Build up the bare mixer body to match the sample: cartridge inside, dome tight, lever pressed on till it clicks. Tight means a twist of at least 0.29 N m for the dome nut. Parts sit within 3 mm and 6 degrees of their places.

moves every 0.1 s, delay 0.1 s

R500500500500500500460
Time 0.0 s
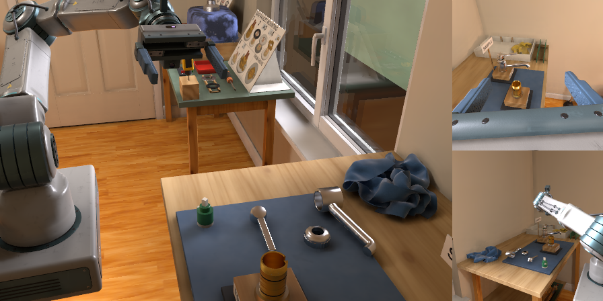C529 R487563425539528412410493458110e387565514

R502496503503498499460
R506490508508496498460
R511480513516492497460
R516470516523489495500
R520465515528487495500e490438451
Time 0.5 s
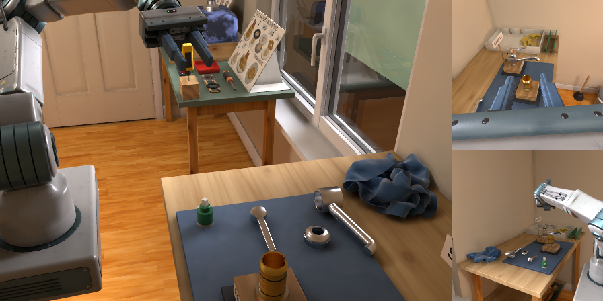C529 R491555431549543424414506449032e382550504

R522464510530487497500e498438444
R526468502531488499500e508438438
R530473494532490501500e520441433
R538482488532491504500e534446428
R545492484531492507500e546454423
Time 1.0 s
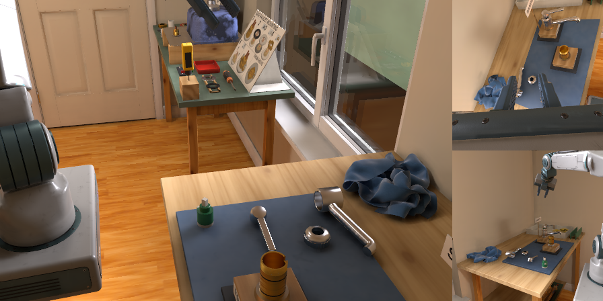C529 R506540431560574469425538446032e389519471

R547505482528494509500e553464422
R546516484523495511500e554475424
R544522489519496511500e552485420
R541526492515497510500
R538529493513498510500e549505418
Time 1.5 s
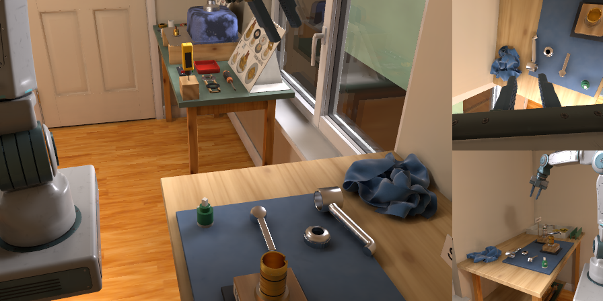C529 R529548424545589506421543456032e416507429

R538536498511498511500e555515431
R540546503510497513500e563524446
R539552505509498513500e564530458
R535555507507498513500
R530556510505498513500
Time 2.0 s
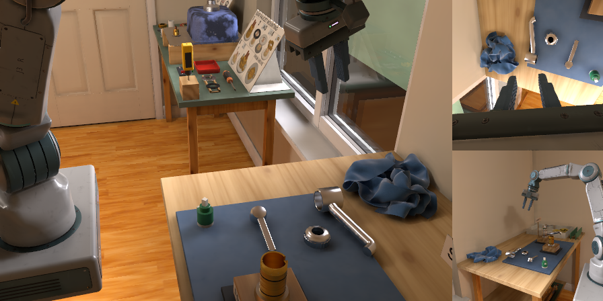C529 R548571424523594524414531460032e447520401

R527558514503498513500
R524559515502498513500
R520559518501497512500
R516560519500497512500
R512561521499497512500
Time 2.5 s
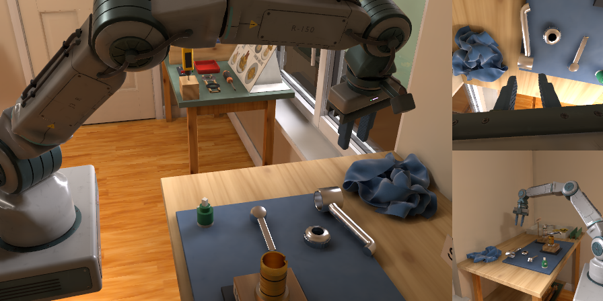C529 R560602433499596528411512456032e474541401

R508560521499497511500
R505558520498497510500
R502552515498498507500
R501546509498498504500
R500535503
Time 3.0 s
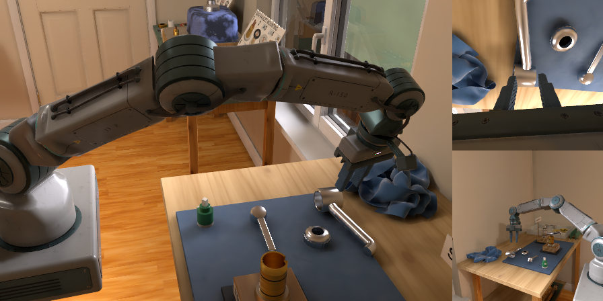C529 R563631441482595525412496452032e489558407

R500524501
R501513500
R500505500
R500501500
hold
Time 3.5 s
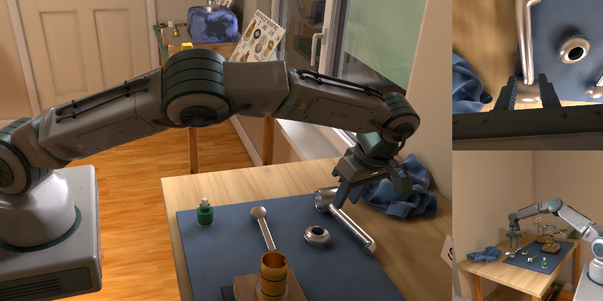C529 R563638442482595524412496452032e491561407

hold
R500501500
R499504500
R497509501
R496514503
R497516504
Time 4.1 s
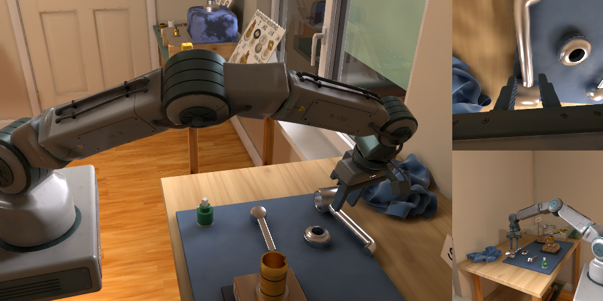C529 R562642442482595524412496452032e491562406

R497517504500501501500
R497514503
R498510503
R499505501
hold
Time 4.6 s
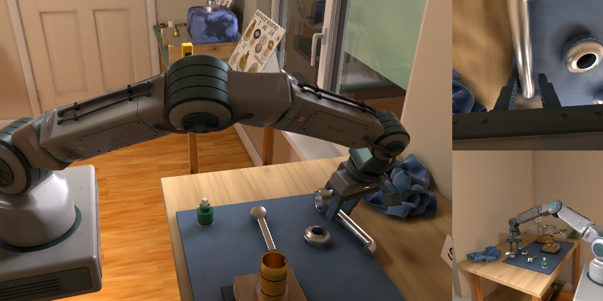C529 R561648444482595525412495453032e492564406

hold
R500500500501500500468
hold
hold
hold
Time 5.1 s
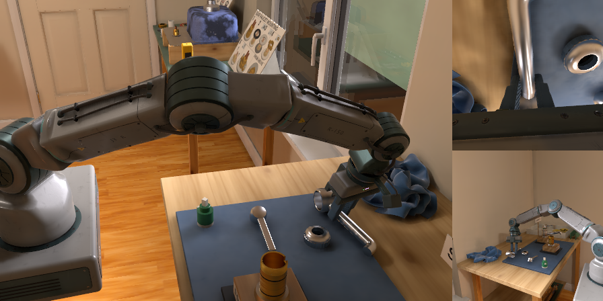C529 R561648444482595525412496453020e492564406

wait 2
R499493500499500499500
R499485499497502499500
R496469495491506497500e488474505
R493456489484511496500
R488447481478516493500
R483446475475519491500
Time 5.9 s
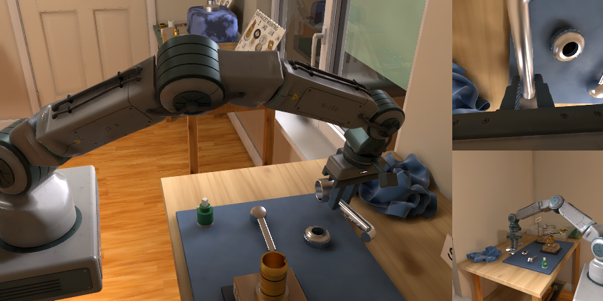C529 R559634440488599511407493464020e483548411

R478449468475520488500
R475452463475521486500
R471457459476521485500
R469462456476520483500
R466468453477519480500
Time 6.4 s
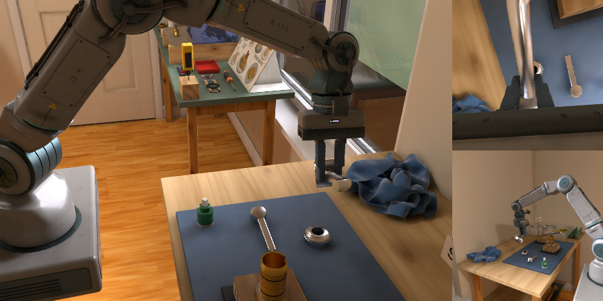C529 R547610422508595468400509501020e459523422

R464472452478518478500
R463478452479517477500
R463484453479516475500
R464492454480515473500
R465498457481513472500
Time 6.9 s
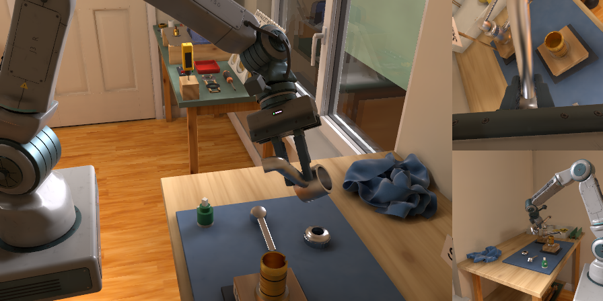C529 R528599398527567431417553519020e437512428

R467504461481511471500
R470510466482509470500
R475518472484507471500e534512496
R480522478486504473500
R487522484490502480500
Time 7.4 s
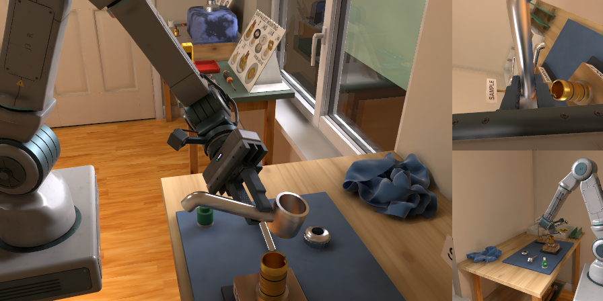C529 R512604380538525411459591508020e447516427

R492517491494501489500
R496510496498501495500
hold
R499500500500500500500
hold
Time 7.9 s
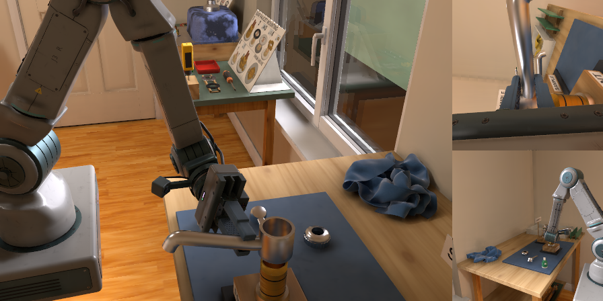C529 R509610376539512409474596502020e456520427

hold
R500501500
R500504500
R500508501500499499500
R500510501
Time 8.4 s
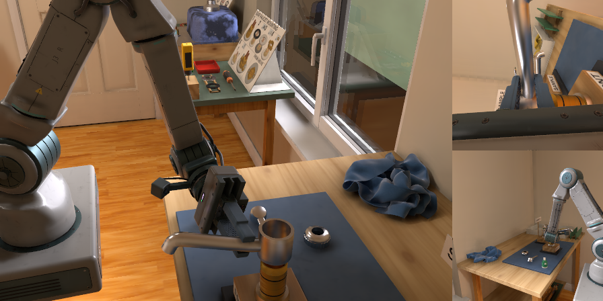C529 R509612376540512409474597501020e458522426

R500512500
R500511500
R500509500
R500506500
hold
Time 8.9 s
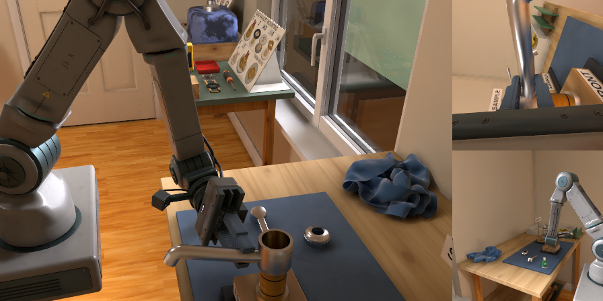C529 R509617376540512409474597501020e463525426

hold
hold
R500503500
R500507500
R500513500
R499518500
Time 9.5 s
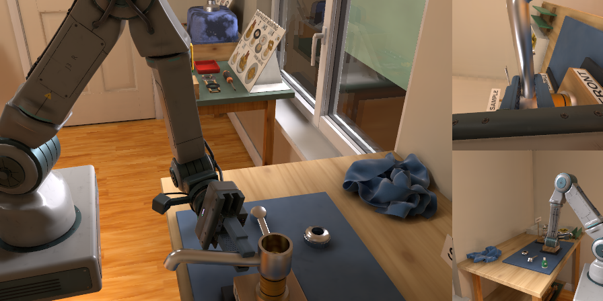C529 R509620376540512409474597501020e466528426

R500520500
R500519500
R499516500
R499513500
R500508500
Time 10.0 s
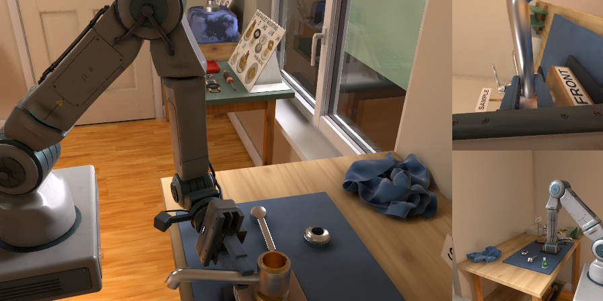C529 R509629376540512409474597501020e475535426

R500504500
R500502500
hold
hold
R500500500500500501514
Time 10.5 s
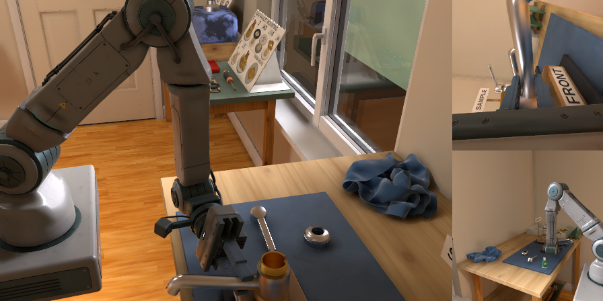C529 R509631376540512409475597501020e476537426

R500500500500500501512
hold
R499499500
hold
hold
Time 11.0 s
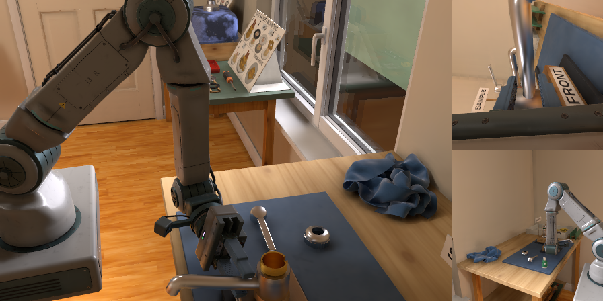C529 R509631376540512409474597501032e476536426

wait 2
R498499505
R495498512
R492493519504500498500
R490487523510500495505
R489479525520501491500
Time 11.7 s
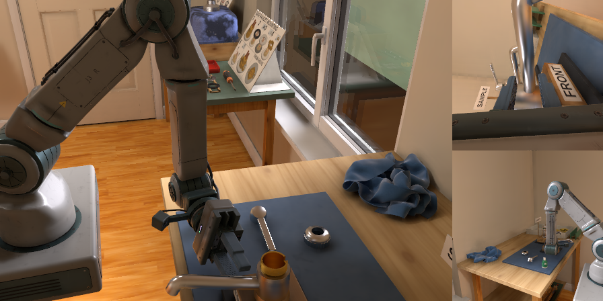C529 R507629382541515410476597505032e470531429

R489474527529503488497
R487473534534506486500
R485476543536508487500
R483482551537511488500
R481488556537513489500
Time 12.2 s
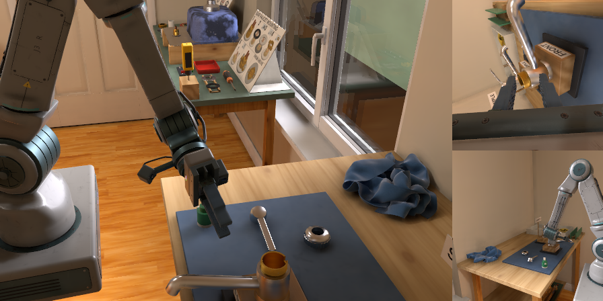C529 R500616400540552425500583556034e429510430

R481496559537516491500
R482503560536518493500
R483510557536520496500
R485517552535521498500
R490526542532521500500
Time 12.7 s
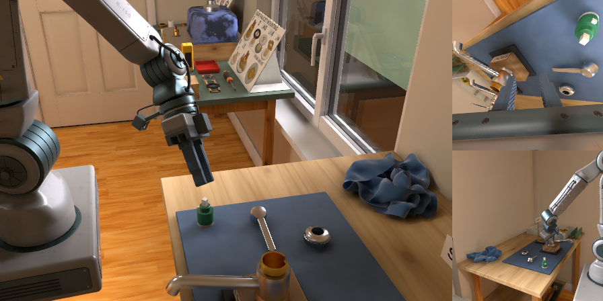C529 R490617430532585459533531589034e411507431

R495533532528519502500
R500532519519513502500
R502526509511507502500
R501516503505503501500
hold
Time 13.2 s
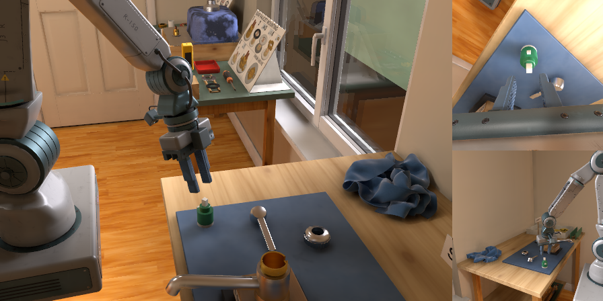C529 R489631442524596484554500584034e421508431

hold
hold
R501503500500501500500
R501507499500502500500
R503513498500502500500
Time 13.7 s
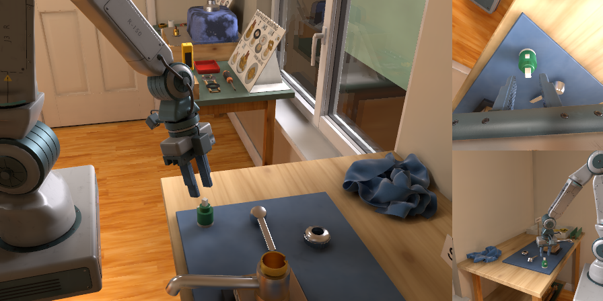C529 R489632442524596485555500583034e423508431

R504516498500503500500
R503514498
R502509498500502500500
R501504499
R501502500
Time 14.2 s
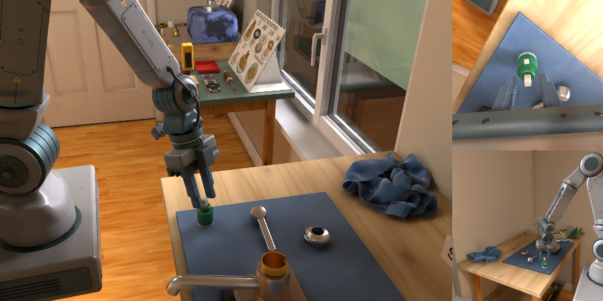C529 R490638441523596484558500581034e430510432

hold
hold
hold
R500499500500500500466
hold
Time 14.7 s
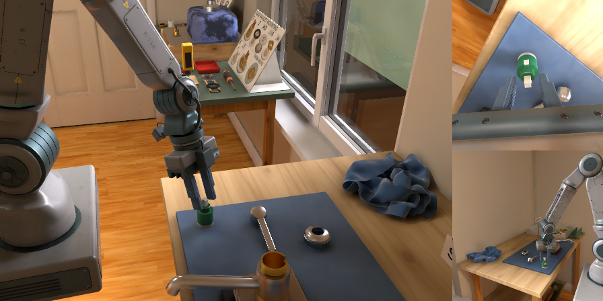C529 R491638441523596484558500581017e431510432

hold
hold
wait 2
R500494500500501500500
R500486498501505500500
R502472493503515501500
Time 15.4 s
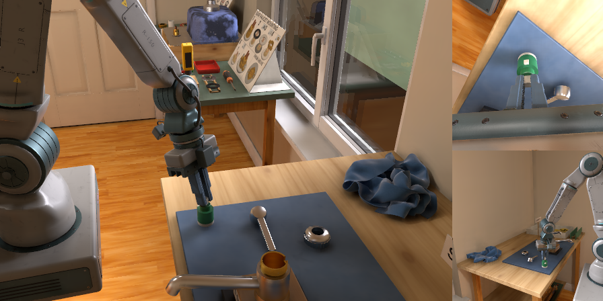C529 R491636441522596483561499579009e428509431

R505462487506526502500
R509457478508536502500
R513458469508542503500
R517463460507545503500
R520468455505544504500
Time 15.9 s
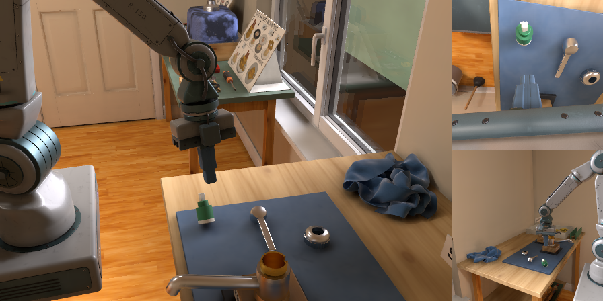C529 R496615428509599486596495527000e419508429

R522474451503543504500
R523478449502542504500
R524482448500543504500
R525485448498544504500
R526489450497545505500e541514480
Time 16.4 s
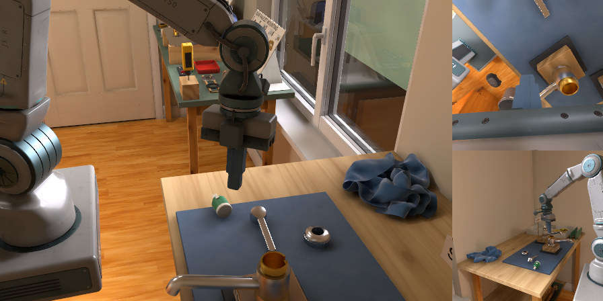C529 R508604402492599490587502451000e433511423

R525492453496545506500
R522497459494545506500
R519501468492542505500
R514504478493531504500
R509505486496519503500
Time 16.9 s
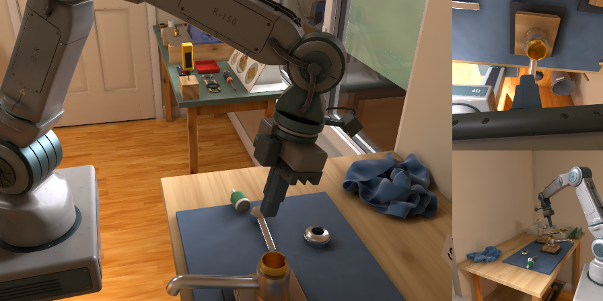C529 R519602382475597493530501405000e453520415

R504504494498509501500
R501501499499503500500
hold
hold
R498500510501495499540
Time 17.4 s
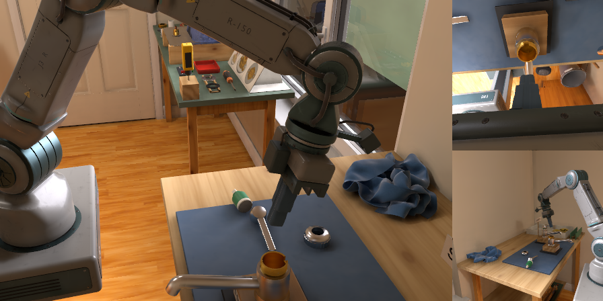C529 R520603381474596494522500402000e456522414

R496501523501489499500
R492501540502479497500
R491502553504470496500
R489503560504466496500
R489505562502467497500
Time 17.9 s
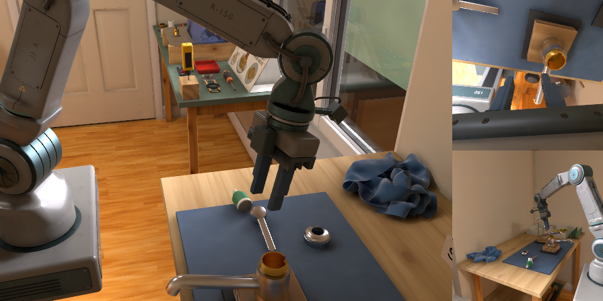C529 R516604402482598489559502419040e445515422

R489507562501468497500
R488509562501469498500
R488512562501470499500
R490515561500471499500
R490519560499470499500e499500510
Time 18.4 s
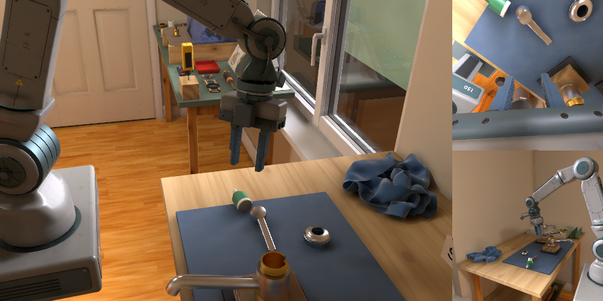C529 R510610435494598483593499463040e437512430

R490523558498469499500
R492530553497467500500
R494538548496465500500
R497546536496468500500
R499550524497473500500
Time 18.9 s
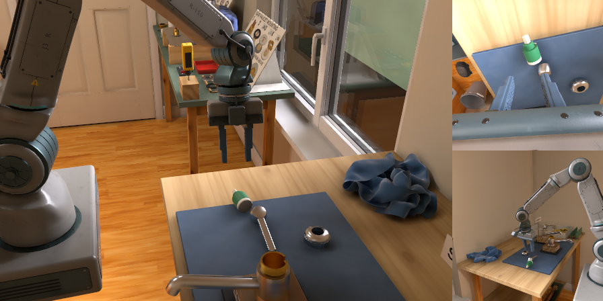C529 R507627461507597476598498522040e445515438

R500544512498483501500
R501531503499492500500
R501516499
hold
hold
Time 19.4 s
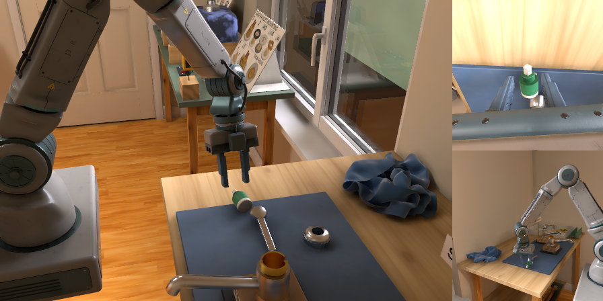C529 R507641464510596475593499537040e453520442

hold
hold
R500503499
R501508498
R501513497
R502516496
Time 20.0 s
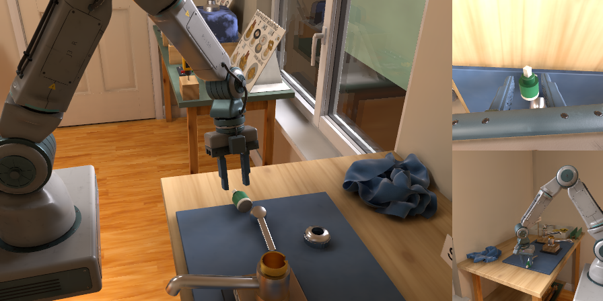C529 R507644463510596476593499537040e455521443

R501514496
R501510497
R500505499501500500500
hold
hold
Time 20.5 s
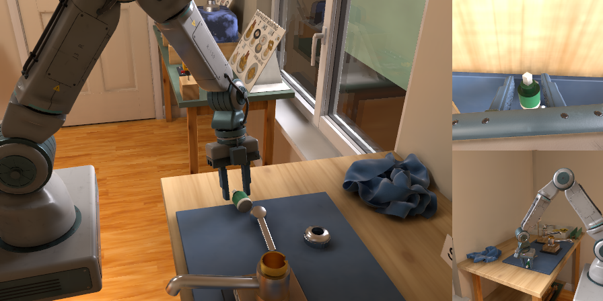C529 R508649462510597476593499537040e458523443

hold
R500500500500500500460
hold
hold
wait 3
R500492500e498497494
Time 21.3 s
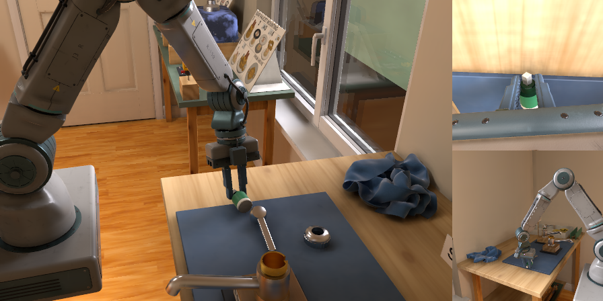C529 R508649462510597476593499537021e458523443

R501482499
R502466494502501499500
R502452489505503497500
R504445479512507493500
R507447471519511489500
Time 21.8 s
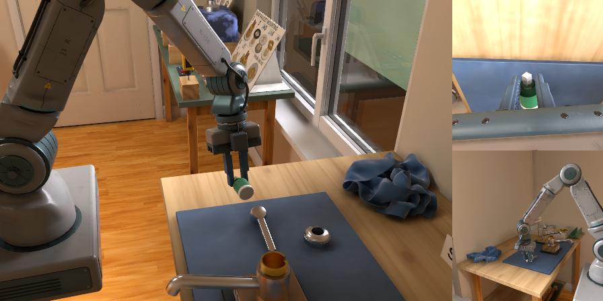C529 R508633459513597481594494534021e443514435

R510453464524514488500
R509459461526514489500
R509465458526513490500
R510469456526512491500
R510473452527512493500
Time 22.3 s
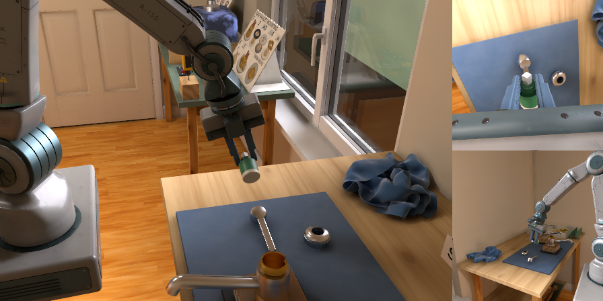C529 R513611439532593518594467503021e419508426

R511475447529512494500
R511478443531512494500
R510482441532511495500
R509488441534509497500
R509493441536508499500
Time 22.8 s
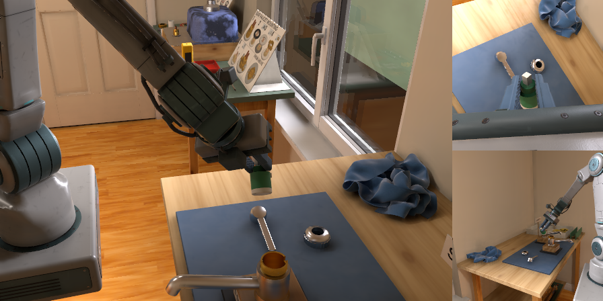C529 R517599410548569554587467464021e428511412

R508501444536506501500
R506509450536504502500e536537432
R505515461530503502500
R503517475520501502500
R502514489510500501500
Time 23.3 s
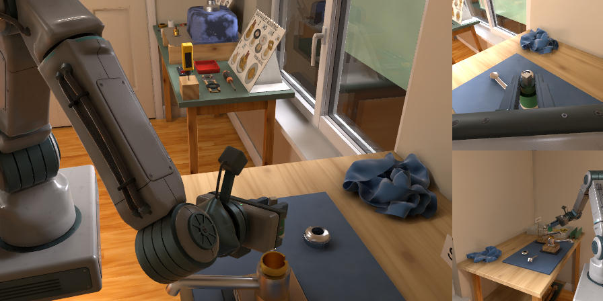C529 R520602384553530579584496445021e444527383

R501507497504500501500
R500502500
hold
hold
hold
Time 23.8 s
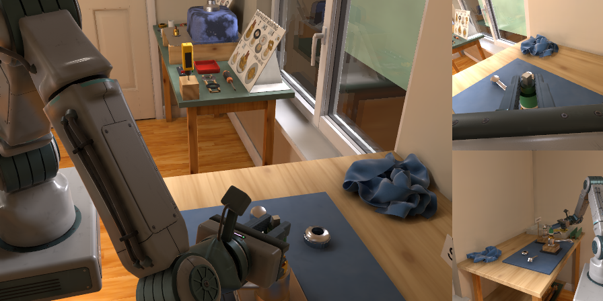C529 R521605382553526581584500445021e445529381

R500502500
R501504500
R501508499
R501511499
R500513500
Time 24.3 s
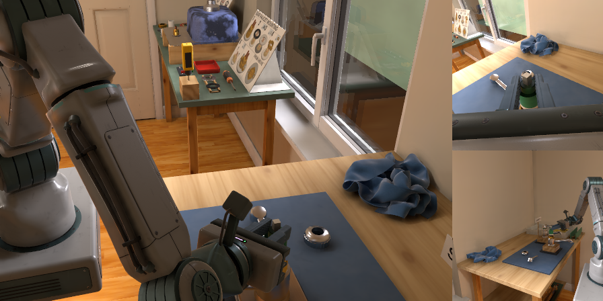C529 R521608382553526581584500445021e446531379

R500512500
R500509500
R500507500
hold
hold
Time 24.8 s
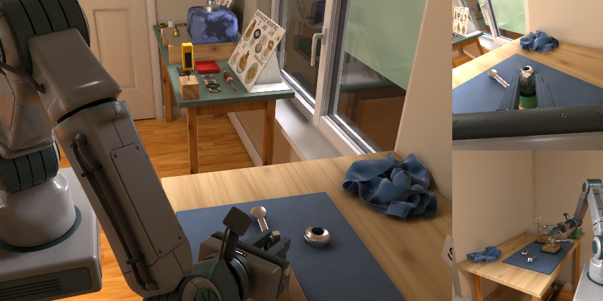C529 R521612382553526581584500445021e448533377

R500500500
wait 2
R500504500
R500508501
R500512500
R500514500
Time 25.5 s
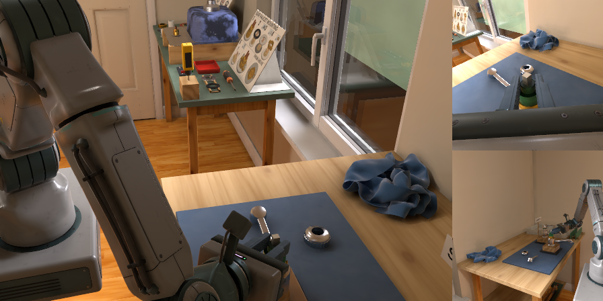C529 R521614382553526581584500445021e449534376

R500512500
R500507500
hold
hold
R500501500500500501519
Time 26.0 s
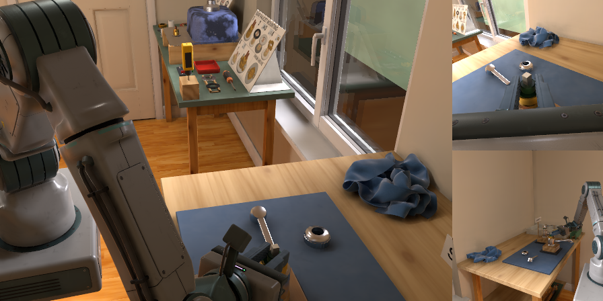C529 R521618382553526581584500445021e450536375

R500500500
hold
hold
hold
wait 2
R496498495
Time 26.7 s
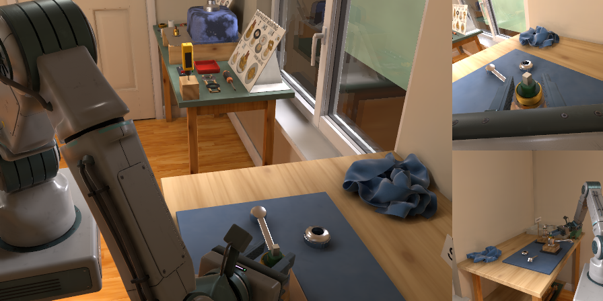C529 R521618382553526581584500445040e450536375

R493495490499500499500
R493490489497499498500
R496486494492498496533
R503485506481493491500
R509488518471489486500
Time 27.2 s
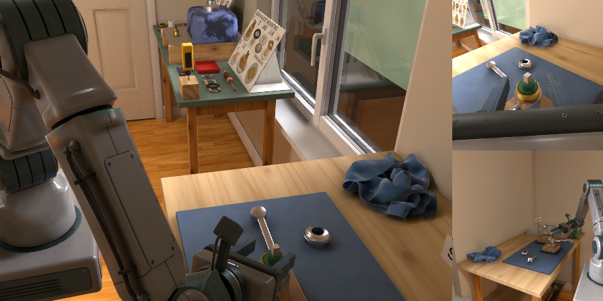C529 R519613379551533579586487450073e447531378

R515493527465484483500
R518496531463481483500
R520499534463477484500
R521501536464475485500
R521504537466472487500
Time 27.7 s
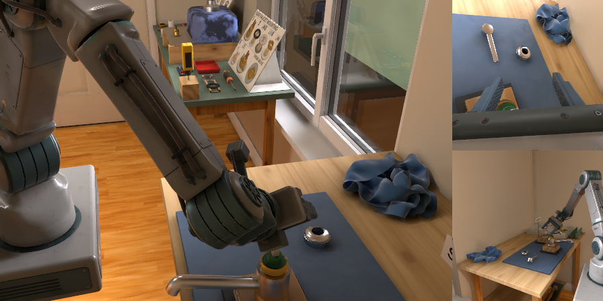C529 R529611395540567563583445506073e445521397

R521506537467470489500
R522510537468468491500
R522513536469467493500
R520517534471465496500
R519520532473463499500
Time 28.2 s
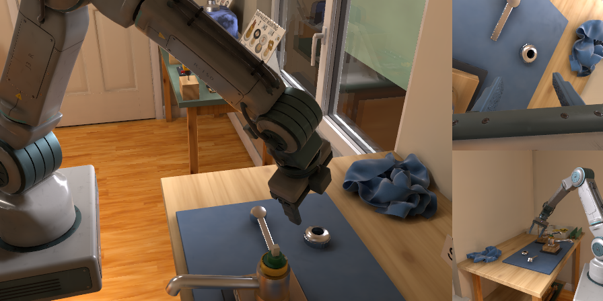C529 R540617414522591535549458576073e453520411

R517525528474462501500
R514529524476462503500
R511536519479464505500
R509540515483469506500
R505537509490480505500
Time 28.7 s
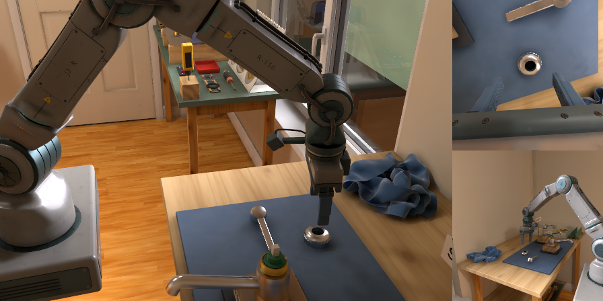C529 R547634426502600504489496599073e470531423

R502529505495491502500
R500516501
R500506501500500500500
hold
hold
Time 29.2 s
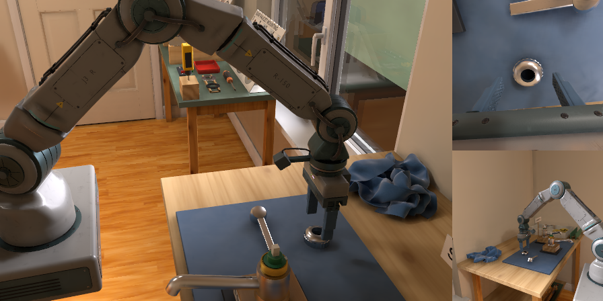C529 R548642428500600500481500598073e474535425

R500502500
R500505500
R500510500
R500513500
R500515500
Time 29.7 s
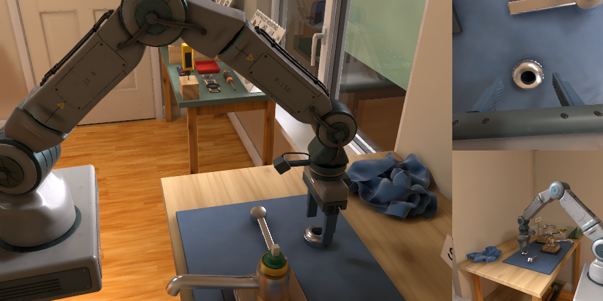C529 R548645428500600500482500598073e476536424

R500515500
R500512500
R500508500
hold
hold
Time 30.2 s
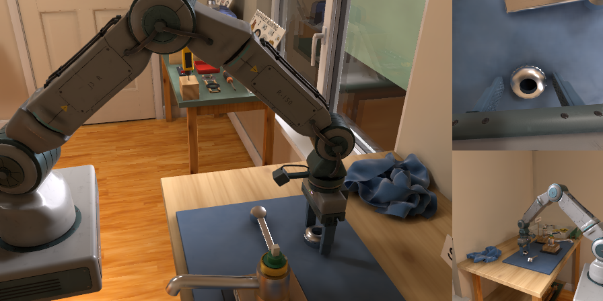C529 R548651428500600500482500598073e478539424

R500500500500500500460
R500500500500500500460
R500500500500500500460
R500500501500500500490
R500500501500500500490
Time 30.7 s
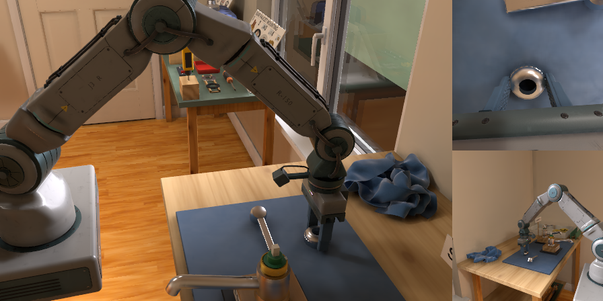C529 R548651428500600500482500598051e478539425

R500500500500500500490
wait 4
R500493500500499500500
R499483500500496500500
R498467498500486499500
R497453494500476500500
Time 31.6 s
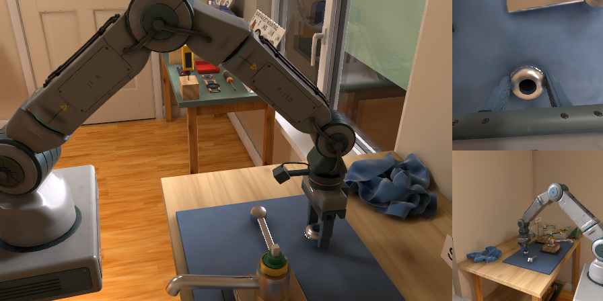C529 R548646428500600500477500597051e475535424

R494444488500466500500
R490442482500458500500
R484445474500453500500
R481450467500451500500
R477458461500449501500
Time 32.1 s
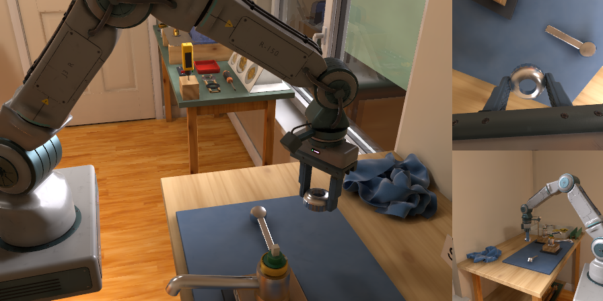C529 R542618418501600500420501559051e459524415

R475466457500448501500
R474475455500447500500
R473482455500447500500
R474491457500447500500e477494480
R477499460500447500500
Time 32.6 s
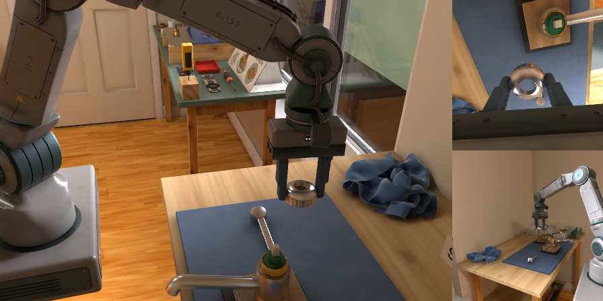C529 R529603396501600500405501470051e444518405

R481510466500449500500
R484516473500454500500
R489518482500467501500
R494516489500481500500
R498510496500492500500
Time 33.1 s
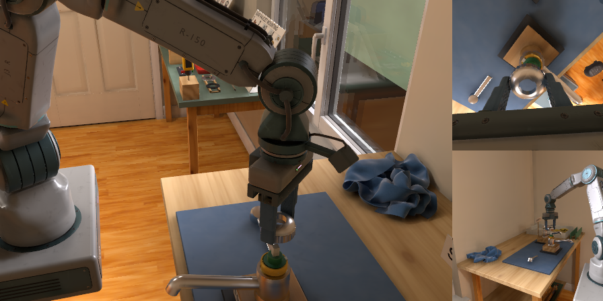C529 R521610381500600500452500412051e441518397

hold
hold
R500500500
hold
R500503500
R500506500
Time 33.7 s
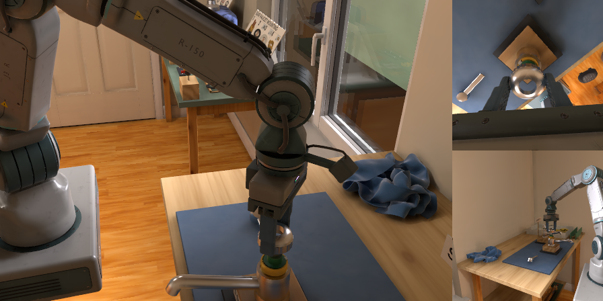C529 R520612381500600500455500411051e441519397

R500511500500499500500
R500514499
R501515499
R500515500
R500513501
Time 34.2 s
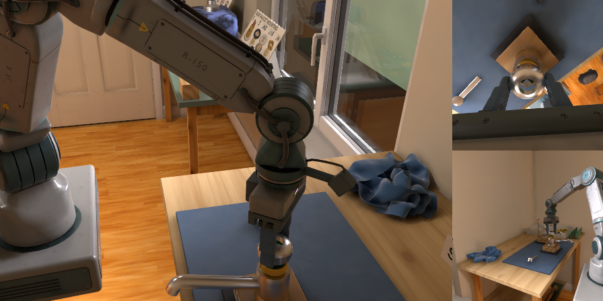C529 R520618381500600500456500410051e443521395

R500511500
R500508499
R500506500
R500503500499500499500
hold
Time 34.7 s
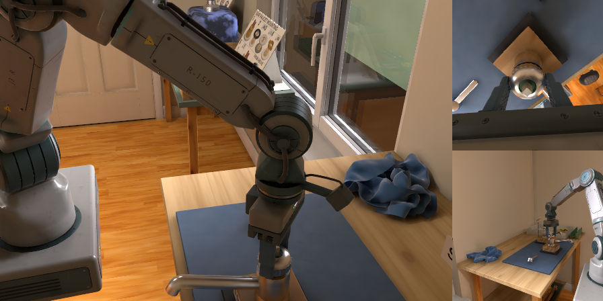C529 R520622381500600500456500410051e444521394

hold
R500502500500525500500
R500502500500550500500
R500502500500562500500
R500503500500563500500
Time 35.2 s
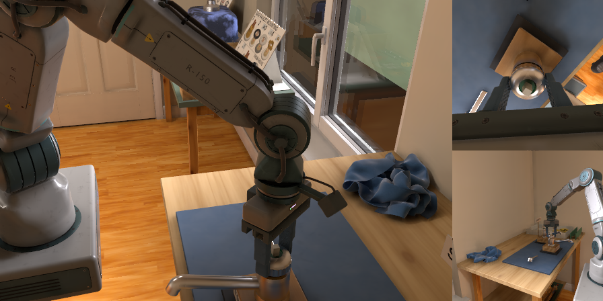C529 R520622381501600500422500438051e446520398

R500503500500563500500
R500503500500563500500
R500503500500563500500
R500503500500563500500
R500503500500563500500
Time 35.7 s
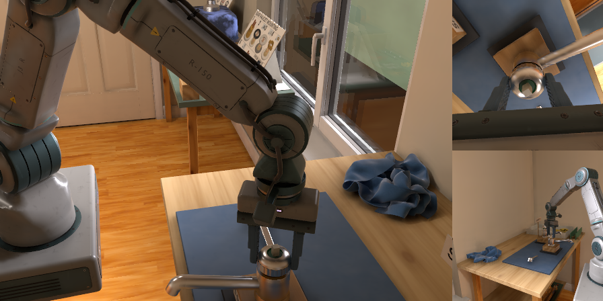C529 R521622381500600500410501544051e448519405

R500503500500563500500
R500503500500563500500
R500503500500563500500
R500503500500563500500
R500503500500563500500
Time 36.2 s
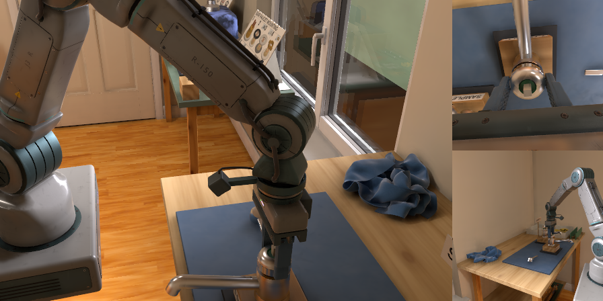C529 R521623381500600500501500600051e451519411

R500502500500563500500
R500502500500563500500
R500502500500563500500e504501509
R500502500500563500500
R500502500500563500500
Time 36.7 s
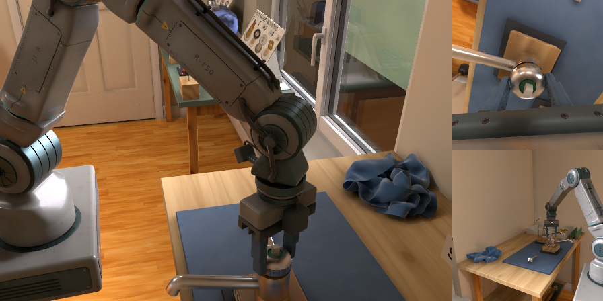C529 R521623381500600500590500543051e453520416

R500502500500563500500
R500502500500563500500
R500502500500563500500
R500502500500563500500
R500502500500559500500
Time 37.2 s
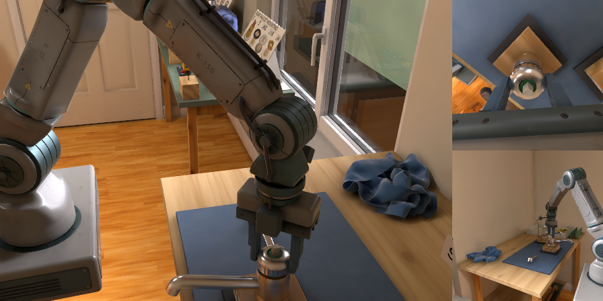C529 R520623381501600500578500437051e456521423

R500502500500538500500
R500502500500516500500
hold
hold
R500502500500500500514
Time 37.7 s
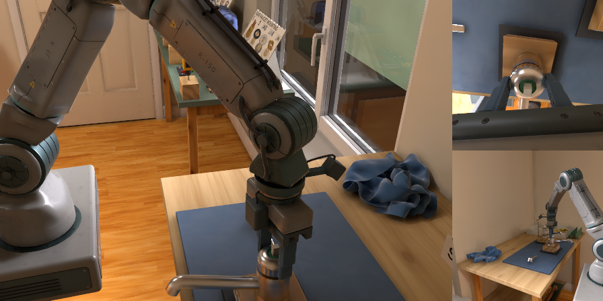C529 R520623381501600500542500409051e458522426

R500502500500500500510
hold
R500500500
R500500500500496500522
R500500500500475500500
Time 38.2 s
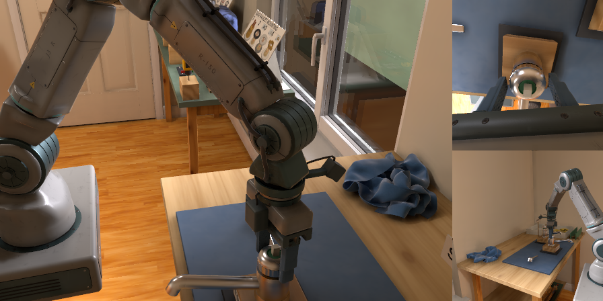C529 R520623381501600500543500410061e458522425

R500500500500452500500
R500499499500441500500
R500499500500438500500
R500500500500438500500
R499500500500438500500
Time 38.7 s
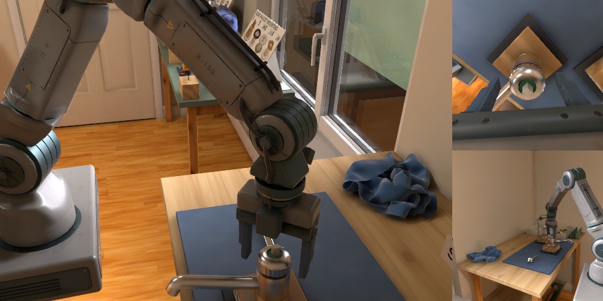C529 R520623381501600500597499477083e455520419

R500500500500438500500
R500500500500438500500
R500500500500438500500
R500499500500438500500
R500499500500438500500
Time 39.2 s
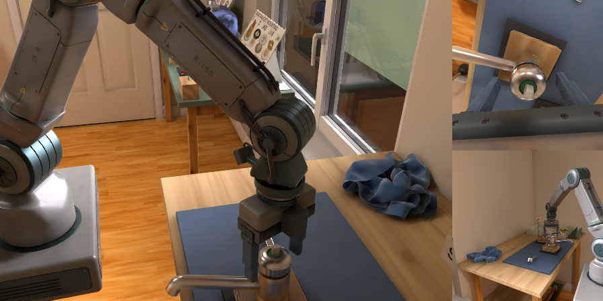C529 R520623381501600500563500578083e452519413

R500500500500438500500
R500500500500438500500
R500500500500438500500
R500500500500438500500
R500500500500438500500
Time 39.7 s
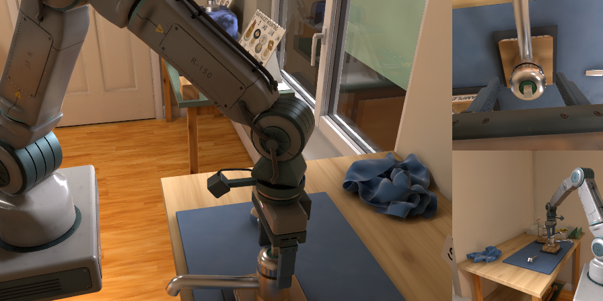C529 R520623381501600500457500590083e449519407

R500500500500438500500e494501485
R500500500500438500500
R500500500500438500500
R500499501500438500500
R500499500500438500500
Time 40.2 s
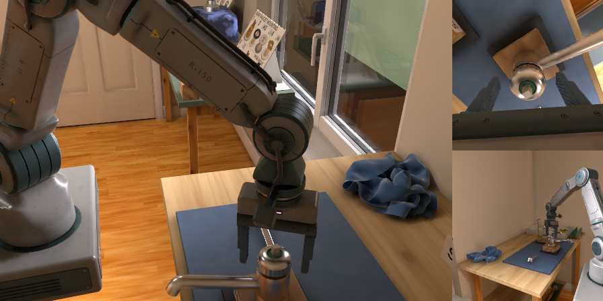C529 R521623381500600500400500500083e447520400

R500500500500442500460
R500500500500463500460
R500500500500486500460
R500500500500498500460
R500500500500504500490
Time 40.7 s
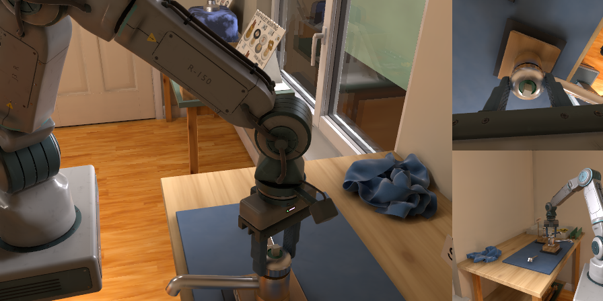C529 R520623381500600500421500438052e446521397

R500500500500525500490
R500500500500548500490
R500500500500560500500
R500500500500562500500
R500500500500562500500
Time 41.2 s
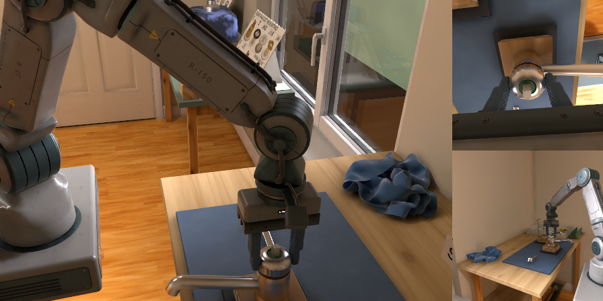C529 R520623381500600500400500501052e447520402

R500500500500562500500
R500500500500562500500
R500500500499562500500
R500500500499562500500
R500500500500563500500
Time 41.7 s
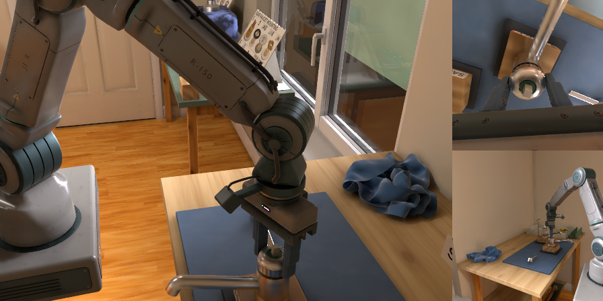C529 R520623381500600500457500591052e450519409

R500500500500563500500
R500500500500562500500
R500500500500562500500
R500500500499562500500
R500500500500562500500
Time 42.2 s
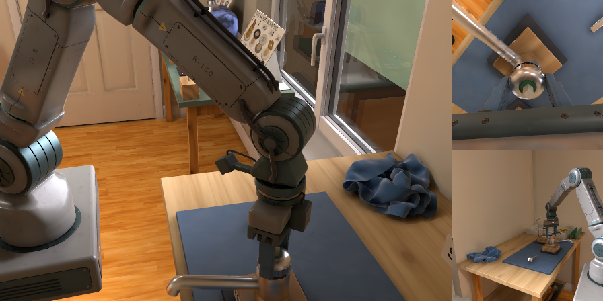C529 R520623381501600500564499577052e452520415

R500500499500562500500e504501509
R500500499500562500500
R500500499500562500500
R500500500500563500500
R500500500500563500500
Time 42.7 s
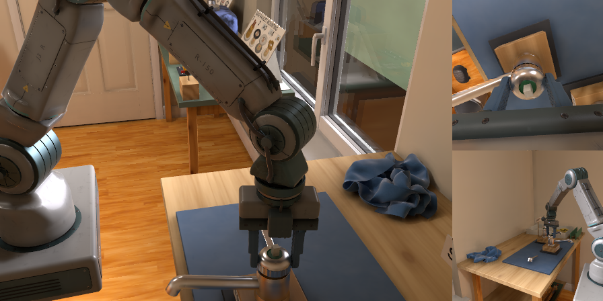C529 R521623381501600500597499477052e455520421

R499500500500562500500
R499500500500558500500
R499500500500537500500
R499500500500514500500
hold
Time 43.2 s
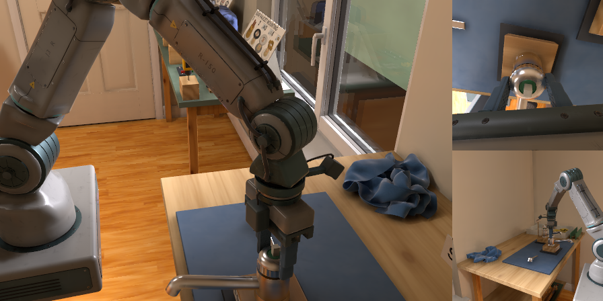C529 R521623381501600500543499410052e458522426

hold
R499500500500500501514
R499500500500500501510
R500500500
hold
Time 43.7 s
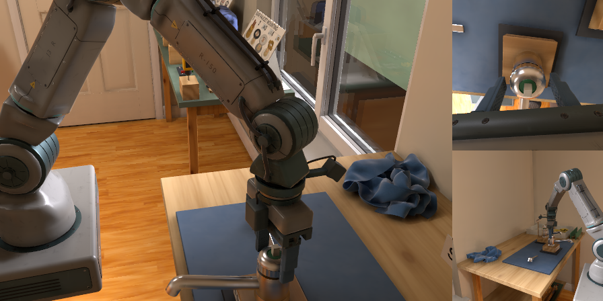C529 R520623381500600500542500409062e458522426

R500500500500495500522
R500500500500475500500
R500500500500453500500
R500500499500440500500
R500500500500438500500
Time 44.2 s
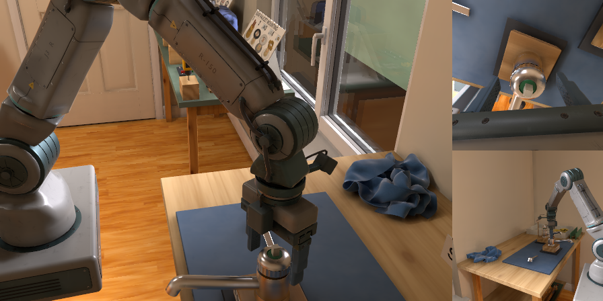C529 R520623381500600500577500437084e456521422

R500500500501438500500
R500499500501438500500
R500499500500438500500
R500500500500438500500
R500500500500438500500
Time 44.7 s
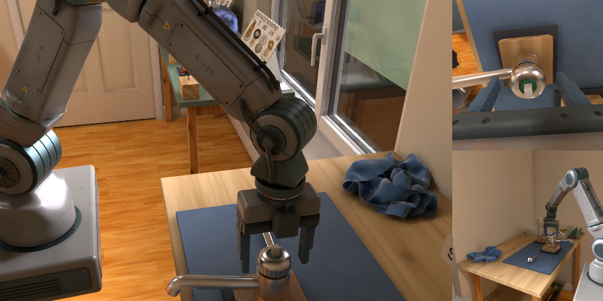C529 R520623381501600500590500543084e453520416

R500500500500438500500
R500500500500438500500
R500500500500438500500
R500500500500438500500
R500500500500438500500
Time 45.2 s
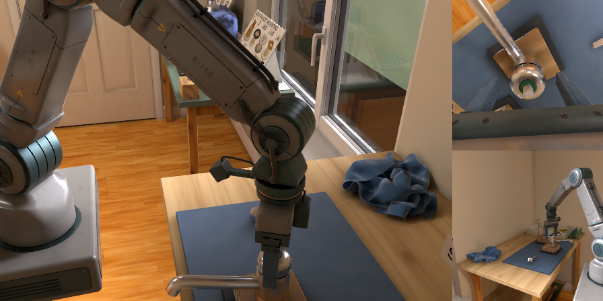C529 R520623381501600500501500600084e450519410

R500500500500438500500
R500500500500438500500e494501485
R500500500500438500500
R500500500500438500500
R500500500500438500500
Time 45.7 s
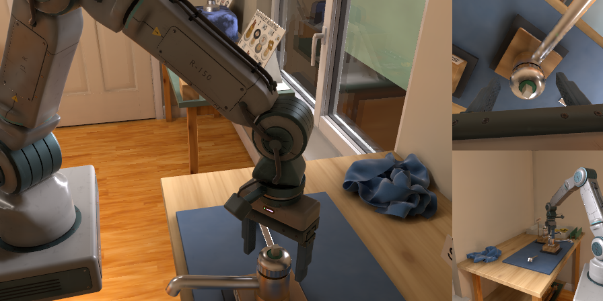C529 R520623380501600500410501544084e448520403

R500500500500438500500
R499500500500438500500
R500500500500442500460
R500500500500463500460
R500500500500485500460
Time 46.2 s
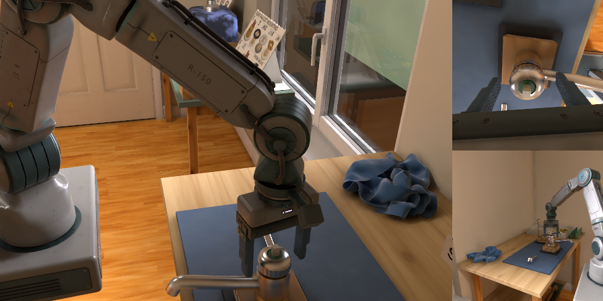C529 R520623381500600500418500442054e446521397

R500500500500497500490
R500500500500504500490
R500500500500526500490
R500500500500548500500
R500500500500560500500
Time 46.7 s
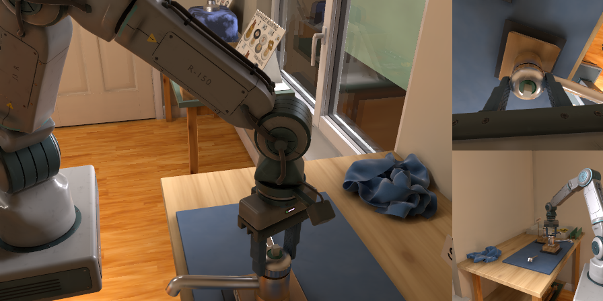C529 R520623381500600500409500458051e446520399

R500500500500562500500
R500500500500562500500
R500500500500562500500
R500500500500562500500
R500500500500562500500
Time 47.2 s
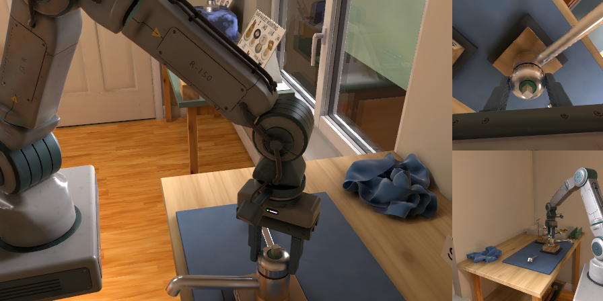C529 R520623381500600500422500563051e449520406

R500500500500562500500
R500500500500563500500
R500500500500563500500
R500500500500562500500
R500500500500562500500
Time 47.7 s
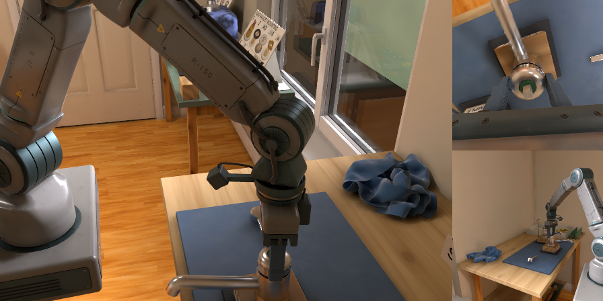C529 R520623381501600500524500597051e451520412

R500500500500562500500
R500500500500562500500
R500500500500562500500e504501508
R500500499500562500500
R500500499500563500500
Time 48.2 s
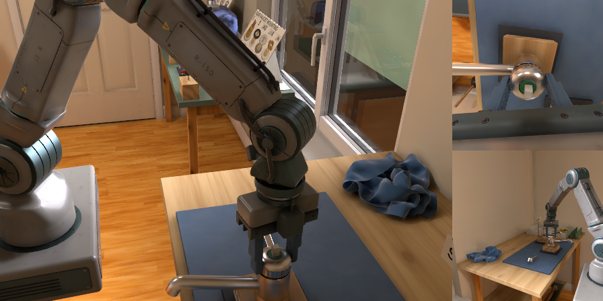C529 R520623381501600500598499521051e454520418

R500500499500563500500
R500500500500562500500
R499500500500562500500
R499500500500558500500
R499500500500537500500
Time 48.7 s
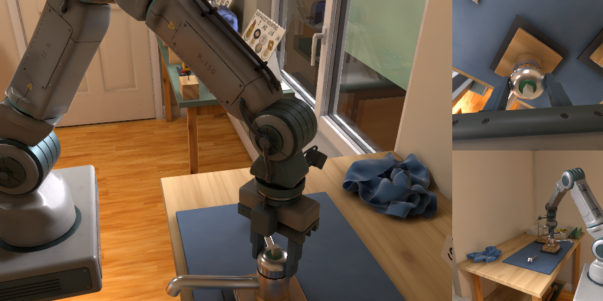C529 R521623381501600500561499421051e457521425

R499500500500515500500
hold
hold
R499500500500499500514
R499500500500499500510
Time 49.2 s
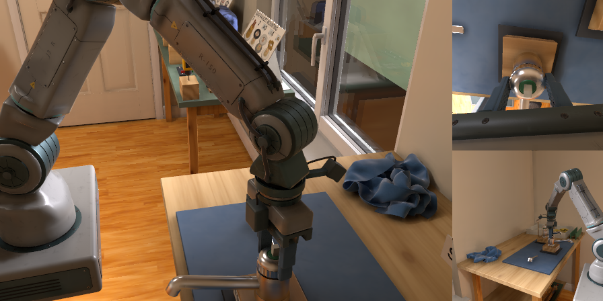C529 R521623381501600500541500409051e458522425

hold
hold
R501500500500495500522
R500500500500475500500
R500500500500452500500
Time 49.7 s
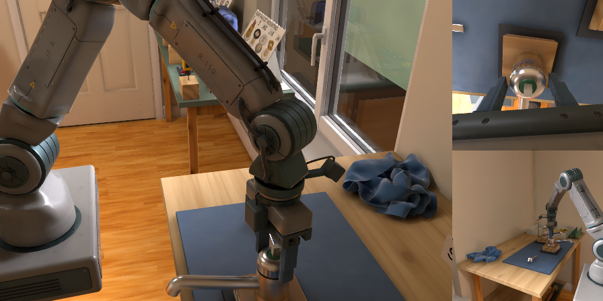C529 R520623381501600500547500412082e457521424

R500500499500440500500
R500500500500438500500
R500500500500438500500
R500499500500438500500
R500499500500438500500
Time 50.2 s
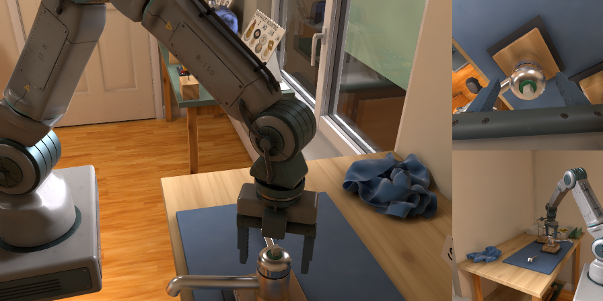C529 R520623381501600500600499500083e454520418

R500500500500438500500
R500500500500438500500
R500500500500438500500
R500500500500438500500
R500500500500438500500
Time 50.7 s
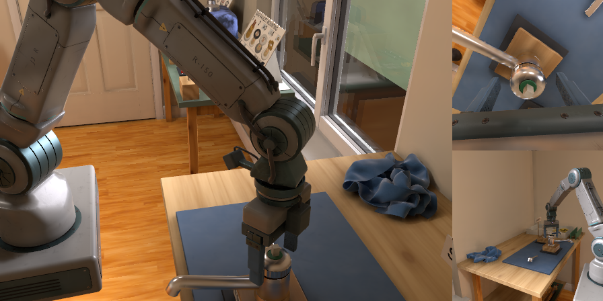C529 R520623381501600500544500590083e451519412

R500500500500438500500
R500500500500438500500
R500500500500438500500
R500500500500438500500
R500500500499438500500
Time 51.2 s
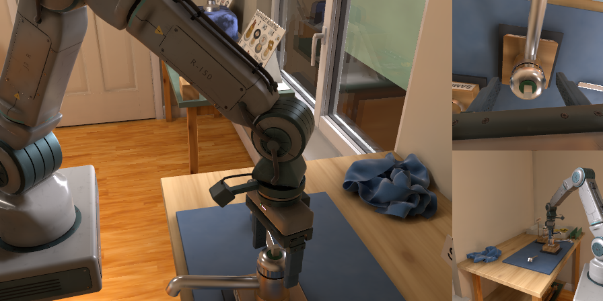C529 R521623381501600500438500578083e449520406

R500500500500438500500
R500500500500438500500e494502484
R500500500500438500500
R499500500500438500500
R500500501500442500460
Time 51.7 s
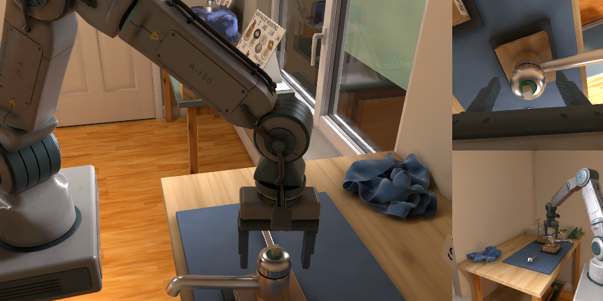C529 R521623381500600500403500478083e446521399

R500500500500463500460
R500500500500486500460
R500500500500498500490
R500500500500504500490
R500500500500525500490
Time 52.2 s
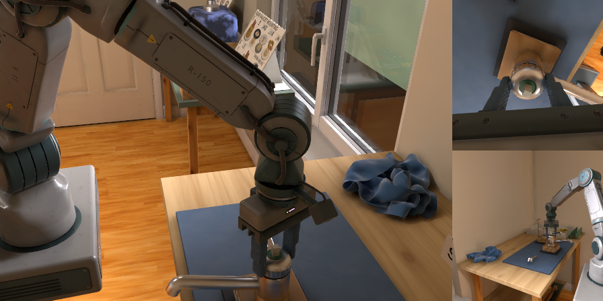C529 R520623381500600500421500438051e446521397

R500500500500548500500
R500500500500560500500
R500500500500562500500
R500500500500562500500
R500500500500562500500
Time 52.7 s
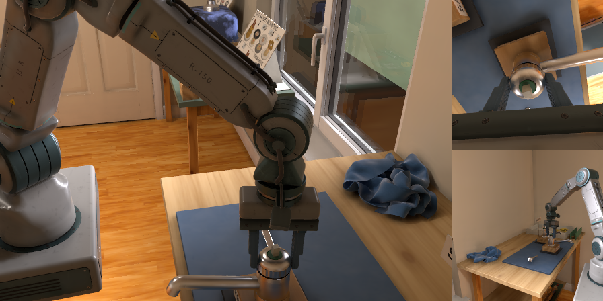C529 R520623381500600500403500523051e448520403

R500500500500562500500
R500500500500563500500
R500500500500563500500
R500500500500562500500
R500500500500562500500
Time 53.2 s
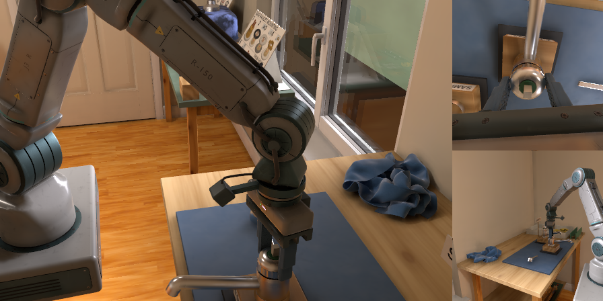C529 R521623381500600500479500598051e450520409

R500500500500562500500
R499500500500562500500
R499500500500562500500
R499500500500562500500
R500500500500562500500
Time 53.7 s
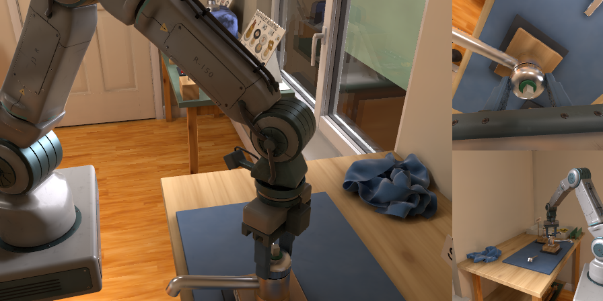C529 R521623381501600500579499561051e453520416

R500500500500563500500
R500500500500563500500
R500500500500562500500e505502510
R500500500500562500500
R500500500500562500500
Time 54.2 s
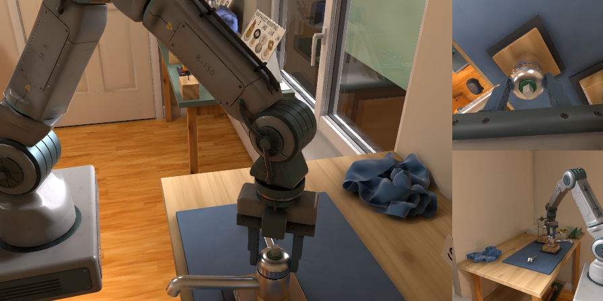C529 R521624381501600500589499455051e456521422

R500500500500558500500
R500500500500537500500
R500500500500515500500
hold
hold
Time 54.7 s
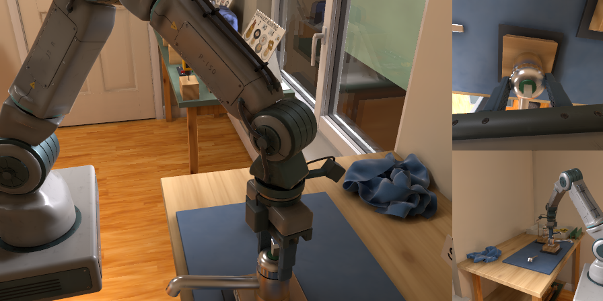C529 R520624381501600500542499409051e458522426

R500500500500499500514
R500500500500499500511
hold
hold
R500500500500496500522
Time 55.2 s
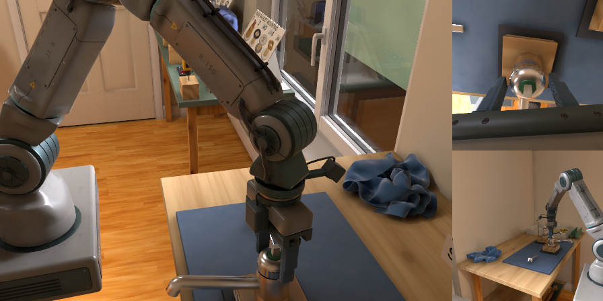C529 R521624381501600500542499409062e458522425

R500500500500475500500
R500500500500453500500
R499500499500441500500
R499500500500438500500
R500500500500437501500
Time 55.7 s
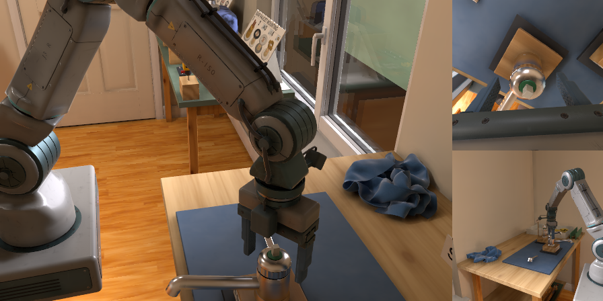C529 R520624381501600500590499456084e455521420

R500500500500438500500
R500500500500438500500
R500499500500438500500
R501499500500438500500
R500500500500438500500
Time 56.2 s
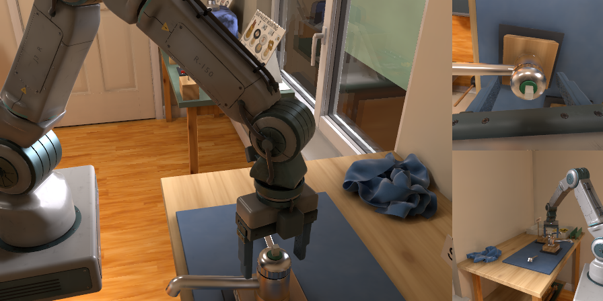C529 R521623381501600500578500562084e452520414

R499500500500438500500
R500500500500438500500
R500500500500438500500
R500500500500438500500
R500500500500438500500
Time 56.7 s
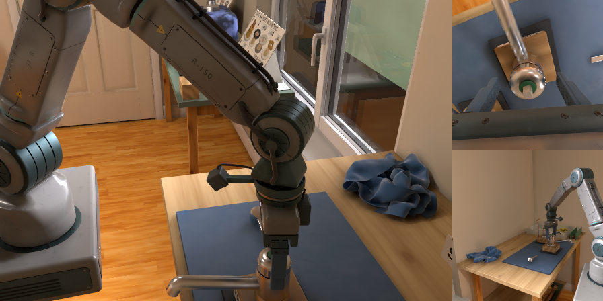C529 R520624381501600500478500598084e450520408

R500500500500438500500
R500500500500438500500
R500500500500438500500e495501485
R500500500500438500500
R500500500500438500500
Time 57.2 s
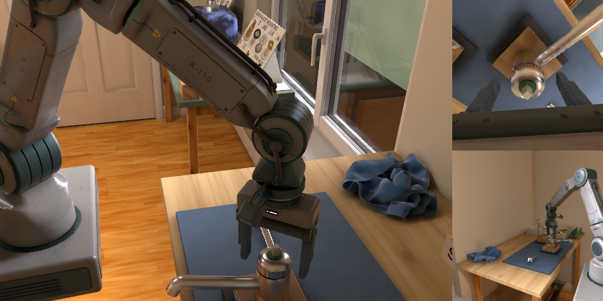C529 R520624381500600500403500522084e447520401

R500500500500438500500
R500500500500442500460
R500500500500463500460
R500500500500486500460
R499500500500498500460
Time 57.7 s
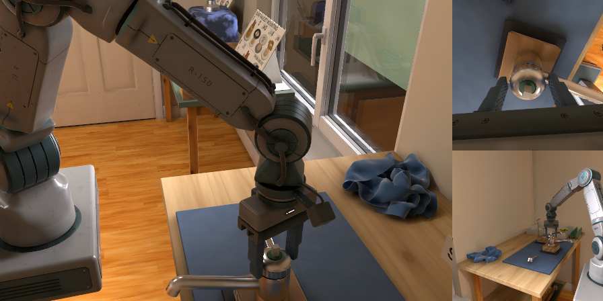C529 R521624381500600500421500438052e446521397

R499500500500504500490
R499500500500525500490
R499500500500548500490
R500500500500561500500
R500500500500563500500
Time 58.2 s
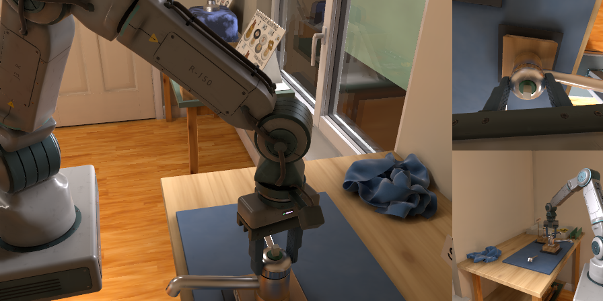C529 R520624380500600500402500478052e447520400

R500500500500562500500
R500500500500562500500
R500500500500562500500
R500500500499562500500
R500500500499562500500
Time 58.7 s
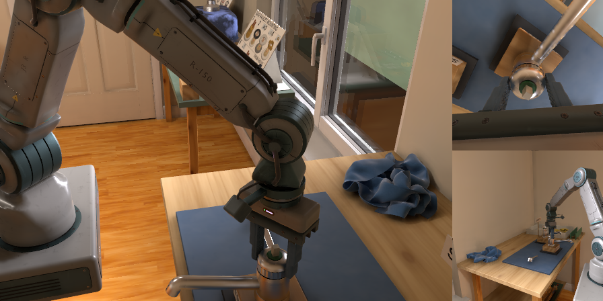C529 R520624381501600500438500579052e450520407

R500500500500563500500
R500500500500563500500
R500500500500562500500
R500500500500562500500
R500500500500562500500e504501509
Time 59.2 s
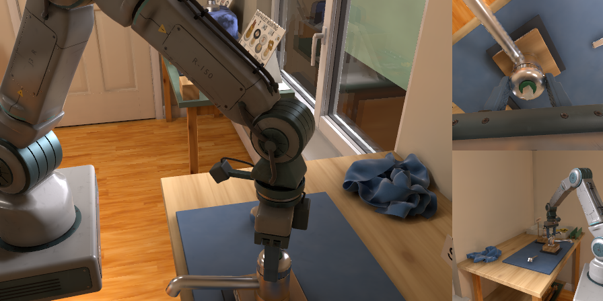C529 R520624381501600500545500590052e452520413

R500500499500562500500
R500500499500562500500
R500500499500562500500
R500500499500562500500
R500500499500563500500
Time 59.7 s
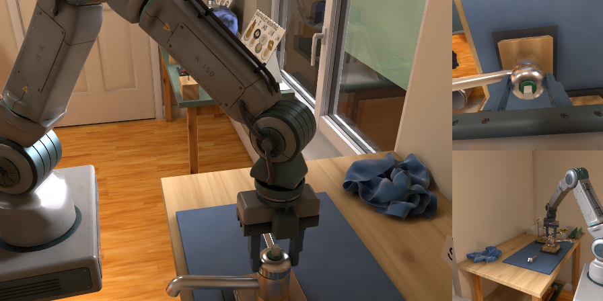C529 R521624381501600500600499499052e455520419

R500500499500563500500
R499500499500562500500
R499500499500559501500
R499500499500547501500
R499500500500533501500
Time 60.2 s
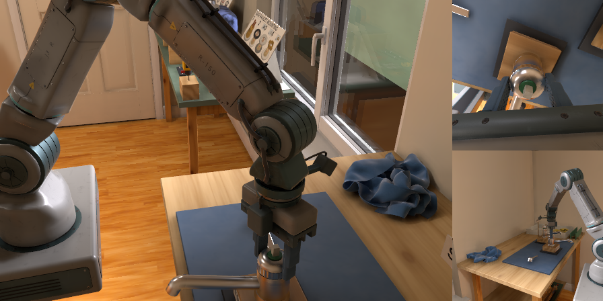C529 R521624381501600500545500411052e458522426

R499500500500522500500
R499500500500516500500
R499500500500509500500
hold
hold
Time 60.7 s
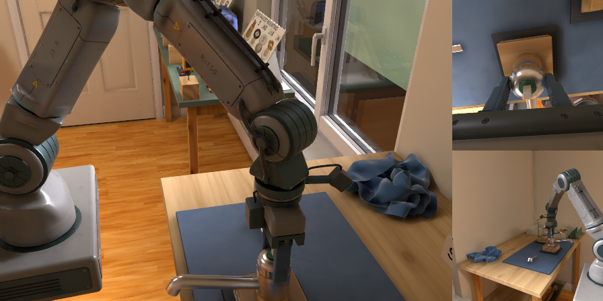C529 R521624381501600500517500401052e459522428

R499500500500505501500
R499500499500509501500
R499500500500508500500
hold
hold
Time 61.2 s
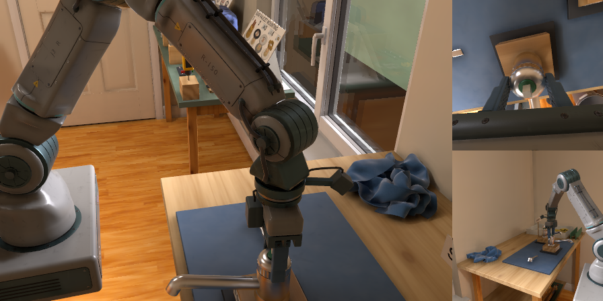C529 R520624381501600500509500400052e459523428

R500500500500505500500
R500500500500509500500
R500500500500508500500
hold
hold
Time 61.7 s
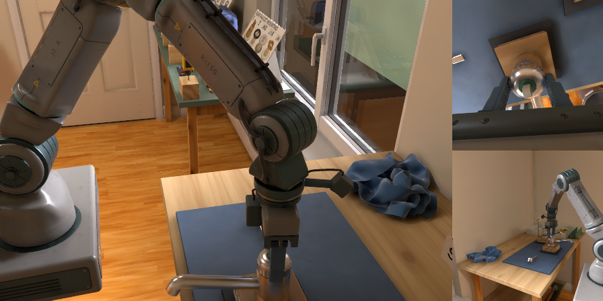C529 R520624381501600500501500400052e460523429

R500500500500506500500
R500500500500510500500
hold
R500500500500504500500
hold
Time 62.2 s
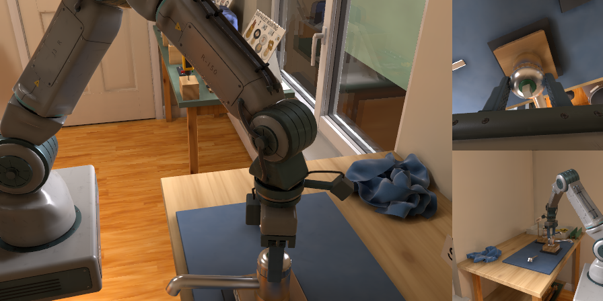C529 R520624381501600500493500400052e460523430

hold
R500500500500506500500
R500500500500510500500e500500499
hold
hold
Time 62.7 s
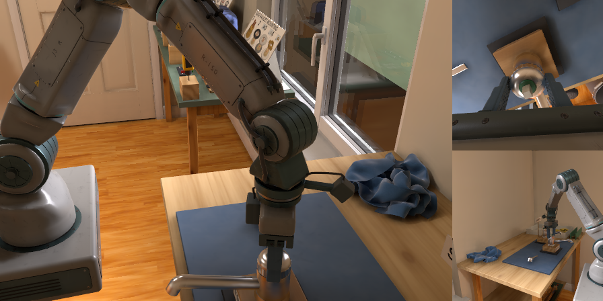C529 R521624381501600500486500401052e460523429

R499500500500503500500
hold
hold
R500500500500506500500
R500500500500510500500
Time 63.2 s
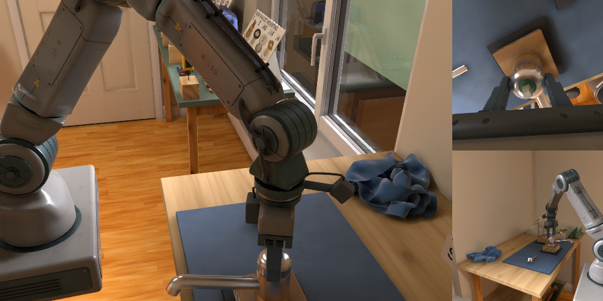C529 R520624381501600500484500401052e460523430

hold
R500500500500504500500
hold
hold
R500500500500506500500
R500500500500510500500
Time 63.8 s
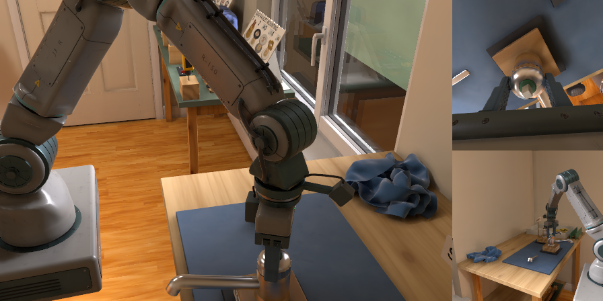C529 R520624381501600500477500403052e460523430

hold
R500500499500503500500
hold
hold
R500500500500502500518
hold
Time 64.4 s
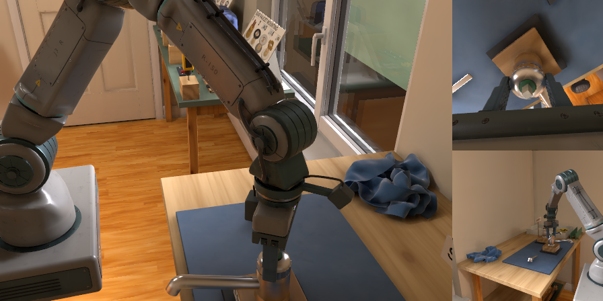C529 R520624381501600500470500405054e461524431

R499500500
hold
hold
hold
R500495500
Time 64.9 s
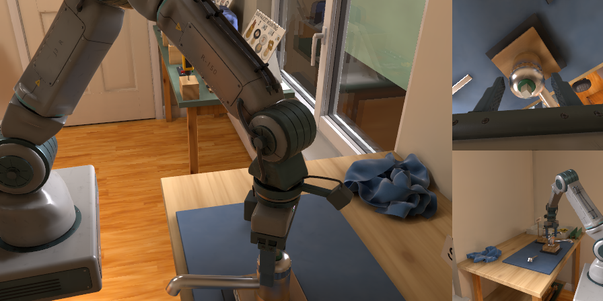C529 R520624380501600500469500405070e461524431

R500488500500498500500
R500478502502492500500
R501471505503483501500
R501469510506471500500
R501471517508461500500
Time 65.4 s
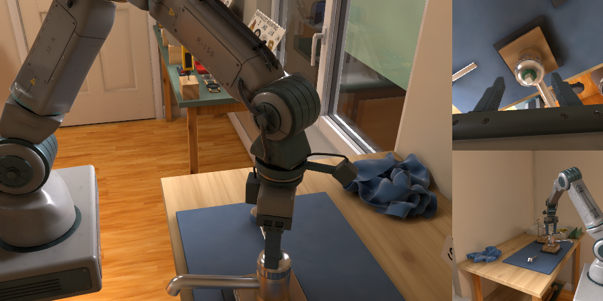C529 R520613383500600504492504400070e455520429

R501475525510455498500
R503481533510453497486
R503490541511453495500
R502497546511454494500
R501508550511455492500
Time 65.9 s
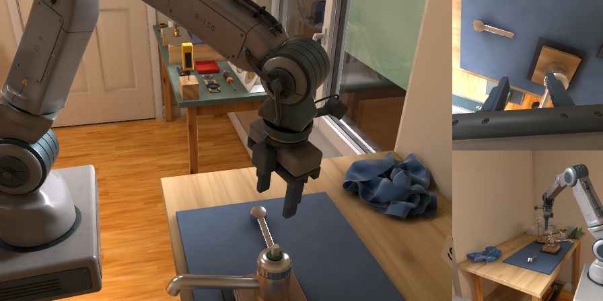C529 R522604401496598520569517429056e450517426

R501517551512455491500
R500527551512458490500
R499534548511461490500
R497540544510465490500
R497544540509469490500
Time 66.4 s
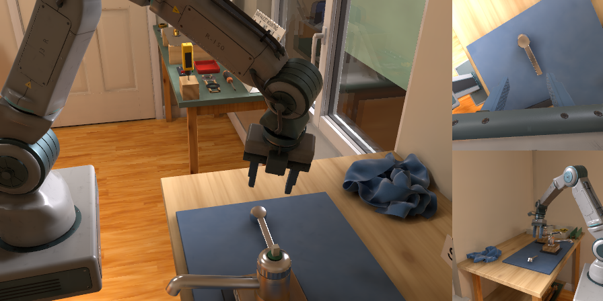C529 R521619427492593535600509498056e454519427

R497547534507478492500
R496546529505486495500
R496537521502493497500
R497526513501497499500
R498512506
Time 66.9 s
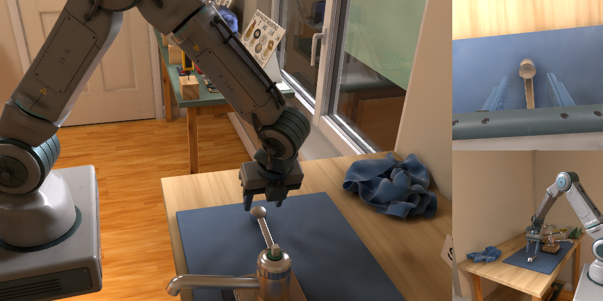C529 R520640440491591539597500522056e463525428

R500504502
hold
hold
R500502501
R499505502
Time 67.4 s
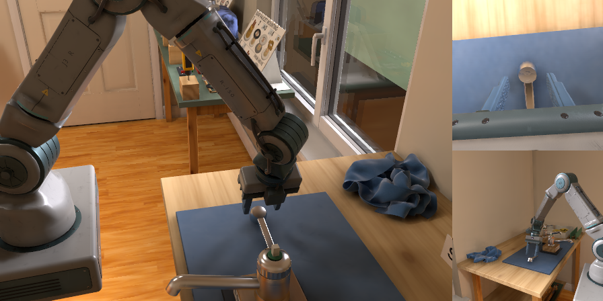C529 R520641440491591540597500522056e464525428

R498509505
R499513506
R498515506
R498514506499501499500
R499510505
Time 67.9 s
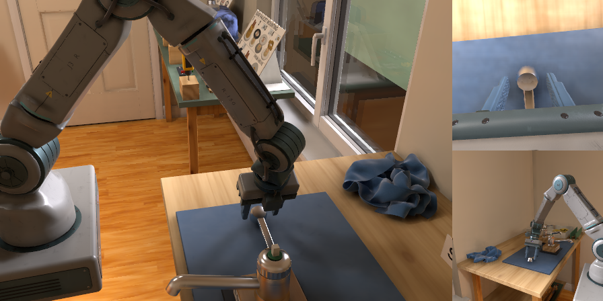C529 R519647443491592539598500522056e466528429

R499507503
R500504501
hold
hold
R500500500500500500460
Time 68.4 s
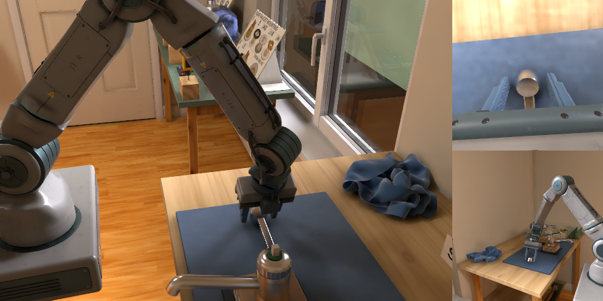C529 R519649444492592539598499522056e467528429

R500500500500500500460
R500500500500500500462
hold
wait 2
R500492500500501501500
R500482499499503501500
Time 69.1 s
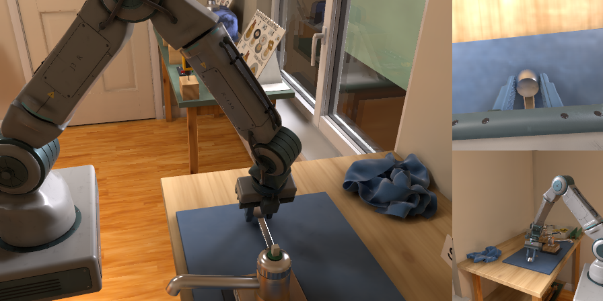C529 R519648444492592539598500521035e467528429

R500465495497509503500
R500452490494516505500
R500444480491523507500
R500445470490528508500
R501450459490531508500
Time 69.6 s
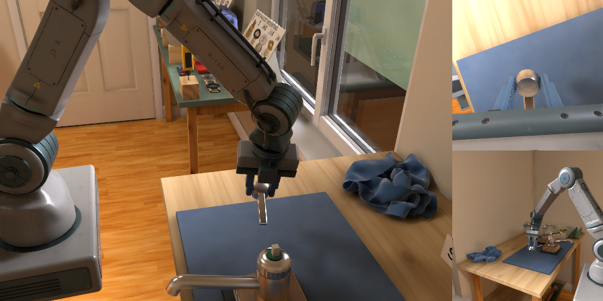C529 R519625436494595531599510488035e452518432

R502456451490531508500
R502464444490531507500
R502471439490532505500
R502478436489534504500
R502485434489536504500
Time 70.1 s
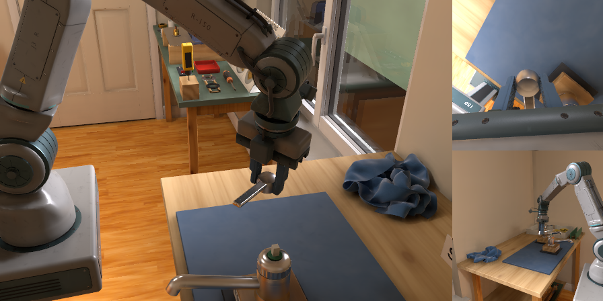C529 R519607407498599516574512434035e446515429

R502495436489539502500
R502504442489539501500
R501509458491531500500
R501511475494520500500
R500508489497509500500
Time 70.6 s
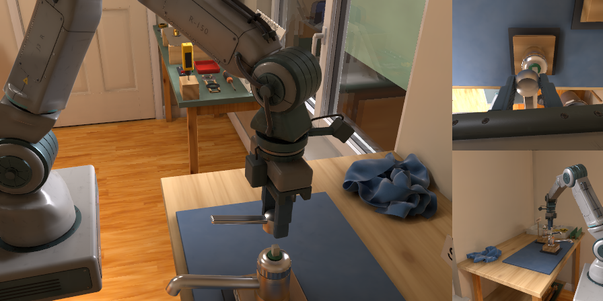C529 R520608382500600501525501403035e452518428

R500503497499503500500
hold
R500500500
hold
R500502500
R501504500499500500500
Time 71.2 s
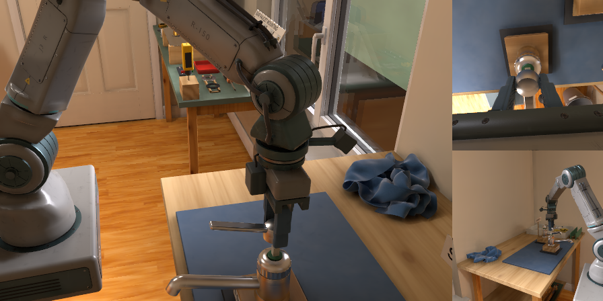C529 R520609381500600500522500402035e453519428

R501507500
R501509500
R501511500
R501511500
R500510500
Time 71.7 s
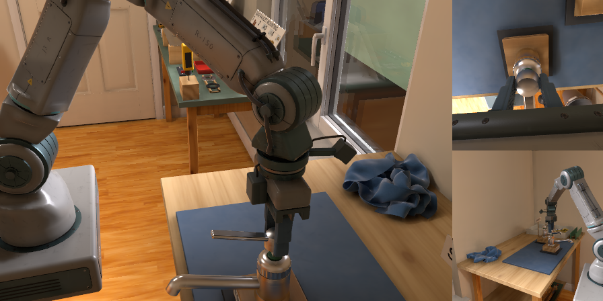C529 R521614381500600499522499402035e455520428

R500509500
R500509500
R499508500
R499506500
R500506500
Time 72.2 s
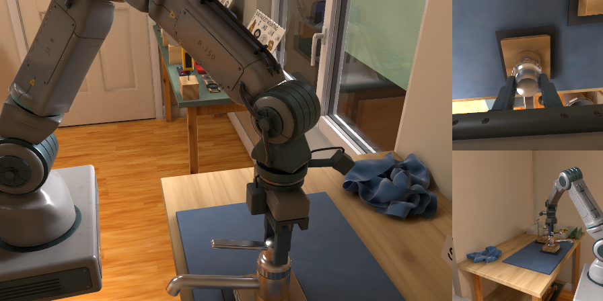C529 R521617381501600500522499402035e457521428

R500507500
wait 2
R500505500500500501500
R500502500
R500500500
R500498500
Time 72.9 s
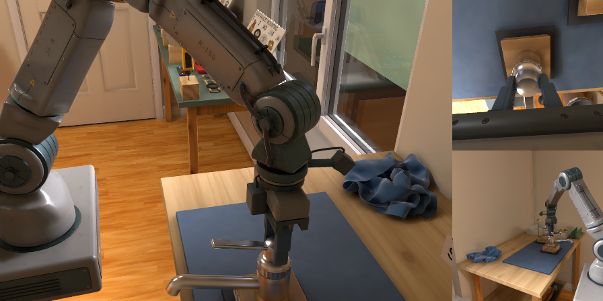C529 R521617381500600499522499402035e457521428

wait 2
R500499500500500500521
R500500500
hold
R499501500
hold
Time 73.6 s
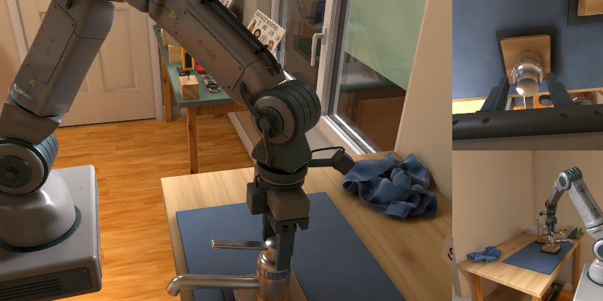C529 R521617381500600499522499402056e457521428

hold
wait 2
R500495500
R500488500
R501478500499500499500
R503471499499500497500
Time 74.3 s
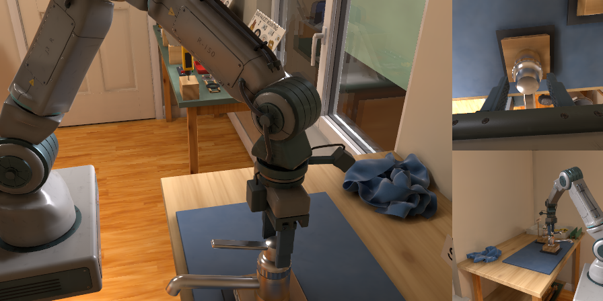C529 R521614381500600499522499402056e455520429

R506467498498500493500
R509466496496500490500
R512466495495500487500
R514468495495500486500
R512475495495500489500
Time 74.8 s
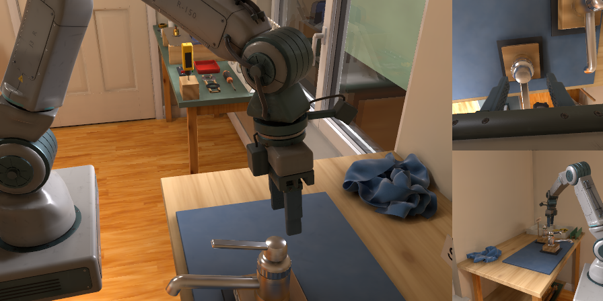C529 R525597379517598493521490403056e443514429

R509483496497500493500
R506492498498500496500
hold
hold
R500500501
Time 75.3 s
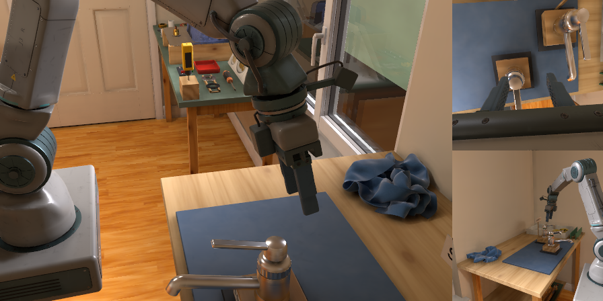C529 R528591378526596489520483403056e440513429

hold
hold
hold
hold
hold
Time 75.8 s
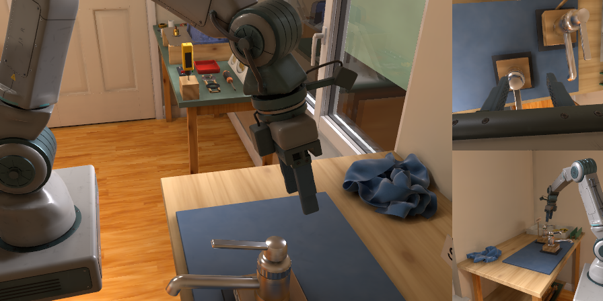C529 R528591378526596489520483403056e440513429

hold
hold
hold
hold
hold
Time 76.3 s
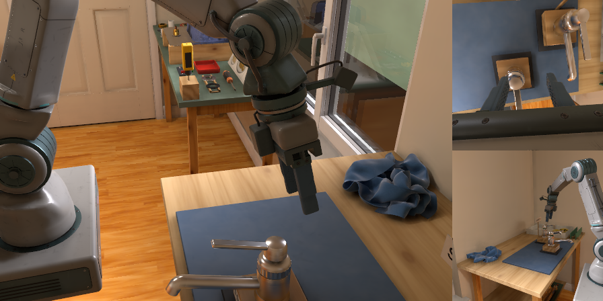C529 R528591378526596489520483403056e440513429

done
